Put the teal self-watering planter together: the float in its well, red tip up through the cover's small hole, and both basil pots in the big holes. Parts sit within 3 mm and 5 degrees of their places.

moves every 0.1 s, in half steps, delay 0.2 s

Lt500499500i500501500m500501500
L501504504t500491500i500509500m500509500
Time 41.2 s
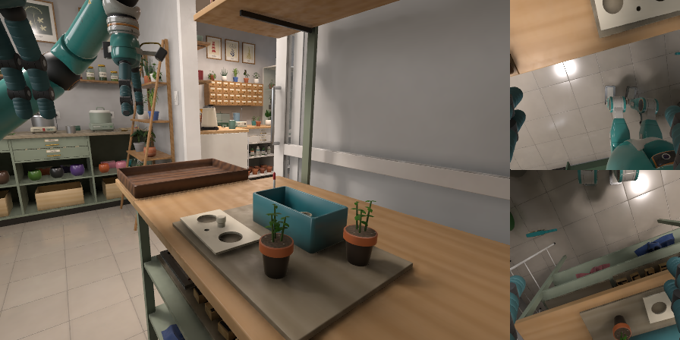C512 R441496316500600500470500595126t500425646i512574647m488574647e450465247 L433496404500600499531499405126t500575645i512426647m488426647e374473435

L503512508500498500500t500488500i500512500m500512500
L508528520503496500500t500489500i500511500m500511500e504522513
L514544531504494499500t500491500i500511500m500511500e507536521
L520556542504492499500t500493500i500511500m500511500e501540524
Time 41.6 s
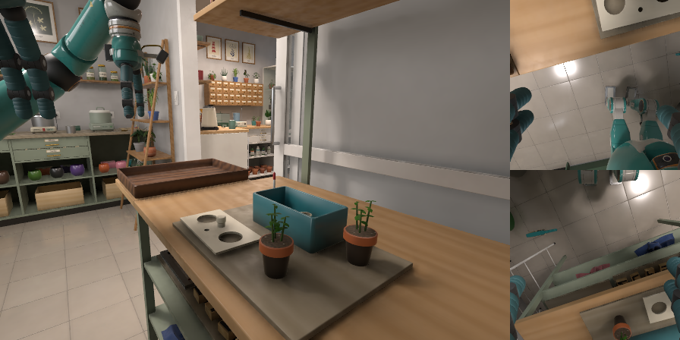C512 R441496316500600500470500595126t500425646i512574647m488574647e450465247 L433498405500600500532500405113t500566646i512436647m488436647e373473435

L521566550504492499500t500494500i500511500m500511500e493534521
L521572552504492499500t500494500i500511500m500511500
L523574551506492497500t500494500i500511500m500511500
L521570547507492499500t500493500i500511500m500511500
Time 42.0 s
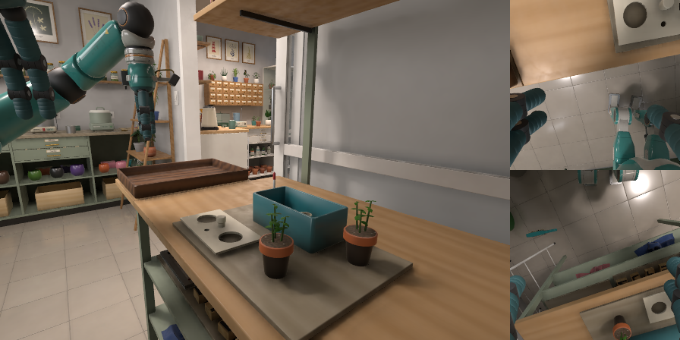C512 R441496316500600500470500595126t500425646i512574647m488574647e450465247 L437511415500600503537503407092t500557646i512448647m488448647e374481440

L518564541507490499500t500492500i500511500m500511500
L513550530506490497500t500491500i500512500m500512500
L506534517504490499500t500491500i500512500m500512500
L501516507504494499500t500491500i500512500m500512500
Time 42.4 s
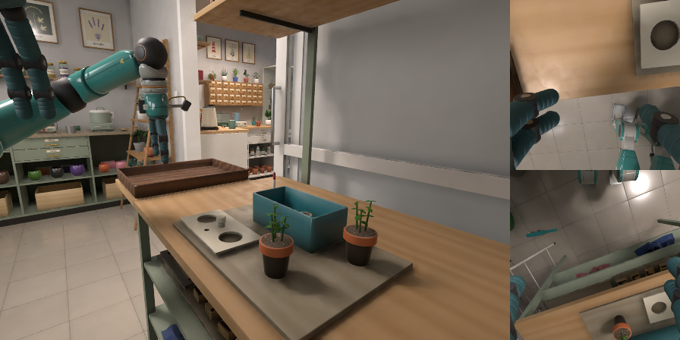C512 R441496316500600500470500595126t500425646i512574647m488574647e450465247 L441525424501600508543506410072t500549646i512460647m488460647e372487443

L501506501t500491500i500513500m500513500
Lt500489500i500513500m500513500
Lt500488500i500506500m500506500
Lt500487500i500506500m500506500
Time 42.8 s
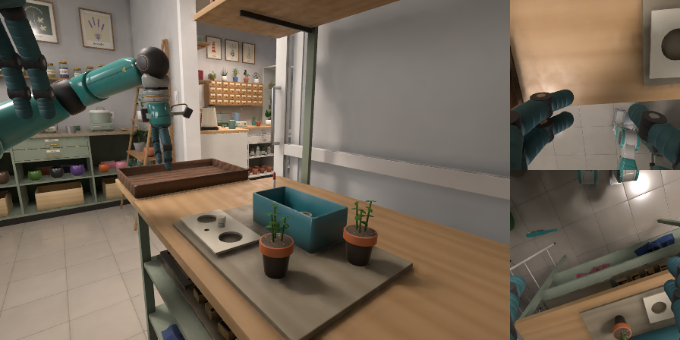C512 R441496316500600500470500595126t500425646i512574647m488574647e450465247 L442528426502599510546508412047t500539646i512474647m488474647e372488444

L500498500t500487499
Lt500495499i500505499m500505499
Lt500498500i500501500m500501500
Lt500496499i500503499m500503499 B504502497
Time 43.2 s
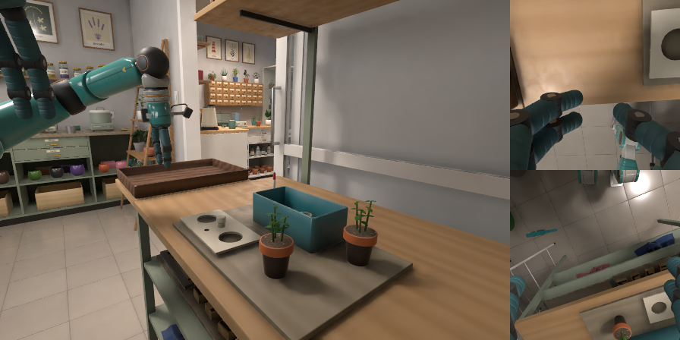C512 R441496316500600500470500595126t500425646i512574647m488574647e450465247 L442528426502599510546508412025t500524646i512481647m488481647e372488444

Lt500488496i500508497m500508497 B515506489
Lt500496500i500499500m500499500 B528512478
Lt500500501 B540517469
Lt500503502 B549520462
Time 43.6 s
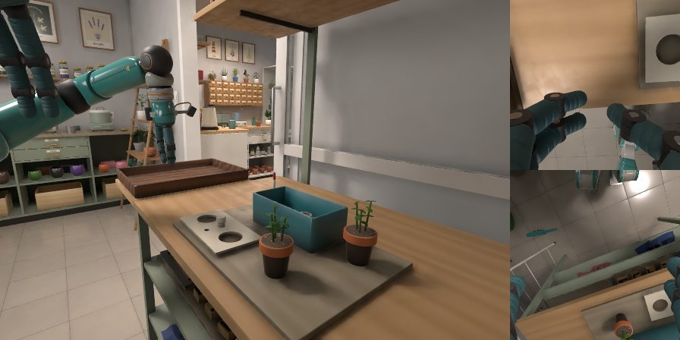C512 R443495316500600500472500596126t500425646i512574647m488574647e452465248 L447527426502599510544508411014t500517644i512486645m488486645e375488445

B555522458
B557522456
B556522458
B551520462
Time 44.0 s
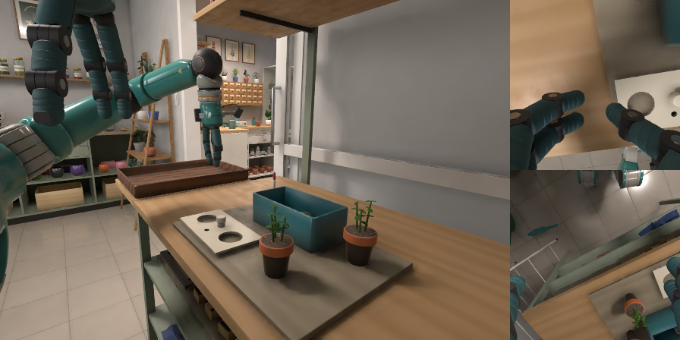C512 R463495320500600500483500599126t500425646i512574647m488574647e461465251 L479528429503599510534508406019t500519645i512482647m488482647e406488455

B542517467
B531512475
B518507486
hold
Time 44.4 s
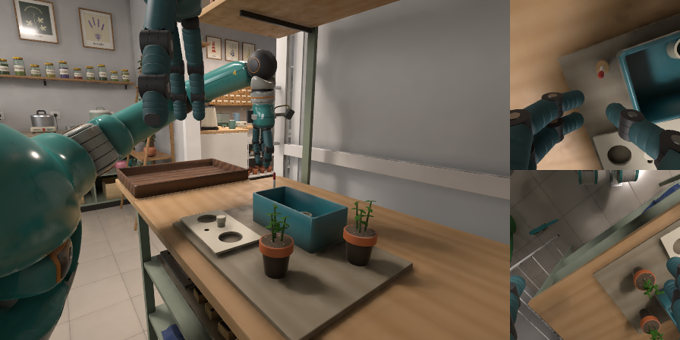C512 R482496322499600500494500600126t500425646i512574647m488574647e473465252 L509529428504600509523508403020t500519645i512482647m488482647e442488462

hold
hold
hold
hold
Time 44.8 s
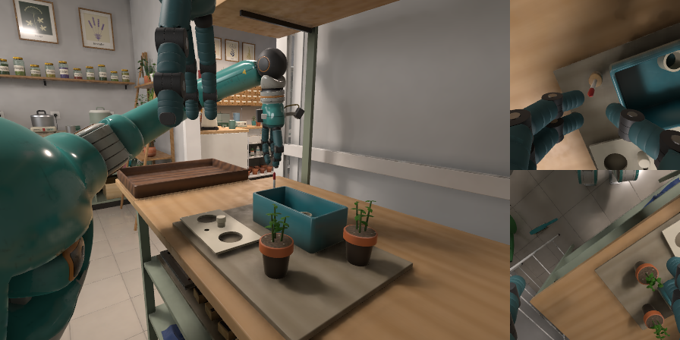C512 R483495321500600500495500600126t500425646i512574647m488574647e475465253 L512528427504599509522508403020t500519645i512482647m488482647e450488462

hold
hold
L497512506
L494524511
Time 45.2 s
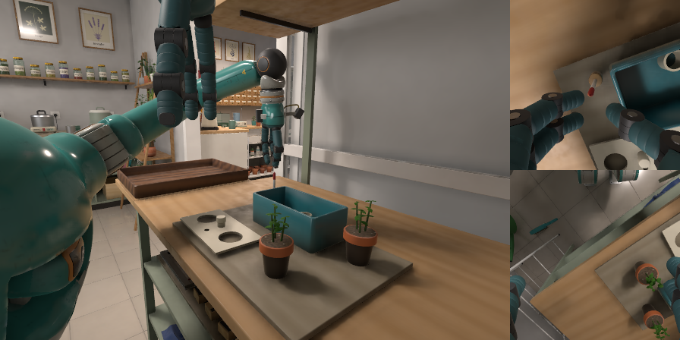C512 R484496321500600500495500600126t500425646i512574647m488574647e475465252 L513528427504599509522508403020t500519645i512482647m488482647e449488462

L496536510
L497542506
L500536503
L500524500
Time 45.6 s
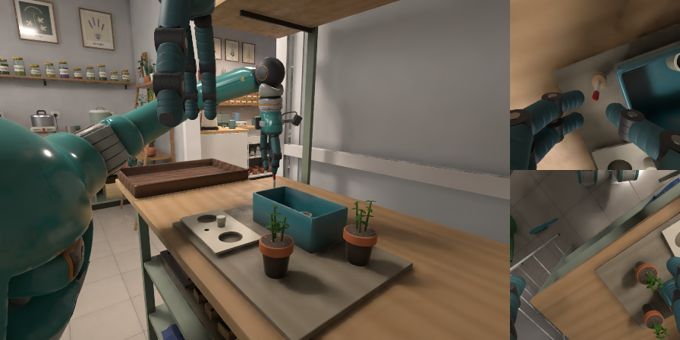C512 R484496321500600500495500600126t500425646i512574647m488574647e475465253 L512534429504599509522508403020t500519645i512482647m488482647e448490464

L501512499
L500504500
hold
Lt500496500i500504500m500504500
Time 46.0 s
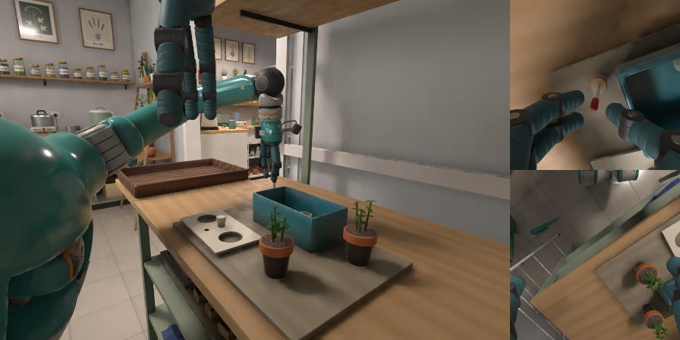C512 R484496321500600500495500600126t500425646i512574647m488574647e475465253 L512538429504599509522508403020t500519645i512482647m488482647e447491465

Lt500495500i500505500m500505500
hold
Lt500495500i500505500m500505500
Lt500495500i500505500m500505500
Li500505500m500505500
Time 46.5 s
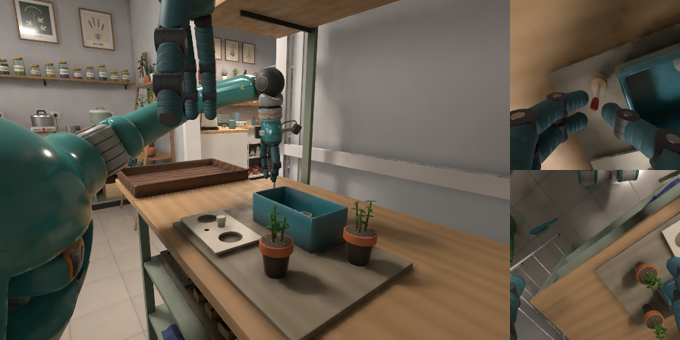C512 R484496321500600500495500600126t500425646i512574647m488574647e475465253 L512538429504599509522508403011t500514645i512486647m488486647e447492465

Lt500495500i500505500m500505500
Lt500495500i500505500m500505500
Lt500499500i500501500m500501500
Lt500497498i500504498m500502499
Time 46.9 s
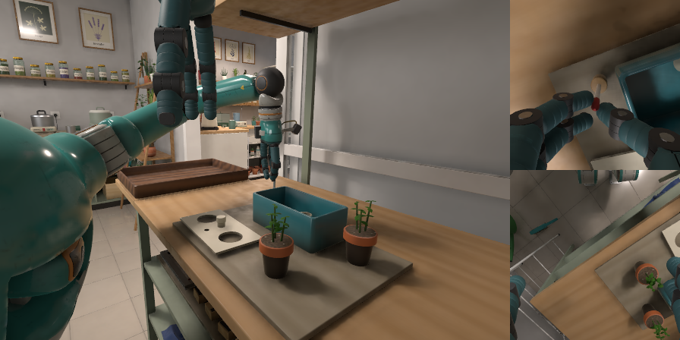C512 R484496321500600500495500600126t500425646i512574647m488574647e475465253 L512538429504599509522508403001t500510646i512491647m488492647e447492465

hold
Lt500495498i500506498m500503499
hold
hold
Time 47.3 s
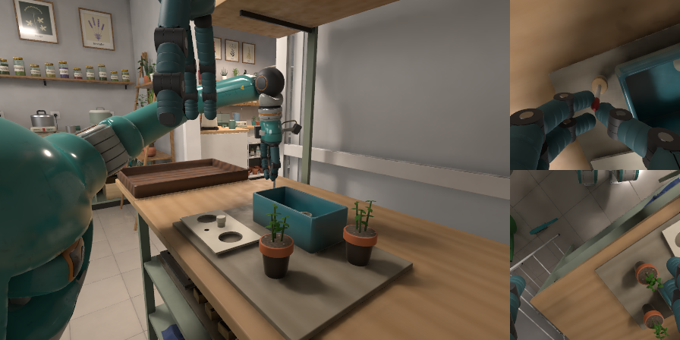C512 R484496321500600500495500600126t500425646i512574647m488574647e475465253 L512538429504599509522508403000t500509645i512491647m488494646e447491465

L500486500
L500470500
L500442500
L500420497
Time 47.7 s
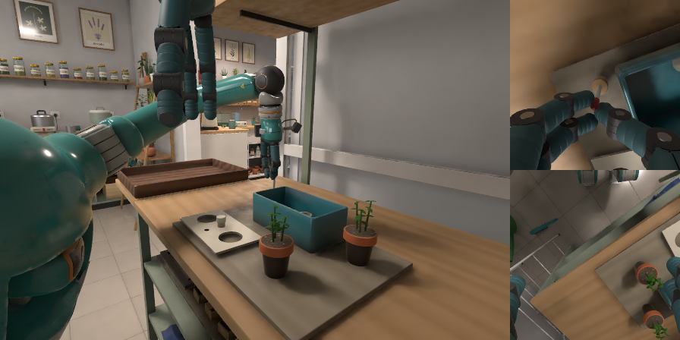C512 R484496321500600500495500600126t500425646i512574647m488574647e475465253 L512536429504599509522508403000t500508645i512491647m488496646e447491465

L504408490501500499500e516466476
L513414476
L531452446
L548494421501500499500
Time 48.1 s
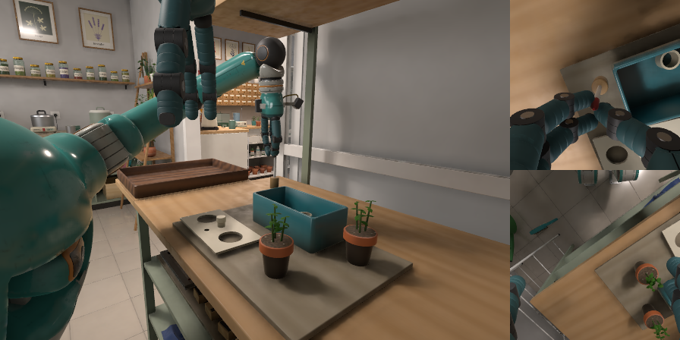C512 R484496321500600500495500600126t500425646i512574647m488574647e475465253 L513520427505599509522508403000t500508645i512491647m488496646e449487462

L555516408
L555522408
L544536425
L531548446501500499500e530502470
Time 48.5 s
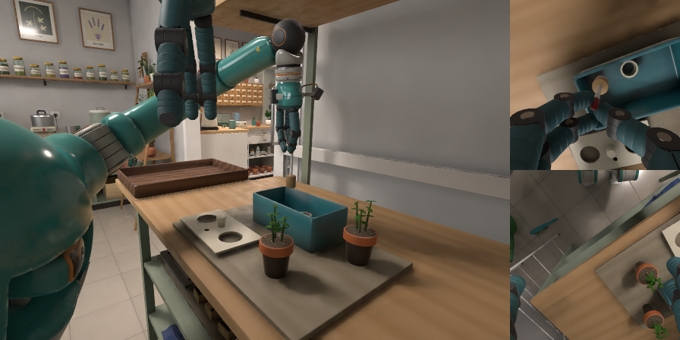C512 R484496321500600500495500600126t500425646i512574647m488574647e475465253 L522518411505599510522509403000t500508645i512491647m488496646e461482451

L517548475
L506534492
L500520500499500499500
hold
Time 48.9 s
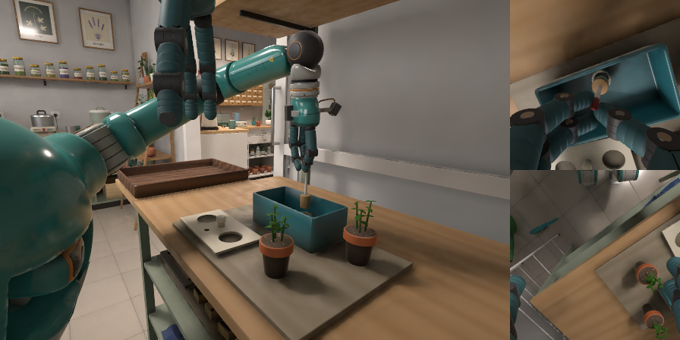C512 R484496321500600500495500600126t500425646i512574647m488574647e475465253 L528527401506599511522510403000t500508645i512491647m488496646e469482443

hold
hold
L500506500501500499500
L497512500503500497500
L497516500
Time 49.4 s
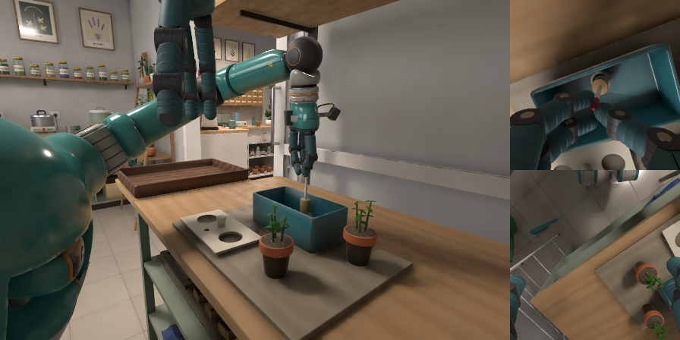C512 R484496321500600500495500600126t500425646i512574647m488574647e475465253 L528529401506599511522509403000t500508645i512491647m488496646e469483444

L500512500501500499500t500497499i500507497
L500508500
L500502500
hold
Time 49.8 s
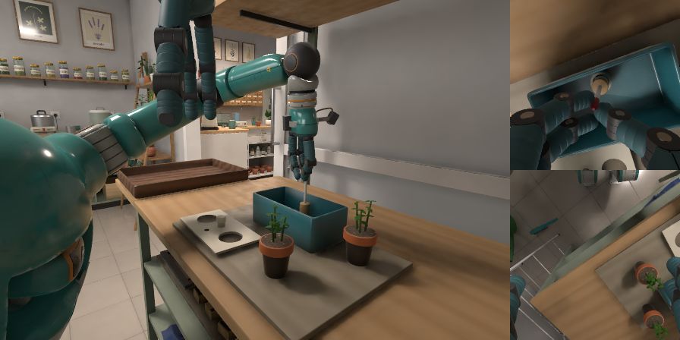C512 R484496321500600500495500600126t500425646i512574647m488574647e475465253 L528531401508599512522510403000t500508645i512491647m488496646e469484445

hold
L500510500
L500520500497500500500
L501524501496500501500
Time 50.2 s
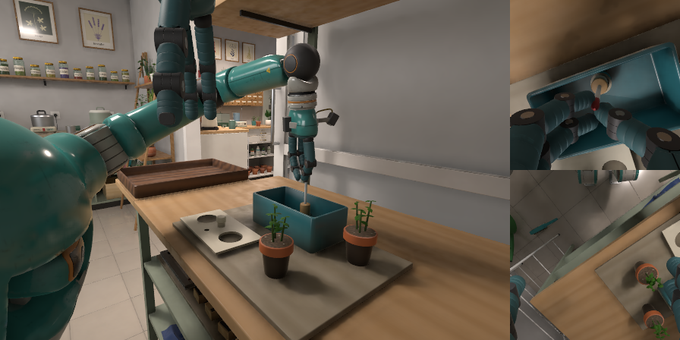C512 R484496321500600500495500600126t500425646i512574647m488574647e475465253 L528532401508599512522510403000t500508645i512492647m488496646e469484445

L500522503t500497499i500504498
L499516501t500499500i500501500
L500508500t500501500i500499500m500499500
Lt500502500i500498500m500497500
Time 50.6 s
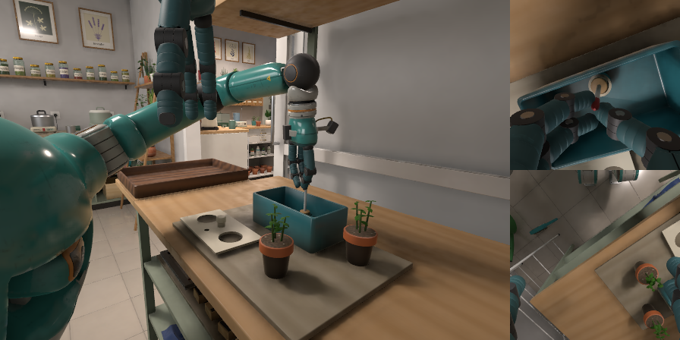C512 R484496321500600500495500600126t500425646i512574647m488574647e475465253 L528537401507599511522509403000t500508646i512492647m488496646e469486446

Lt500504500i500497500m500496500
Lt500505500i500496500m500495500
Lt500509500i500492500m500489501
Lm500490501
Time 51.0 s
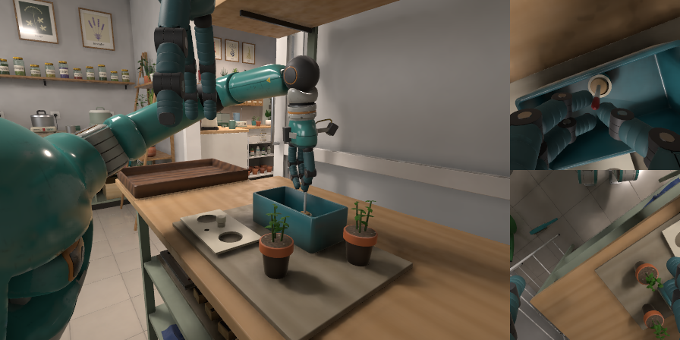C512 R484496321500600500495500600126t500425646i512574647m488574647e475465253 L528537401507599510522509403003t500511646i512489647m488493646e469486446

Lm500492501
Li500498499
L497500500t500503499i500497499m500496500
L487500499499500501500t500507500i500493500m500492500
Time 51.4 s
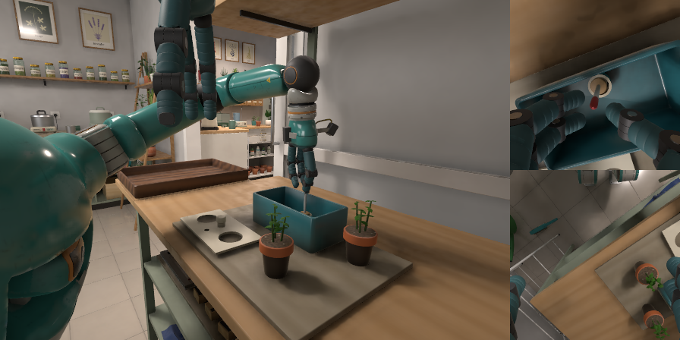C512 R484496321500600500495500600126t500425646i512574647m488574647e475465253 L528537401507599511522509403019t500519646i512482647m488484647e469486446

L472500497i500493500
L445500493496500501500
L419500490496500501500
L404500489496500504500e455492534
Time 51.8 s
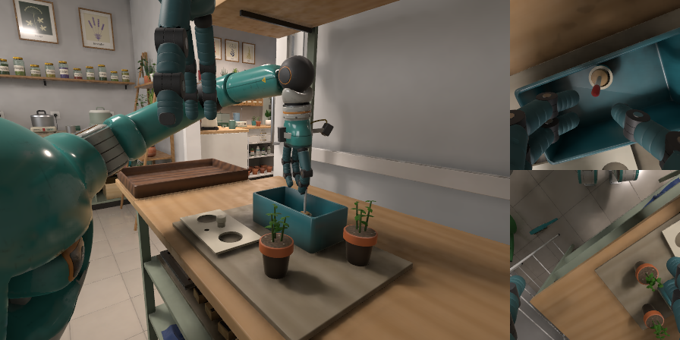C512 R484496321500600500495500600126t500425646i512574647m488574647e475465253 L523537401506599510522508403031t500525646i512477647m488477647e468486448

L395500486496500504500
L393504486494500506500
L394512487494500506500
L404522489494500506500
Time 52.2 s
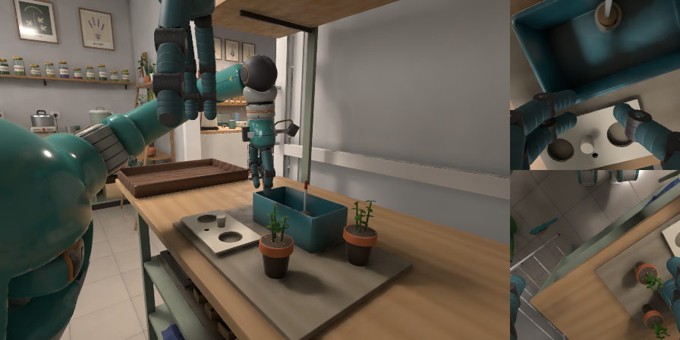C512 R484496321500600500495500600126t500425646i512574647m488574647e475465253 L502537398505600506522505403033t500526646i512475647m488475647e459486455

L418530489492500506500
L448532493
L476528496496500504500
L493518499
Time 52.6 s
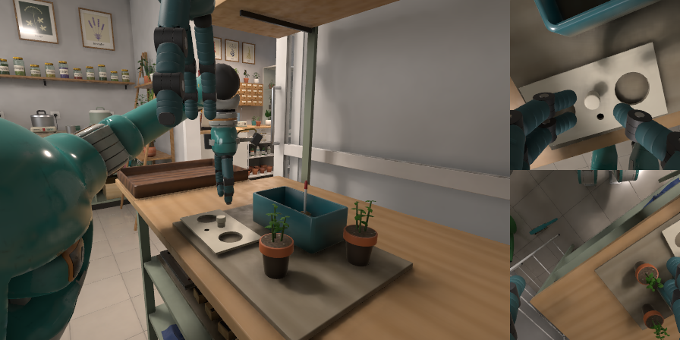C512 R484496321500600500495500600126t500425646i512574647m488574647e475465253 L483542395502600501522501402033t500526646i512475647m488475647e450488462

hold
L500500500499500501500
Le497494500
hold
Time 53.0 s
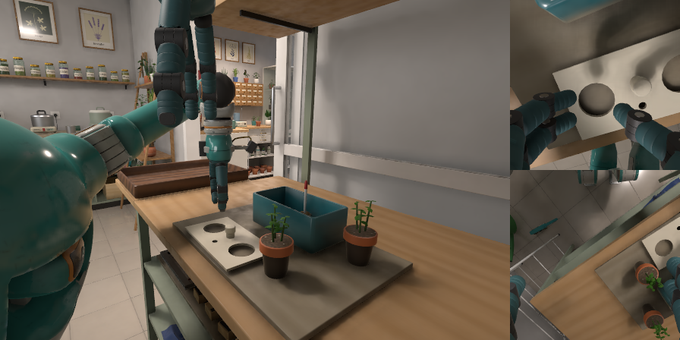C512 R484496321500600500495500600126t500425646i512574647m488574647e475465253 L481545395500600500522500402033t500526646i512475647m488475647e449489463

hold
L506502492
L510500479
L518500462
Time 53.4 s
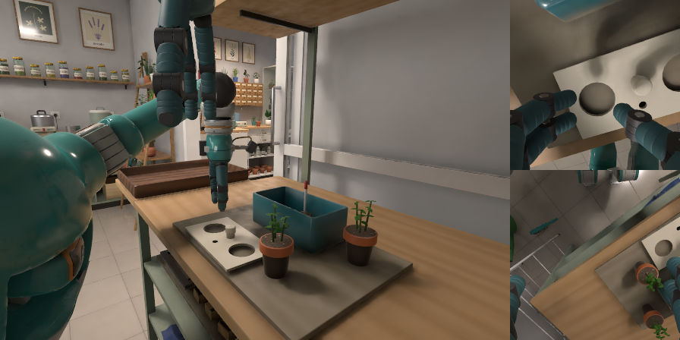C512 R484496321500600500495500600126t500425646i512574647m488574647e475465252 L481545395500600500522500402033t500526646i512475647m488475647e449489463

L523502452
L524510451
L523520455
L516534473e528498475
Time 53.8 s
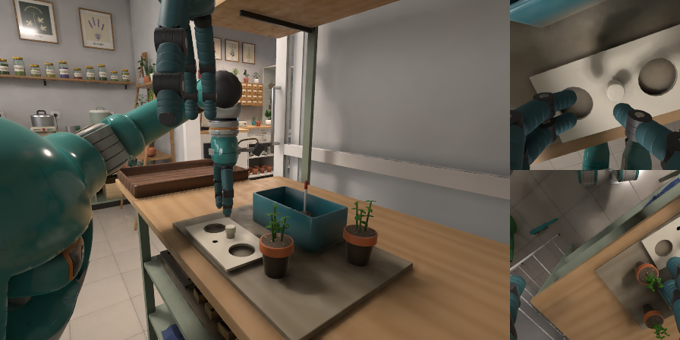C512 R484496321500600500495500600126t500425646i512574647m488574647e475465252 L485546387500600500522500402033t500526646i512475647m488475647e456487458

L506542492t500495500i500504500m500504500
L500534500t500494500i500505500m500505500
L499524501i500505500m500505500
L500512500t500494500i500505500m500505500
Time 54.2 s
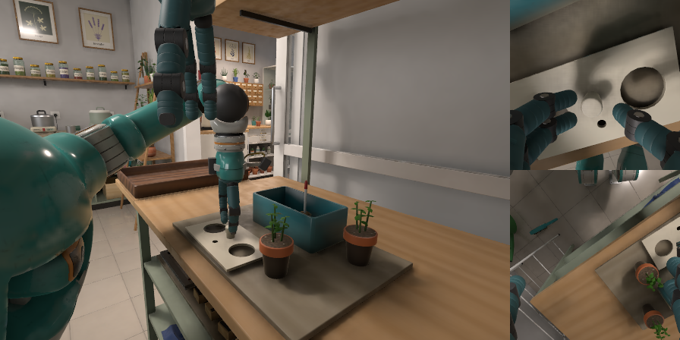C512 R484496321500600500495500600126t500425646i512574647m488574647e475465253 L488553382499600500522500402030t500524646i512476647m488477647e463487452

Lt500494500i500505500m500505500
Lt500494500i500505500m500505500
Lt500494500i500505500m500505500
Lt500499500i500505500m500501500
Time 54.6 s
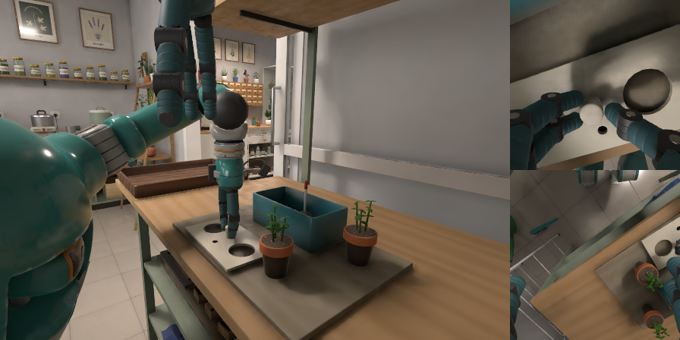C512 R484496321500600500495500600126t500425646i512574647m488574647e475465253 L488555382500600500522500402017t500517646i512482647m488482647e464488453

Lt500498499i500501499m500502499
Lt500489495i500507497m500509497
Lt500479490i500514494m500516494
L500498500
L500486500m500515494
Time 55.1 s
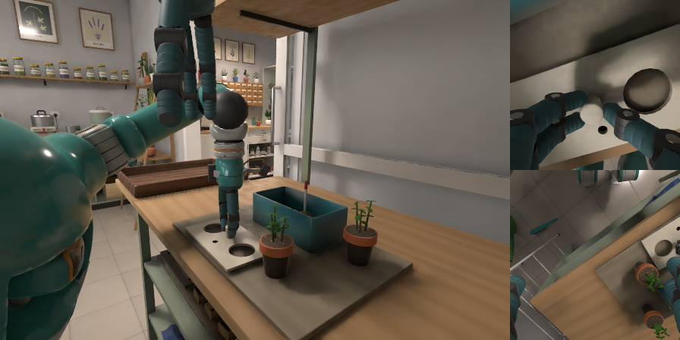C512 R484496321500600500495500600126t500425646i512574647m488574647e475465253 L488555382500600500522500402013t500515646i512485646m488484647e464488453

L500470500t500481491i500515494m500516494
L500444500
L500418500500496500500t500479490i500516494m500517493
L500400500500484500500t500477488i500518493m500519492e482464493
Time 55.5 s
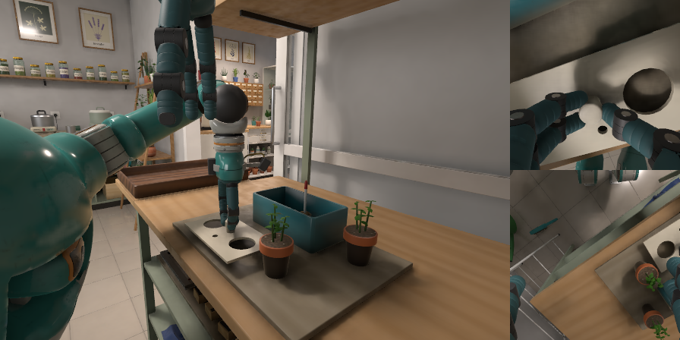C512 R484496321500600500495500600126t500425646i512574647m488574647e475465253 L488551382500600500522500402011t500513645i512485646m488485647e463487453

L499396501500466500500t500475487i500519492m500521491e486468492
L499410501500444500500e493478490
L500428500500428500500
L501440499500422500500i500520491e500484489
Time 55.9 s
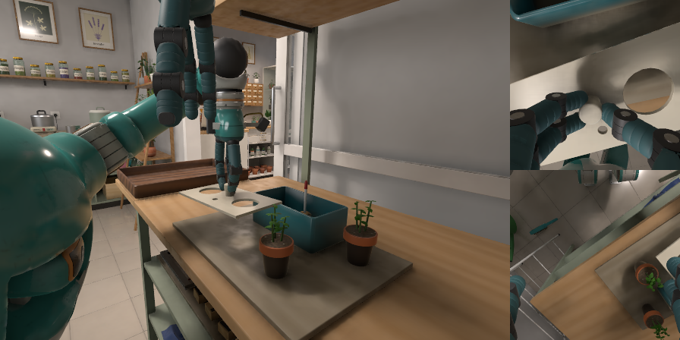C512 R484495321500600500495500600126t500425646i512574647m488574647e475465253 L488530382500600500539500408010t500513645i512485646m488485647e460481452

L504448501500420500500e501486490
L510458504500420500500
L516466507499420499500
L523476508499420499500e504500496
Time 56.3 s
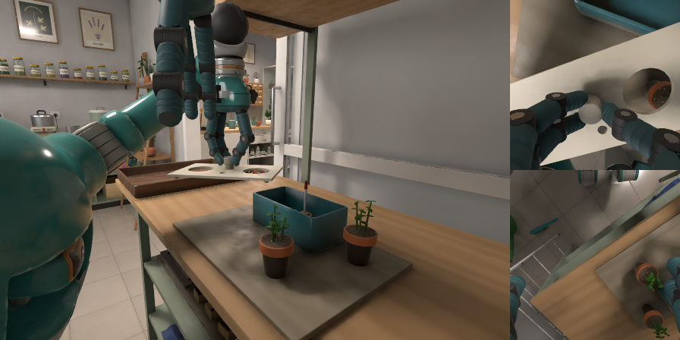C512 R484495321500600500495500600126t500425646i512574647m488574647e475465253 L489517382500600500583500444010t500513645i512485646m488485647e459477449

L530484513500420500500e507502496
L537496517500420500500e504500496
L542504517500420500500e500496497
L547510518499420499500
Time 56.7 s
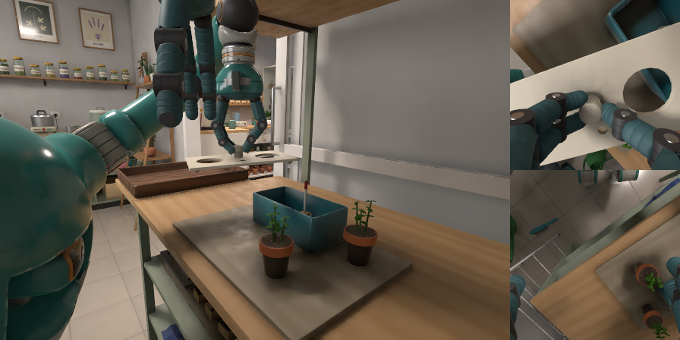C512 R484496321500600500495500600126t500425646i512574647m488574647e475465253 L494513384500600500600500500010t500513645i512485646m488485647e460476448

L549512521499420499500
L551514523500420500500
L551514523500420500500
L552516521500420500500e508498492
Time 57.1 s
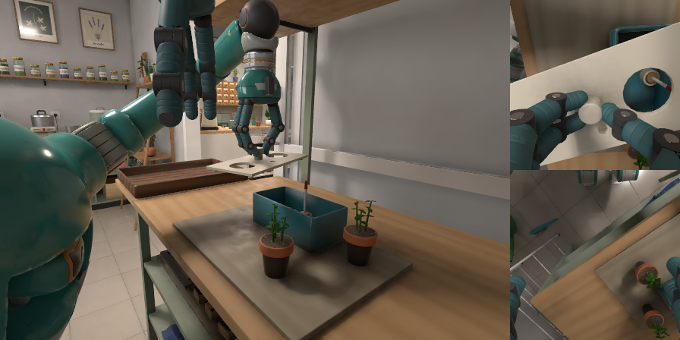C512 R484496321500600500495500600126t500425646i512574647m488574647e475465253 L504515389500600500583500556010t500513645i512485646m488485647e460476447

L554516523499422499500e508496489
L554518523500422497500
L551522523501420499500
L540522517500424500500
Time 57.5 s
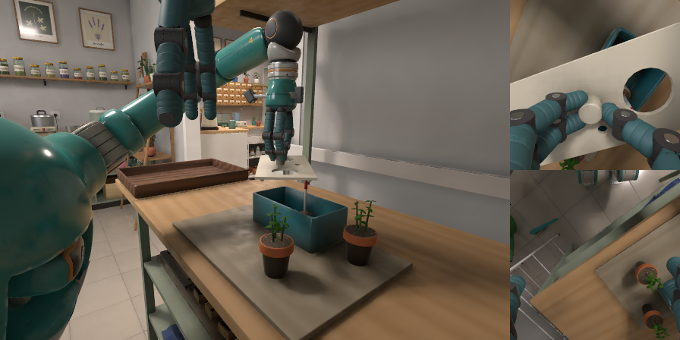C512 R484496321500600500495500600126t500425646i512574647m488574647e475465253 L516519394500600500538500593010t500513645i512485646m488485647e463476445

L525520511499432499500
L513516504499450499500
L504510501500468500500
L501504501500484500500
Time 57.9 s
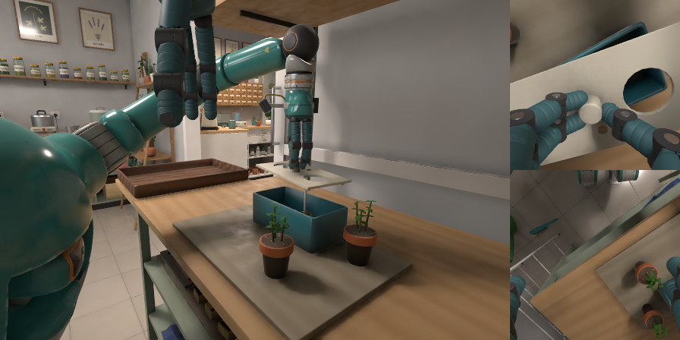C512 R484496321500600500495500600126t500425646i512574647m488574647e475465253 L523524397500600500486500599010t500513645i512485646m488485647e465477444

L500500500
hold
hold
L496508499497502497500
L493516499494502497500
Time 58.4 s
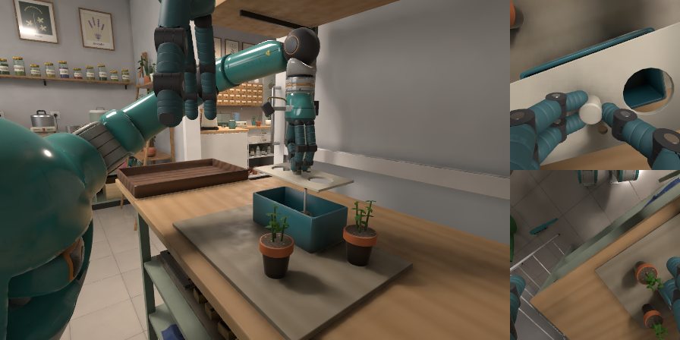C512 R484496321500600500495500600126t500425646i512574647m488574647e475465253 L523524397500600500475500597010t500513645i512485646m488485647e465477444

L493522501
L497526500e496504507
L500534500e497504506
L500540500
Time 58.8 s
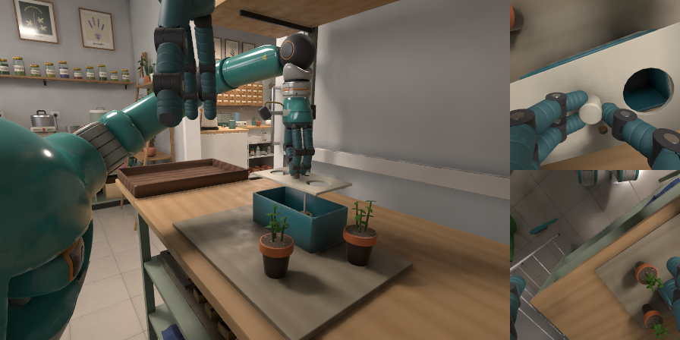C512 R484496321500600500495500600126t500425646i512574647m488574647e475465253 L522527397501600498476502597010t500513645i512485646m488485647e464479446

L500536500
L500526500
L500518500
L500514500t500482491i500515494m500516493
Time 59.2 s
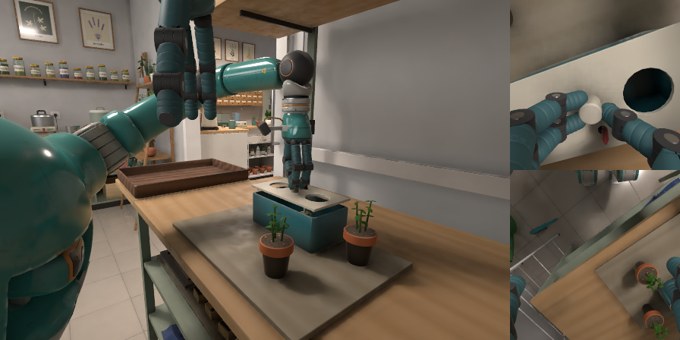C512 R484496321500600500495500600126t500425646i512574647m488574647e475465253 L522535397501600498476502597010t500513645i512485646m488485647e464480447

L500508500t500494497i500505498m500506498
Lt500501500i500499500m500499500
L501504499t500502500i500498500m500498500
Lt500502500i500497500m500497500
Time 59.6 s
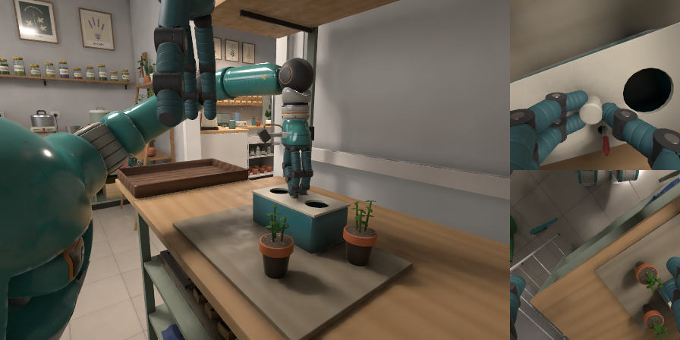C512 R484496321500600500495500600126t500425646i512574647m488574647e475465253 L522538397501600498476503597011t500513645i512485646m488485647e465481448

L500502500t500503500i500496500m500496500
Lt500510500i500490500m500491500
Lt500510500i500492500m500494500
Lt500507500i500495500
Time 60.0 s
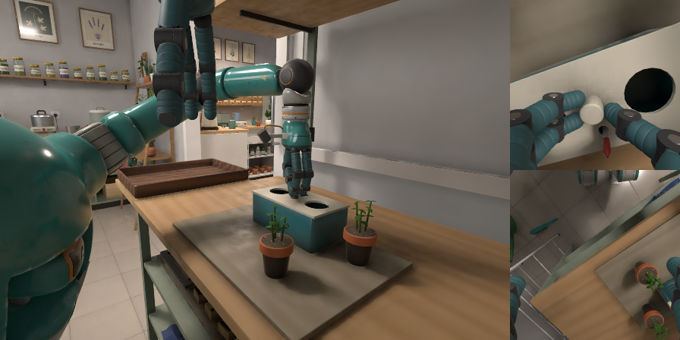C512 R484496321500600500495500600126t500425646i512574647m488574647e475465253 L522538397501600498476502597017t500517645i512482646m488482647e465482448

Lt500502500i500499500
hold
hold
L500496500500502500500t500507500i500493500m500493500
L500486500500504500500t500515500i500485500m500485500
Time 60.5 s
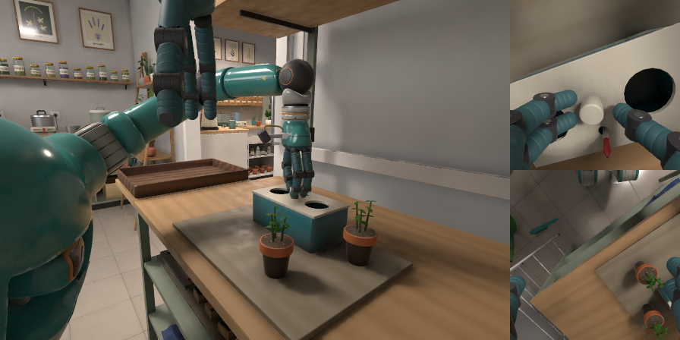C512 R484496321500600500495500600126t500425646i512574647m488574647e475465253 L522539397501600498476502597032t500525646i512476646m488476647e465482448

L500470497500510500500t500518500i500482500m500482500
L504452493500518500500
L516446482501526501500
L533460462503530500500
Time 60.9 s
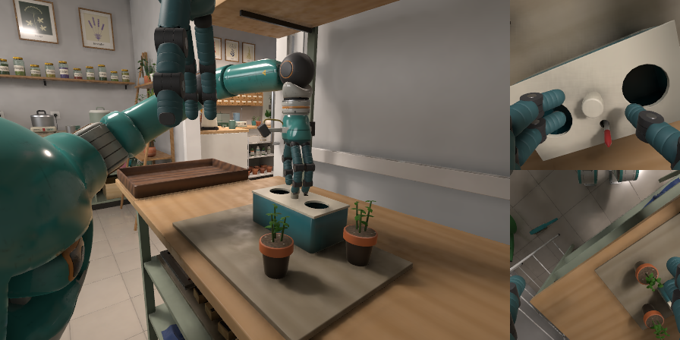C512 R484496321500600500495500600126t500425646i512574647m488574647e475465253 L522534397501600498481503598060t500539646i512462647m488462647e465481447

L548478441503532500500
L559492429501532501500
L562498424500532500500
L562500424501532499500
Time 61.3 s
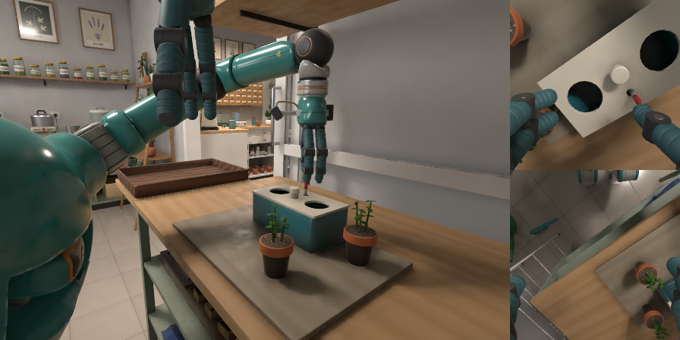C512 R484496321500600500495500600126t500425646i512574647m488574647e475465253 L530526387500600499504501600069t500544646i512457646m488458647e471478438

L561500425501530499500
L555504434501526499500
L544508448501522499500
L528512466501518499500
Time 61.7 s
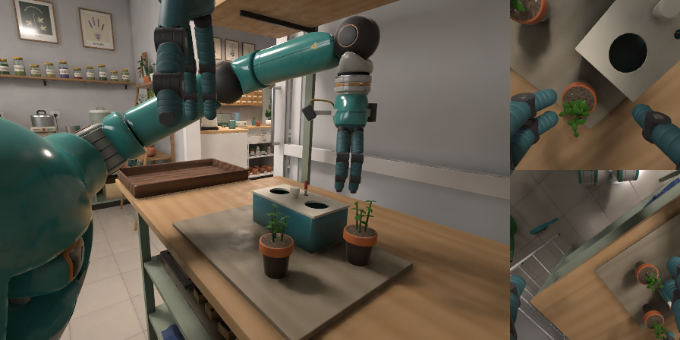C512 R484496321500600500495500600126t500425646i512574647m488574647e475465253 L543527371499600499527501596069t500544646i512457646m488458647e483480418

L514514483501514499500
hold
hold
hold
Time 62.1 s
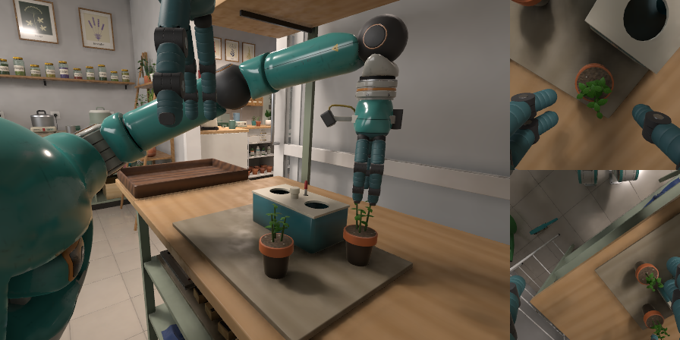C512 R484496321500600500495500600126t500425646i512574647m488574647e475465253 L549529365500600501538500592069t500544646i512457646m488458647e487484406

L499510501
L497526503
L499550504e501512521
L500566503497500500500e504514521
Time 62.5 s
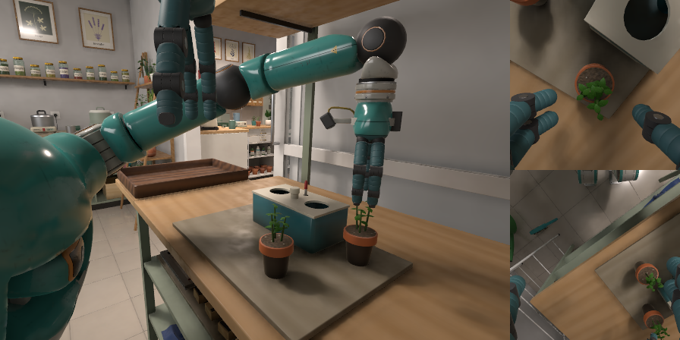C512 R484496321500600500495500600126t500425646i512574647m488574647e475465253 L548531365500600501538499592069t500544646i512457646m488458647e487484406

L500568500e506520520
L500558500t500496500i500504500m500504500e507524516
L500542500t500488500i500512500m500512500
L501526499i500512500
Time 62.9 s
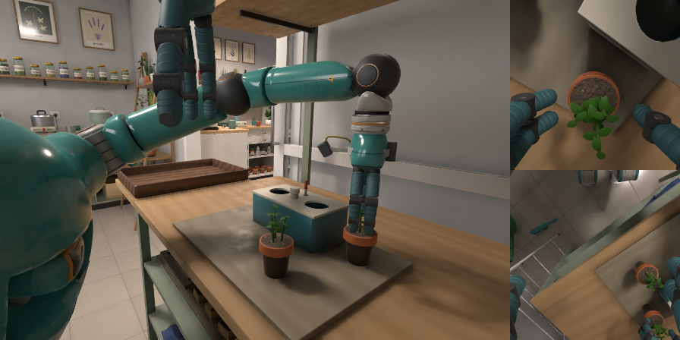C512 R484496321500600500495500600126t500425646i512574647m488574647e475465252 L548544365500600499538500592069t500544646i512457646m488458647e488487411

L500512500t500489500i500512500m500511500
Lt500498500i500502500m500502500
L500502500t500495498i500503499m500503499
Lt500492498i500505499m500505499
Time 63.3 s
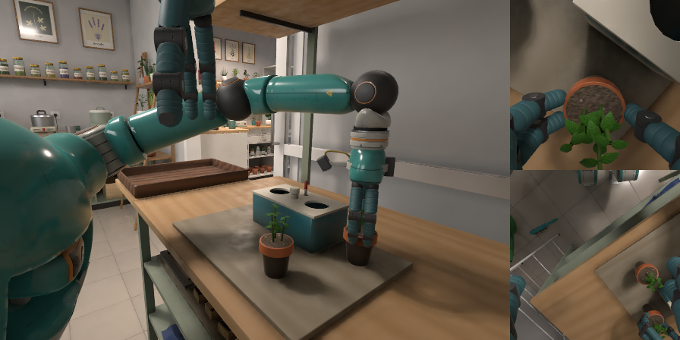C512 R484495321500600500495500600126t500425646i512574647m488574647e475465253 L548548365500600499538501592051t500535646i512467647m488467647e489490412

hold
Lt500490498i500507499m500507499
L500498500
L500490500
L500476500t500491499
L499450501
L494430506
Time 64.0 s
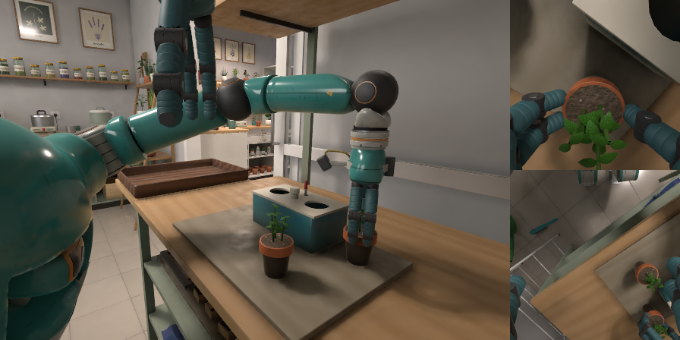C512 R484496321500600500495500600126t500425646i512574647m488574647e475465253 L548548365500600499538501592050t500534645i512466646m488467647e489490412

L487416516
L477414528
L465432547500500497500
L453458564
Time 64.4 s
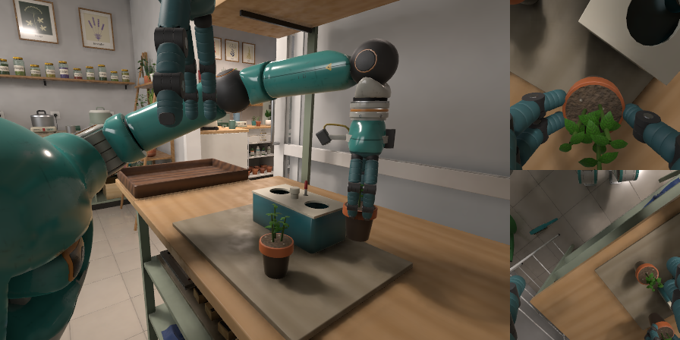C512 R484496321500600500495500600126t500425646i512574647m488574647e475465253 L547534367500600499538501592050t500534645i512466646m488467647e487484411

L449482571
L453498564
L466504545
L480506525
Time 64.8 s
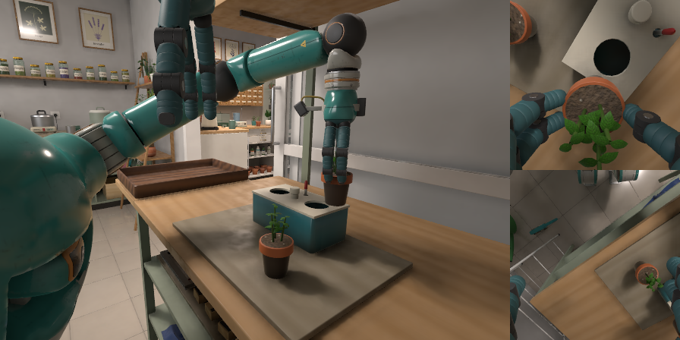C512 R484496321500600500495500600126t500425646i512574647m488574647e475465253 L538524379502600499538500592050t500534645i512466646m488467647e479479425

L490504510
hold
hold
hold
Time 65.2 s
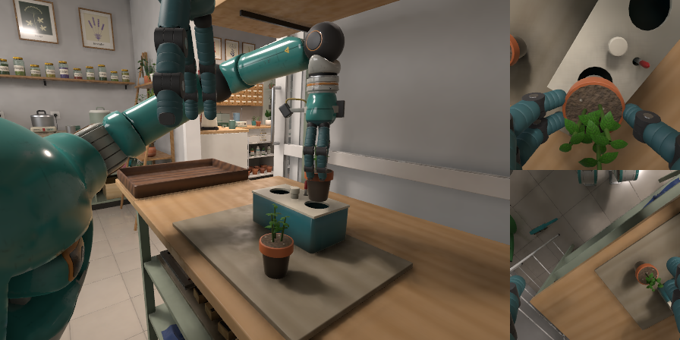C512 R484496321500600500495500600126t500425646i512574647m488574647e475465253 L533525386502600499538500592050t500534645i512466646m488467647e475479433

L500510500
L501522501
L501538501e501508507
L501548501e501508507
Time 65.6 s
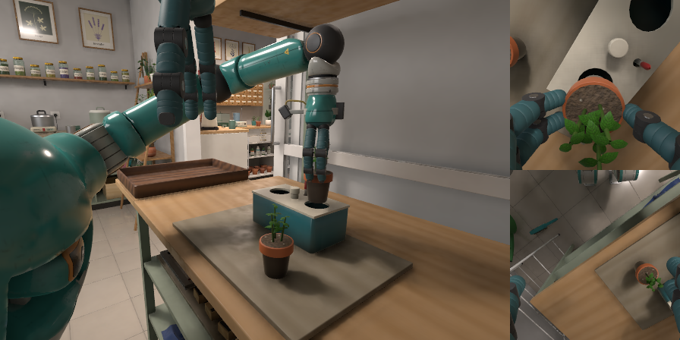C512 R484496321500600500495500600126t500425646i512574647m488574647e475465253 L533527386501600499538500592050t500534645i512466646m488467647e475479434

L500546500e504512507
L500538500
L500526500
L500518500t500493499i500506499m500505499
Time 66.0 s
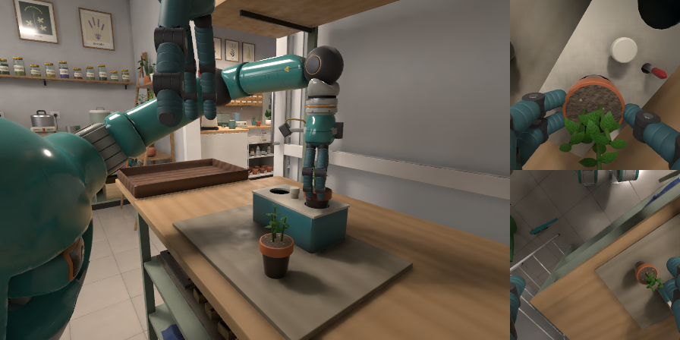C512 R484496321500600500495500600126t500425646i512574647m488574647e475465253 L533536386501600499538500592050t500534645i512466646m488467647e475482435

L500510500t500498500i500502500m500502500
L500506500t500501500i500499500m500499500
Lt500502500i500498500m500498500
Lt500503500i500496500m500496500
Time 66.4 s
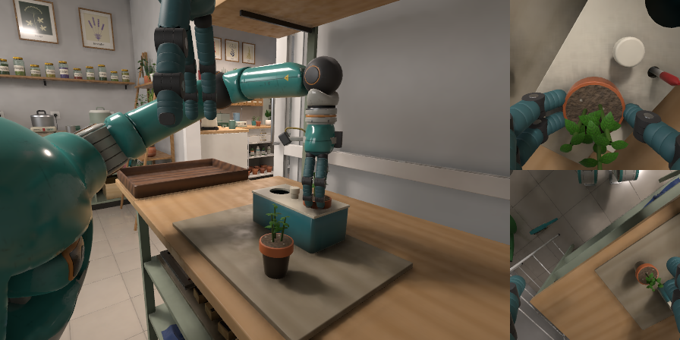C512 R484496321500600500495500600126t500425646i512574647m488574647e475465252 L533540386501600499538500592051t500534646i512466646m488467647e476483436

Lt500504500i500495500m500495500
Lt500507500i500493500m500493500
Li500495500
hold
hold
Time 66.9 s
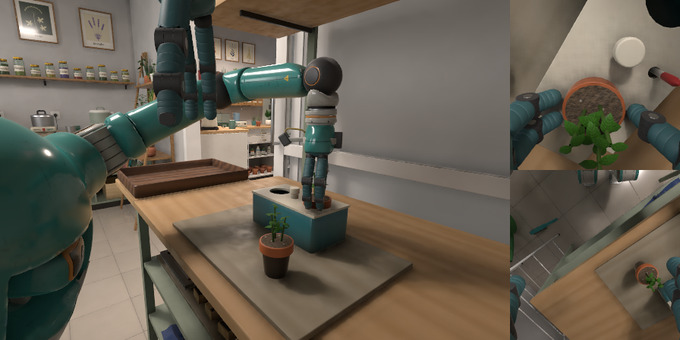C512 R484496321500600500495500600126t500425646i512574647m488574647e475465252 L533540386501600499538500592063t500540646i512460646m488461647e476484436

hold
L501496499t500501500i500498500m500498500
L500486500
L500468500t500501500i500499500m500499500
L500444500
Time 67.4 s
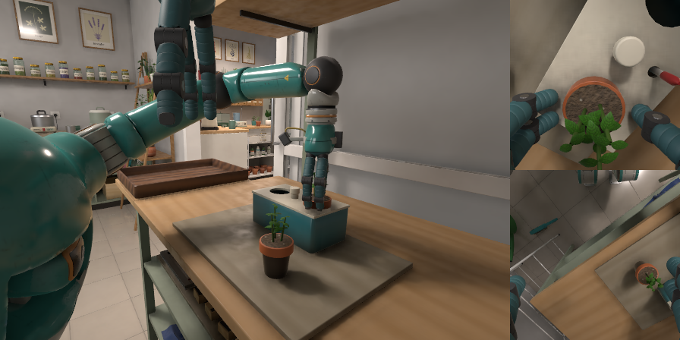C512 R484496321500600500495500600126t500425646i512574647m488574647e475465252 L533539386501600499538500592068t500543646i512458646m488458647e476483436

L499424499
L499408499
L492408489501500501500
L473432465
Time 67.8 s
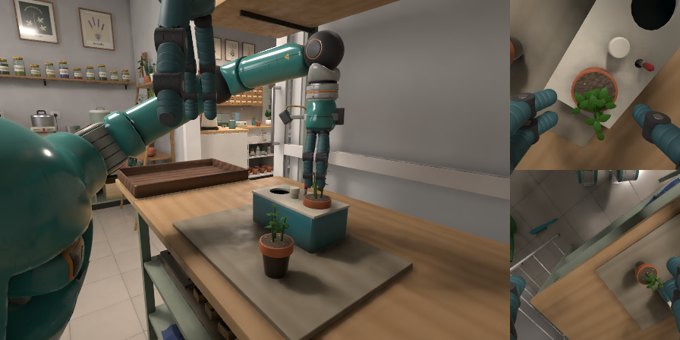C512 R484496321500600500495500600126t500425646i512574647m488574647e475465252 L533526386502600499538500592069t500544646i512457646m488457647e475480434

L456466442
L446502429e494480483
L445526425e497486483
L445538422e503492480
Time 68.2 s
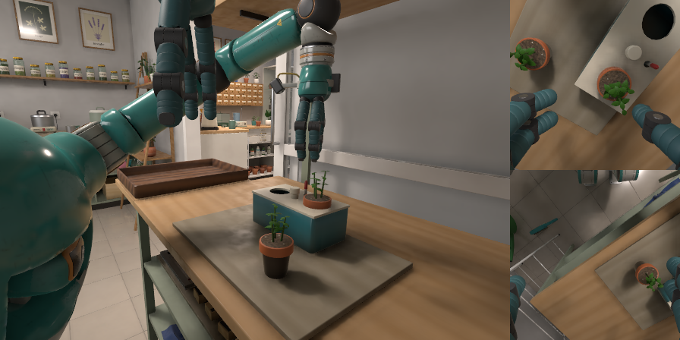C512 R484496321500600500495500600126t500425646i512574647m488574647e475465252 L526514377501600500538500592069t500544646i512457646m488457647e474474429

L445540425e510498479
L452542435e520514483
L462544448499500501500e523520486
L479538470
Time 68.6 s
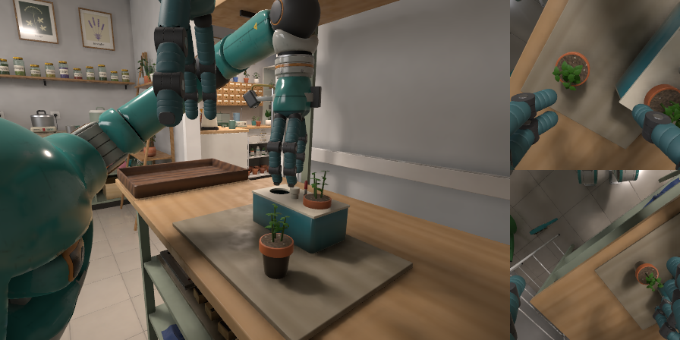C512 R484495321500600500495500600126t500425646i512574647m488574647e475465253 L514522361501600500538499592069t500544646i512457646m488457647e474472425

L490526487
L497514497
hold
hold
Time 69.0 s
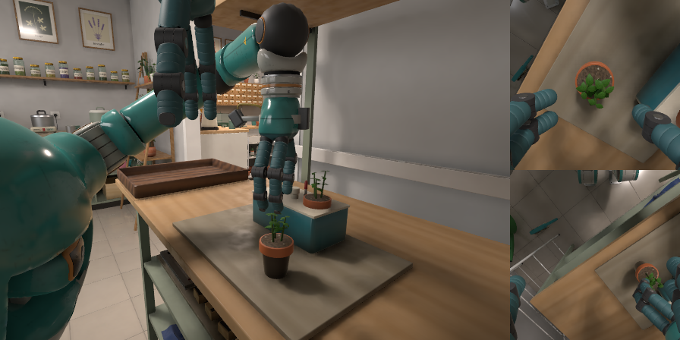C512 R484496321500600500495500600126t500425646i512574647m488574647e475465253 L510529355500600500538500592069t500544646i512457646m488457647e477475423

L499510501
L497526503
L497548503
L499564501
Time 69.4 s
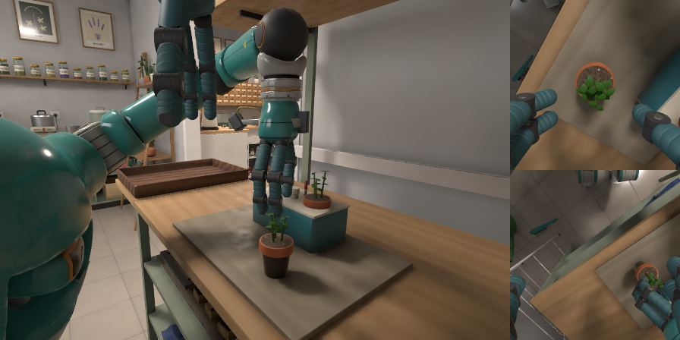C512 R484496321500600500495500600126t500425646i512574647m488574647e475465252 L510531355500600500538500592069t500544646i512457646m488457647e478475423

L499568501
L499560501t500496500i500504500m500504500
L500542500t500488500i500512500m500512500
L500526500i500512500
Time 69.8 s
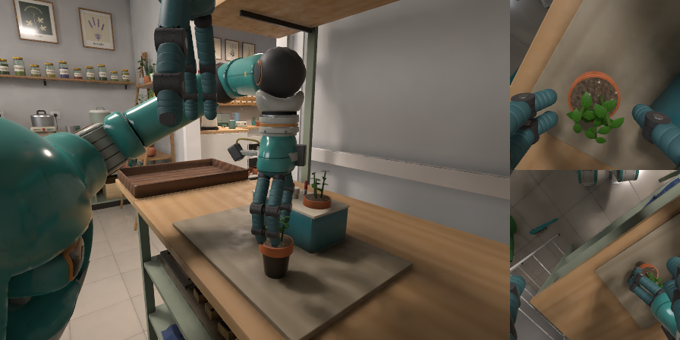C512 R484496321500600500495500600126t500425646i512574647m488574647e475465252 L509544355500600500538500592069t500544646i512457646m488457647e480480425

L500512500t500489500i500511500m500511500
Lt500497499i500502500m500502499
Lt500494498i500504499m500503499
Lt500491498i500506499m500505499
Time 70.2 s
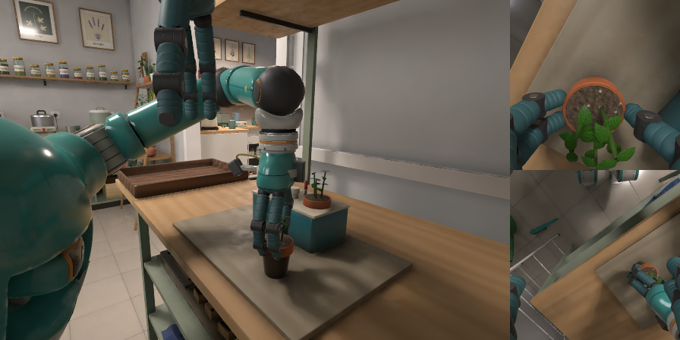C512 R484496321500600500495500600126t500425646i512574647m488574647e475465252 L509548355500600500538500592051t500535646i512466647m488467647e481483425

hold
Li500507499m500507499
L500498500t500491498
L500490500
L500474500
L500450500
L501428501e483468494
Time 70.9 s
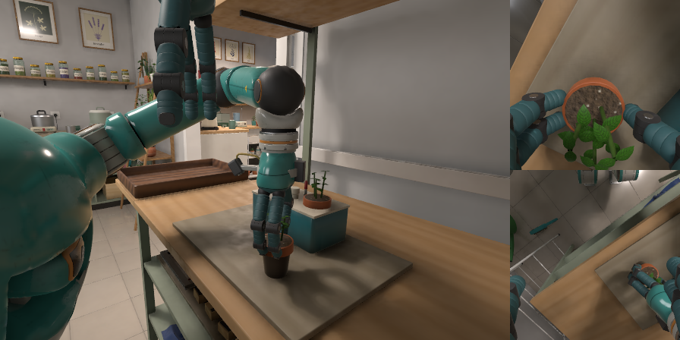C512 R484496321500600500495500600126t500425646i512574647m488574647e475465252 L509548356500600500538500592050t500534645i512466646m488467646e481482425

L501412510
L501408524
L504422549
L508442574
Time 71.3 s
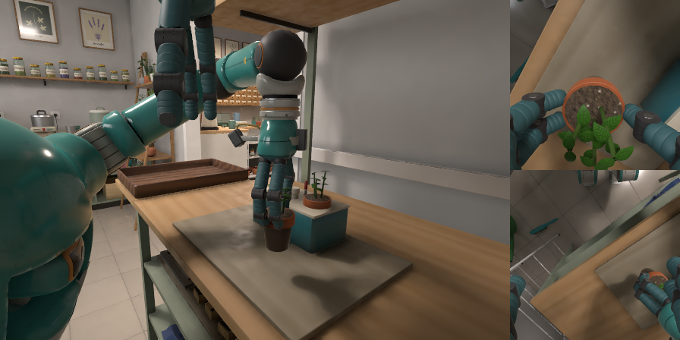C512 R484496321500600500495500600126t500425646i512574647m488574647e475465253 L510534356500600500538500592050t500533645i512466646m488467646e478477425

L510466589
L510484598501500499500
L510496600
L513500600e460516559
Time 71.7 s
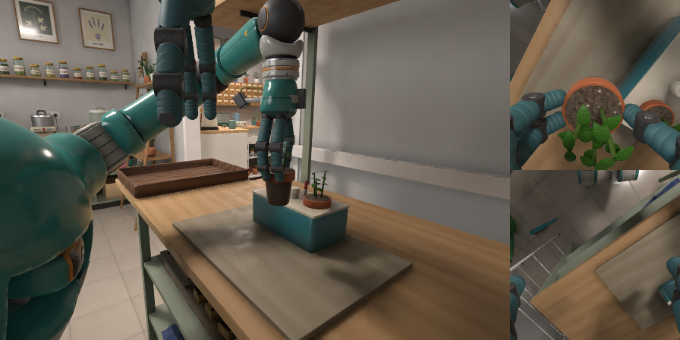C512 R484496321500600500495500600126t500425646i512574647m488574647e475465253 L511521370500600499538501592050t500533645i512466646m488467646e472475434

L513502600e460516554
L511504599500498500500e463520551
L508510591e466522545
L508518576
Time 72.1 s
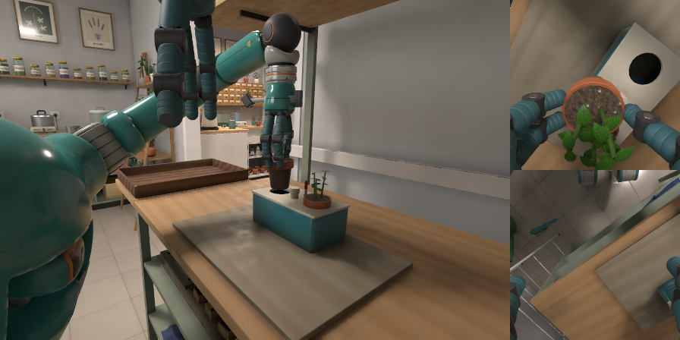C512 R484496321500600500495500600126t500425646i512574647m488574647e475465253 L514520392501600499538500592050t500533645i512466646m488467646e464479446

L507522549501500499500
L504520524
L500512508
hold
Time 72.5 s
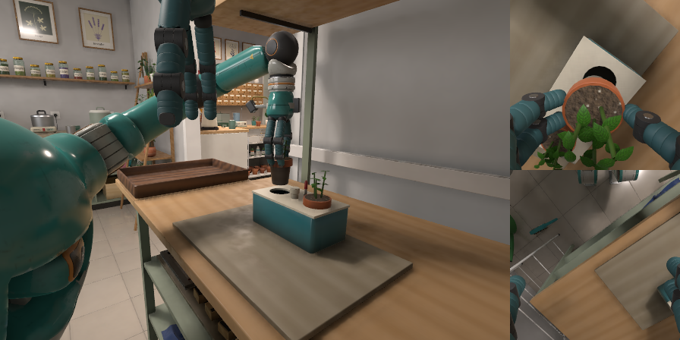C512 R484496321500600500495500600126t500425646i512574647m488574647e475465253 L516524408501600499538500593050t500533645i512466646m488467646e458483454

hold
hold
hold
L501510499
L503524500500500503500
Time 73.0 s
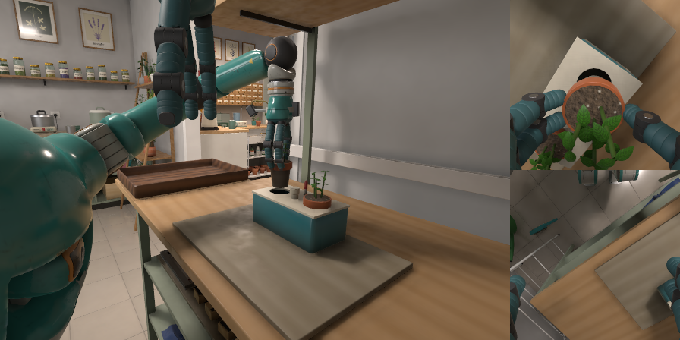C512 R484496321500600500495500600126t500425646i512574647m488574647e475465253 L516525409502600500538500593050t500533645i512466646m488467646e457484455

L503538500
L501546499
L500546500
L500540500
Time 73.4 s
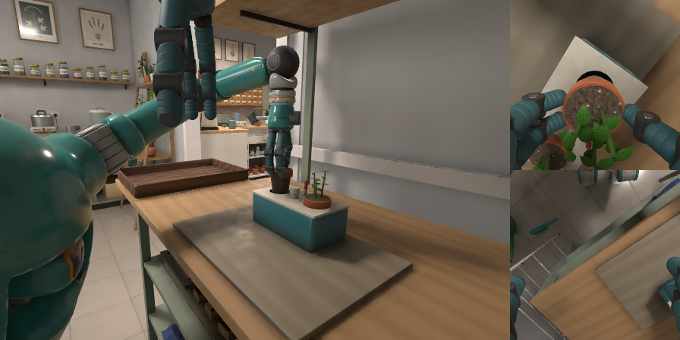C512 R484496321500600500495500600126t500425646i512574647m488574647e475465253 L516531409500600500538500593050t500533645i512466646m488467646e458485456

L500528500
L500518500t500494499i500506499m500505499
L500510500t500498500i500502500m500502500
Lt500501500i500499500m500499500
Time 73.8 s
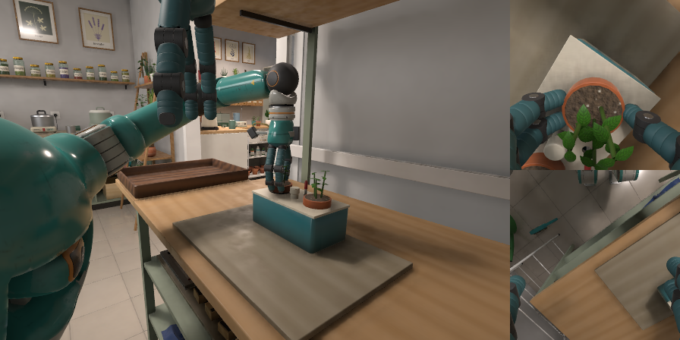C512 R484496321500600500495500600126t500425646i512574647m488574647e475465253 L516539409500600500538500593050t500533645i512466646m488467646e458488457

L500502500t500502500i500498500m500498500
Lt500503500i500496500m500496500
Lt500504500i500495500m500495500
L500500500t500507500i500493500m500493500
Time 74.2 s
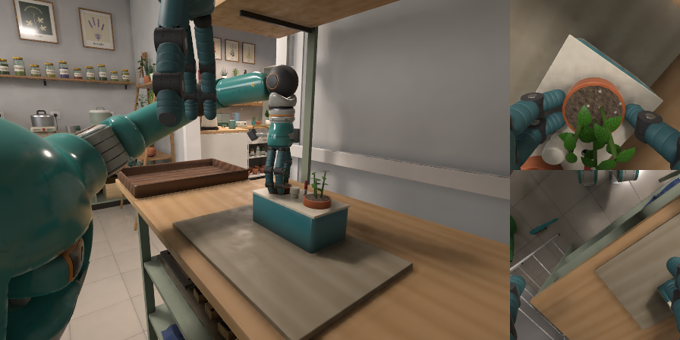C512 R484496321500600500495500600126t500425646i512574647m488574647e475465253 L516540409501600499538500593053t500536645i512465646m488465647e458489457

Li500495500
hold
hold
hold
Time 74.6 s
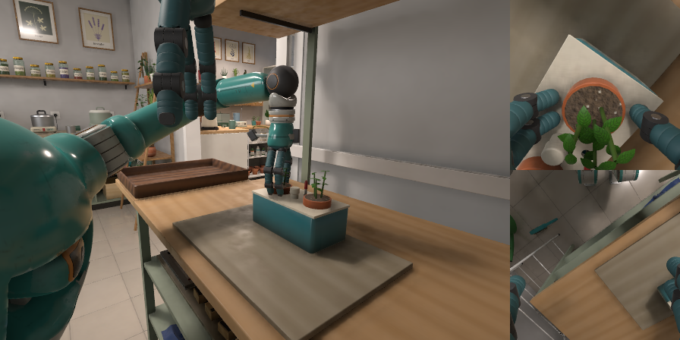C512 R484496321500600500495500600126t500425646i512574647m488574647e475465253 L516540409501600500538500593066t500542645i512459646m488459647e458489457

Lt500502500i500498500m500498500
L500492500t500508500i500493500m500493500
L500480500t500507500i500493500
L500460500
L500440500e499478490
L500420500e499470484
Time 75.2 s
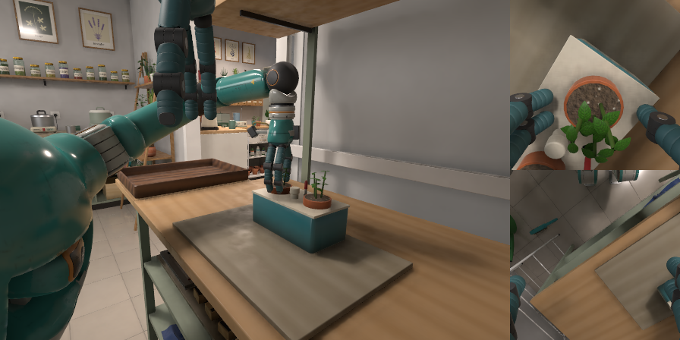C512 R484496321500600500495500600126t500425646i512574647m488574647e475465253 L516537409501600500538500593079t500549645i512453646m488453647e458488457

L497410500e501468482
L477422497
L455440494
L429466491
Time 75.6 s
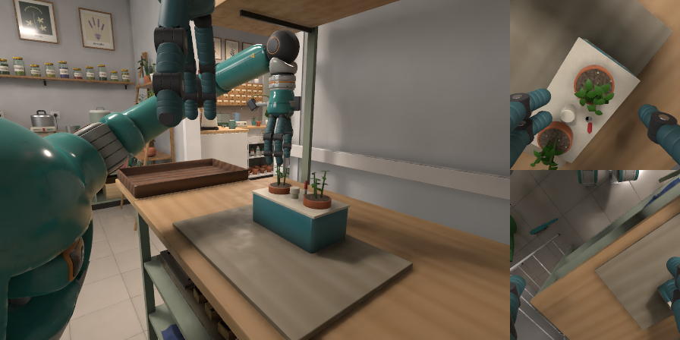C512 R484495321500600500495500600126t500425646i512574647m488574647e475465253 L515520409501600499538500593081t500550645i512452646m488452647e458483454

L414488490
L414500490
L422502490
L443502491
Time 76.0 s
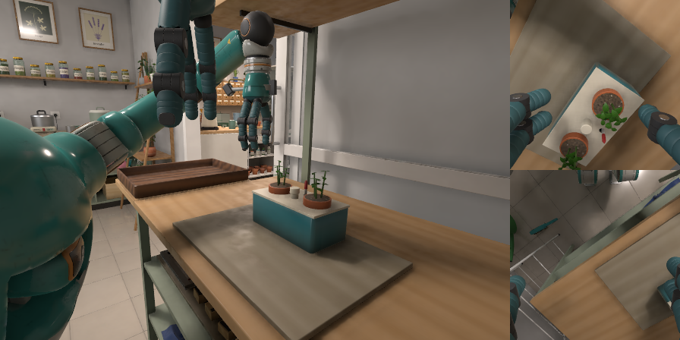C512 R484496321500600500495500600126t500425646i512574647m488574647e475465252 L500514407501600500538500593081t500550645i512452646m488452647e452481457

L465500496
L483500497
L494500500
hold
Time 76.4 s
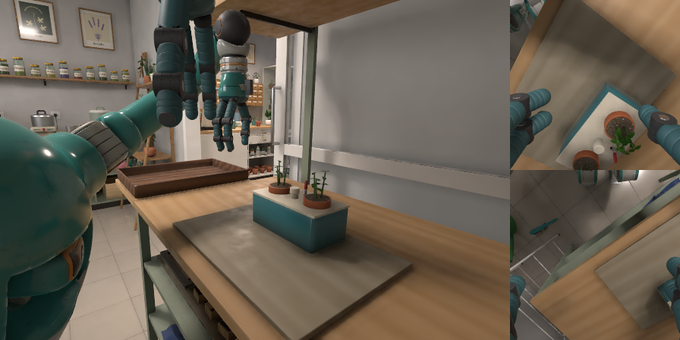C512 R484496321500600500495500600126t500425646i512574647m488574647e475465252 L489514406501600500538500593081t500550645i512452646m488452647e446482461

hold
hold
hold
hold
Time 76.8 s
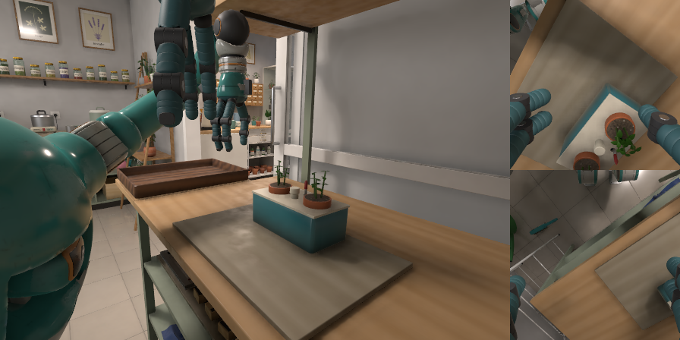C512 R484496321500600500495500600126t500425646i512574647m488574647e475465252 L489514406501600499538500593081t500550645i512452646m488452647e446483462

hold
hold
hold
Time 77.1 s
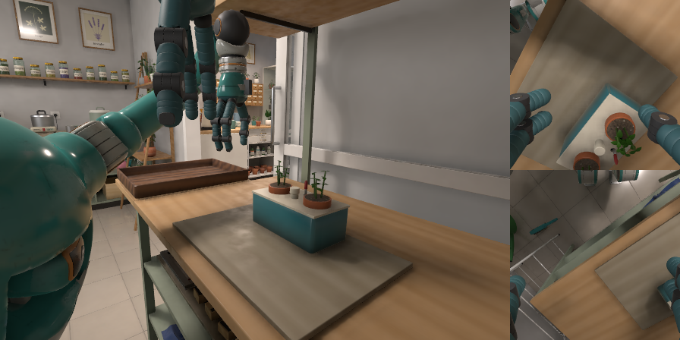C512 R484496321500600500495500600126t500425646i512574647m488574647e475465252 L489514406500600499538500593081t500550645i512452646m488452647e446483462

hold
hold
hold
hold
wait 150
done
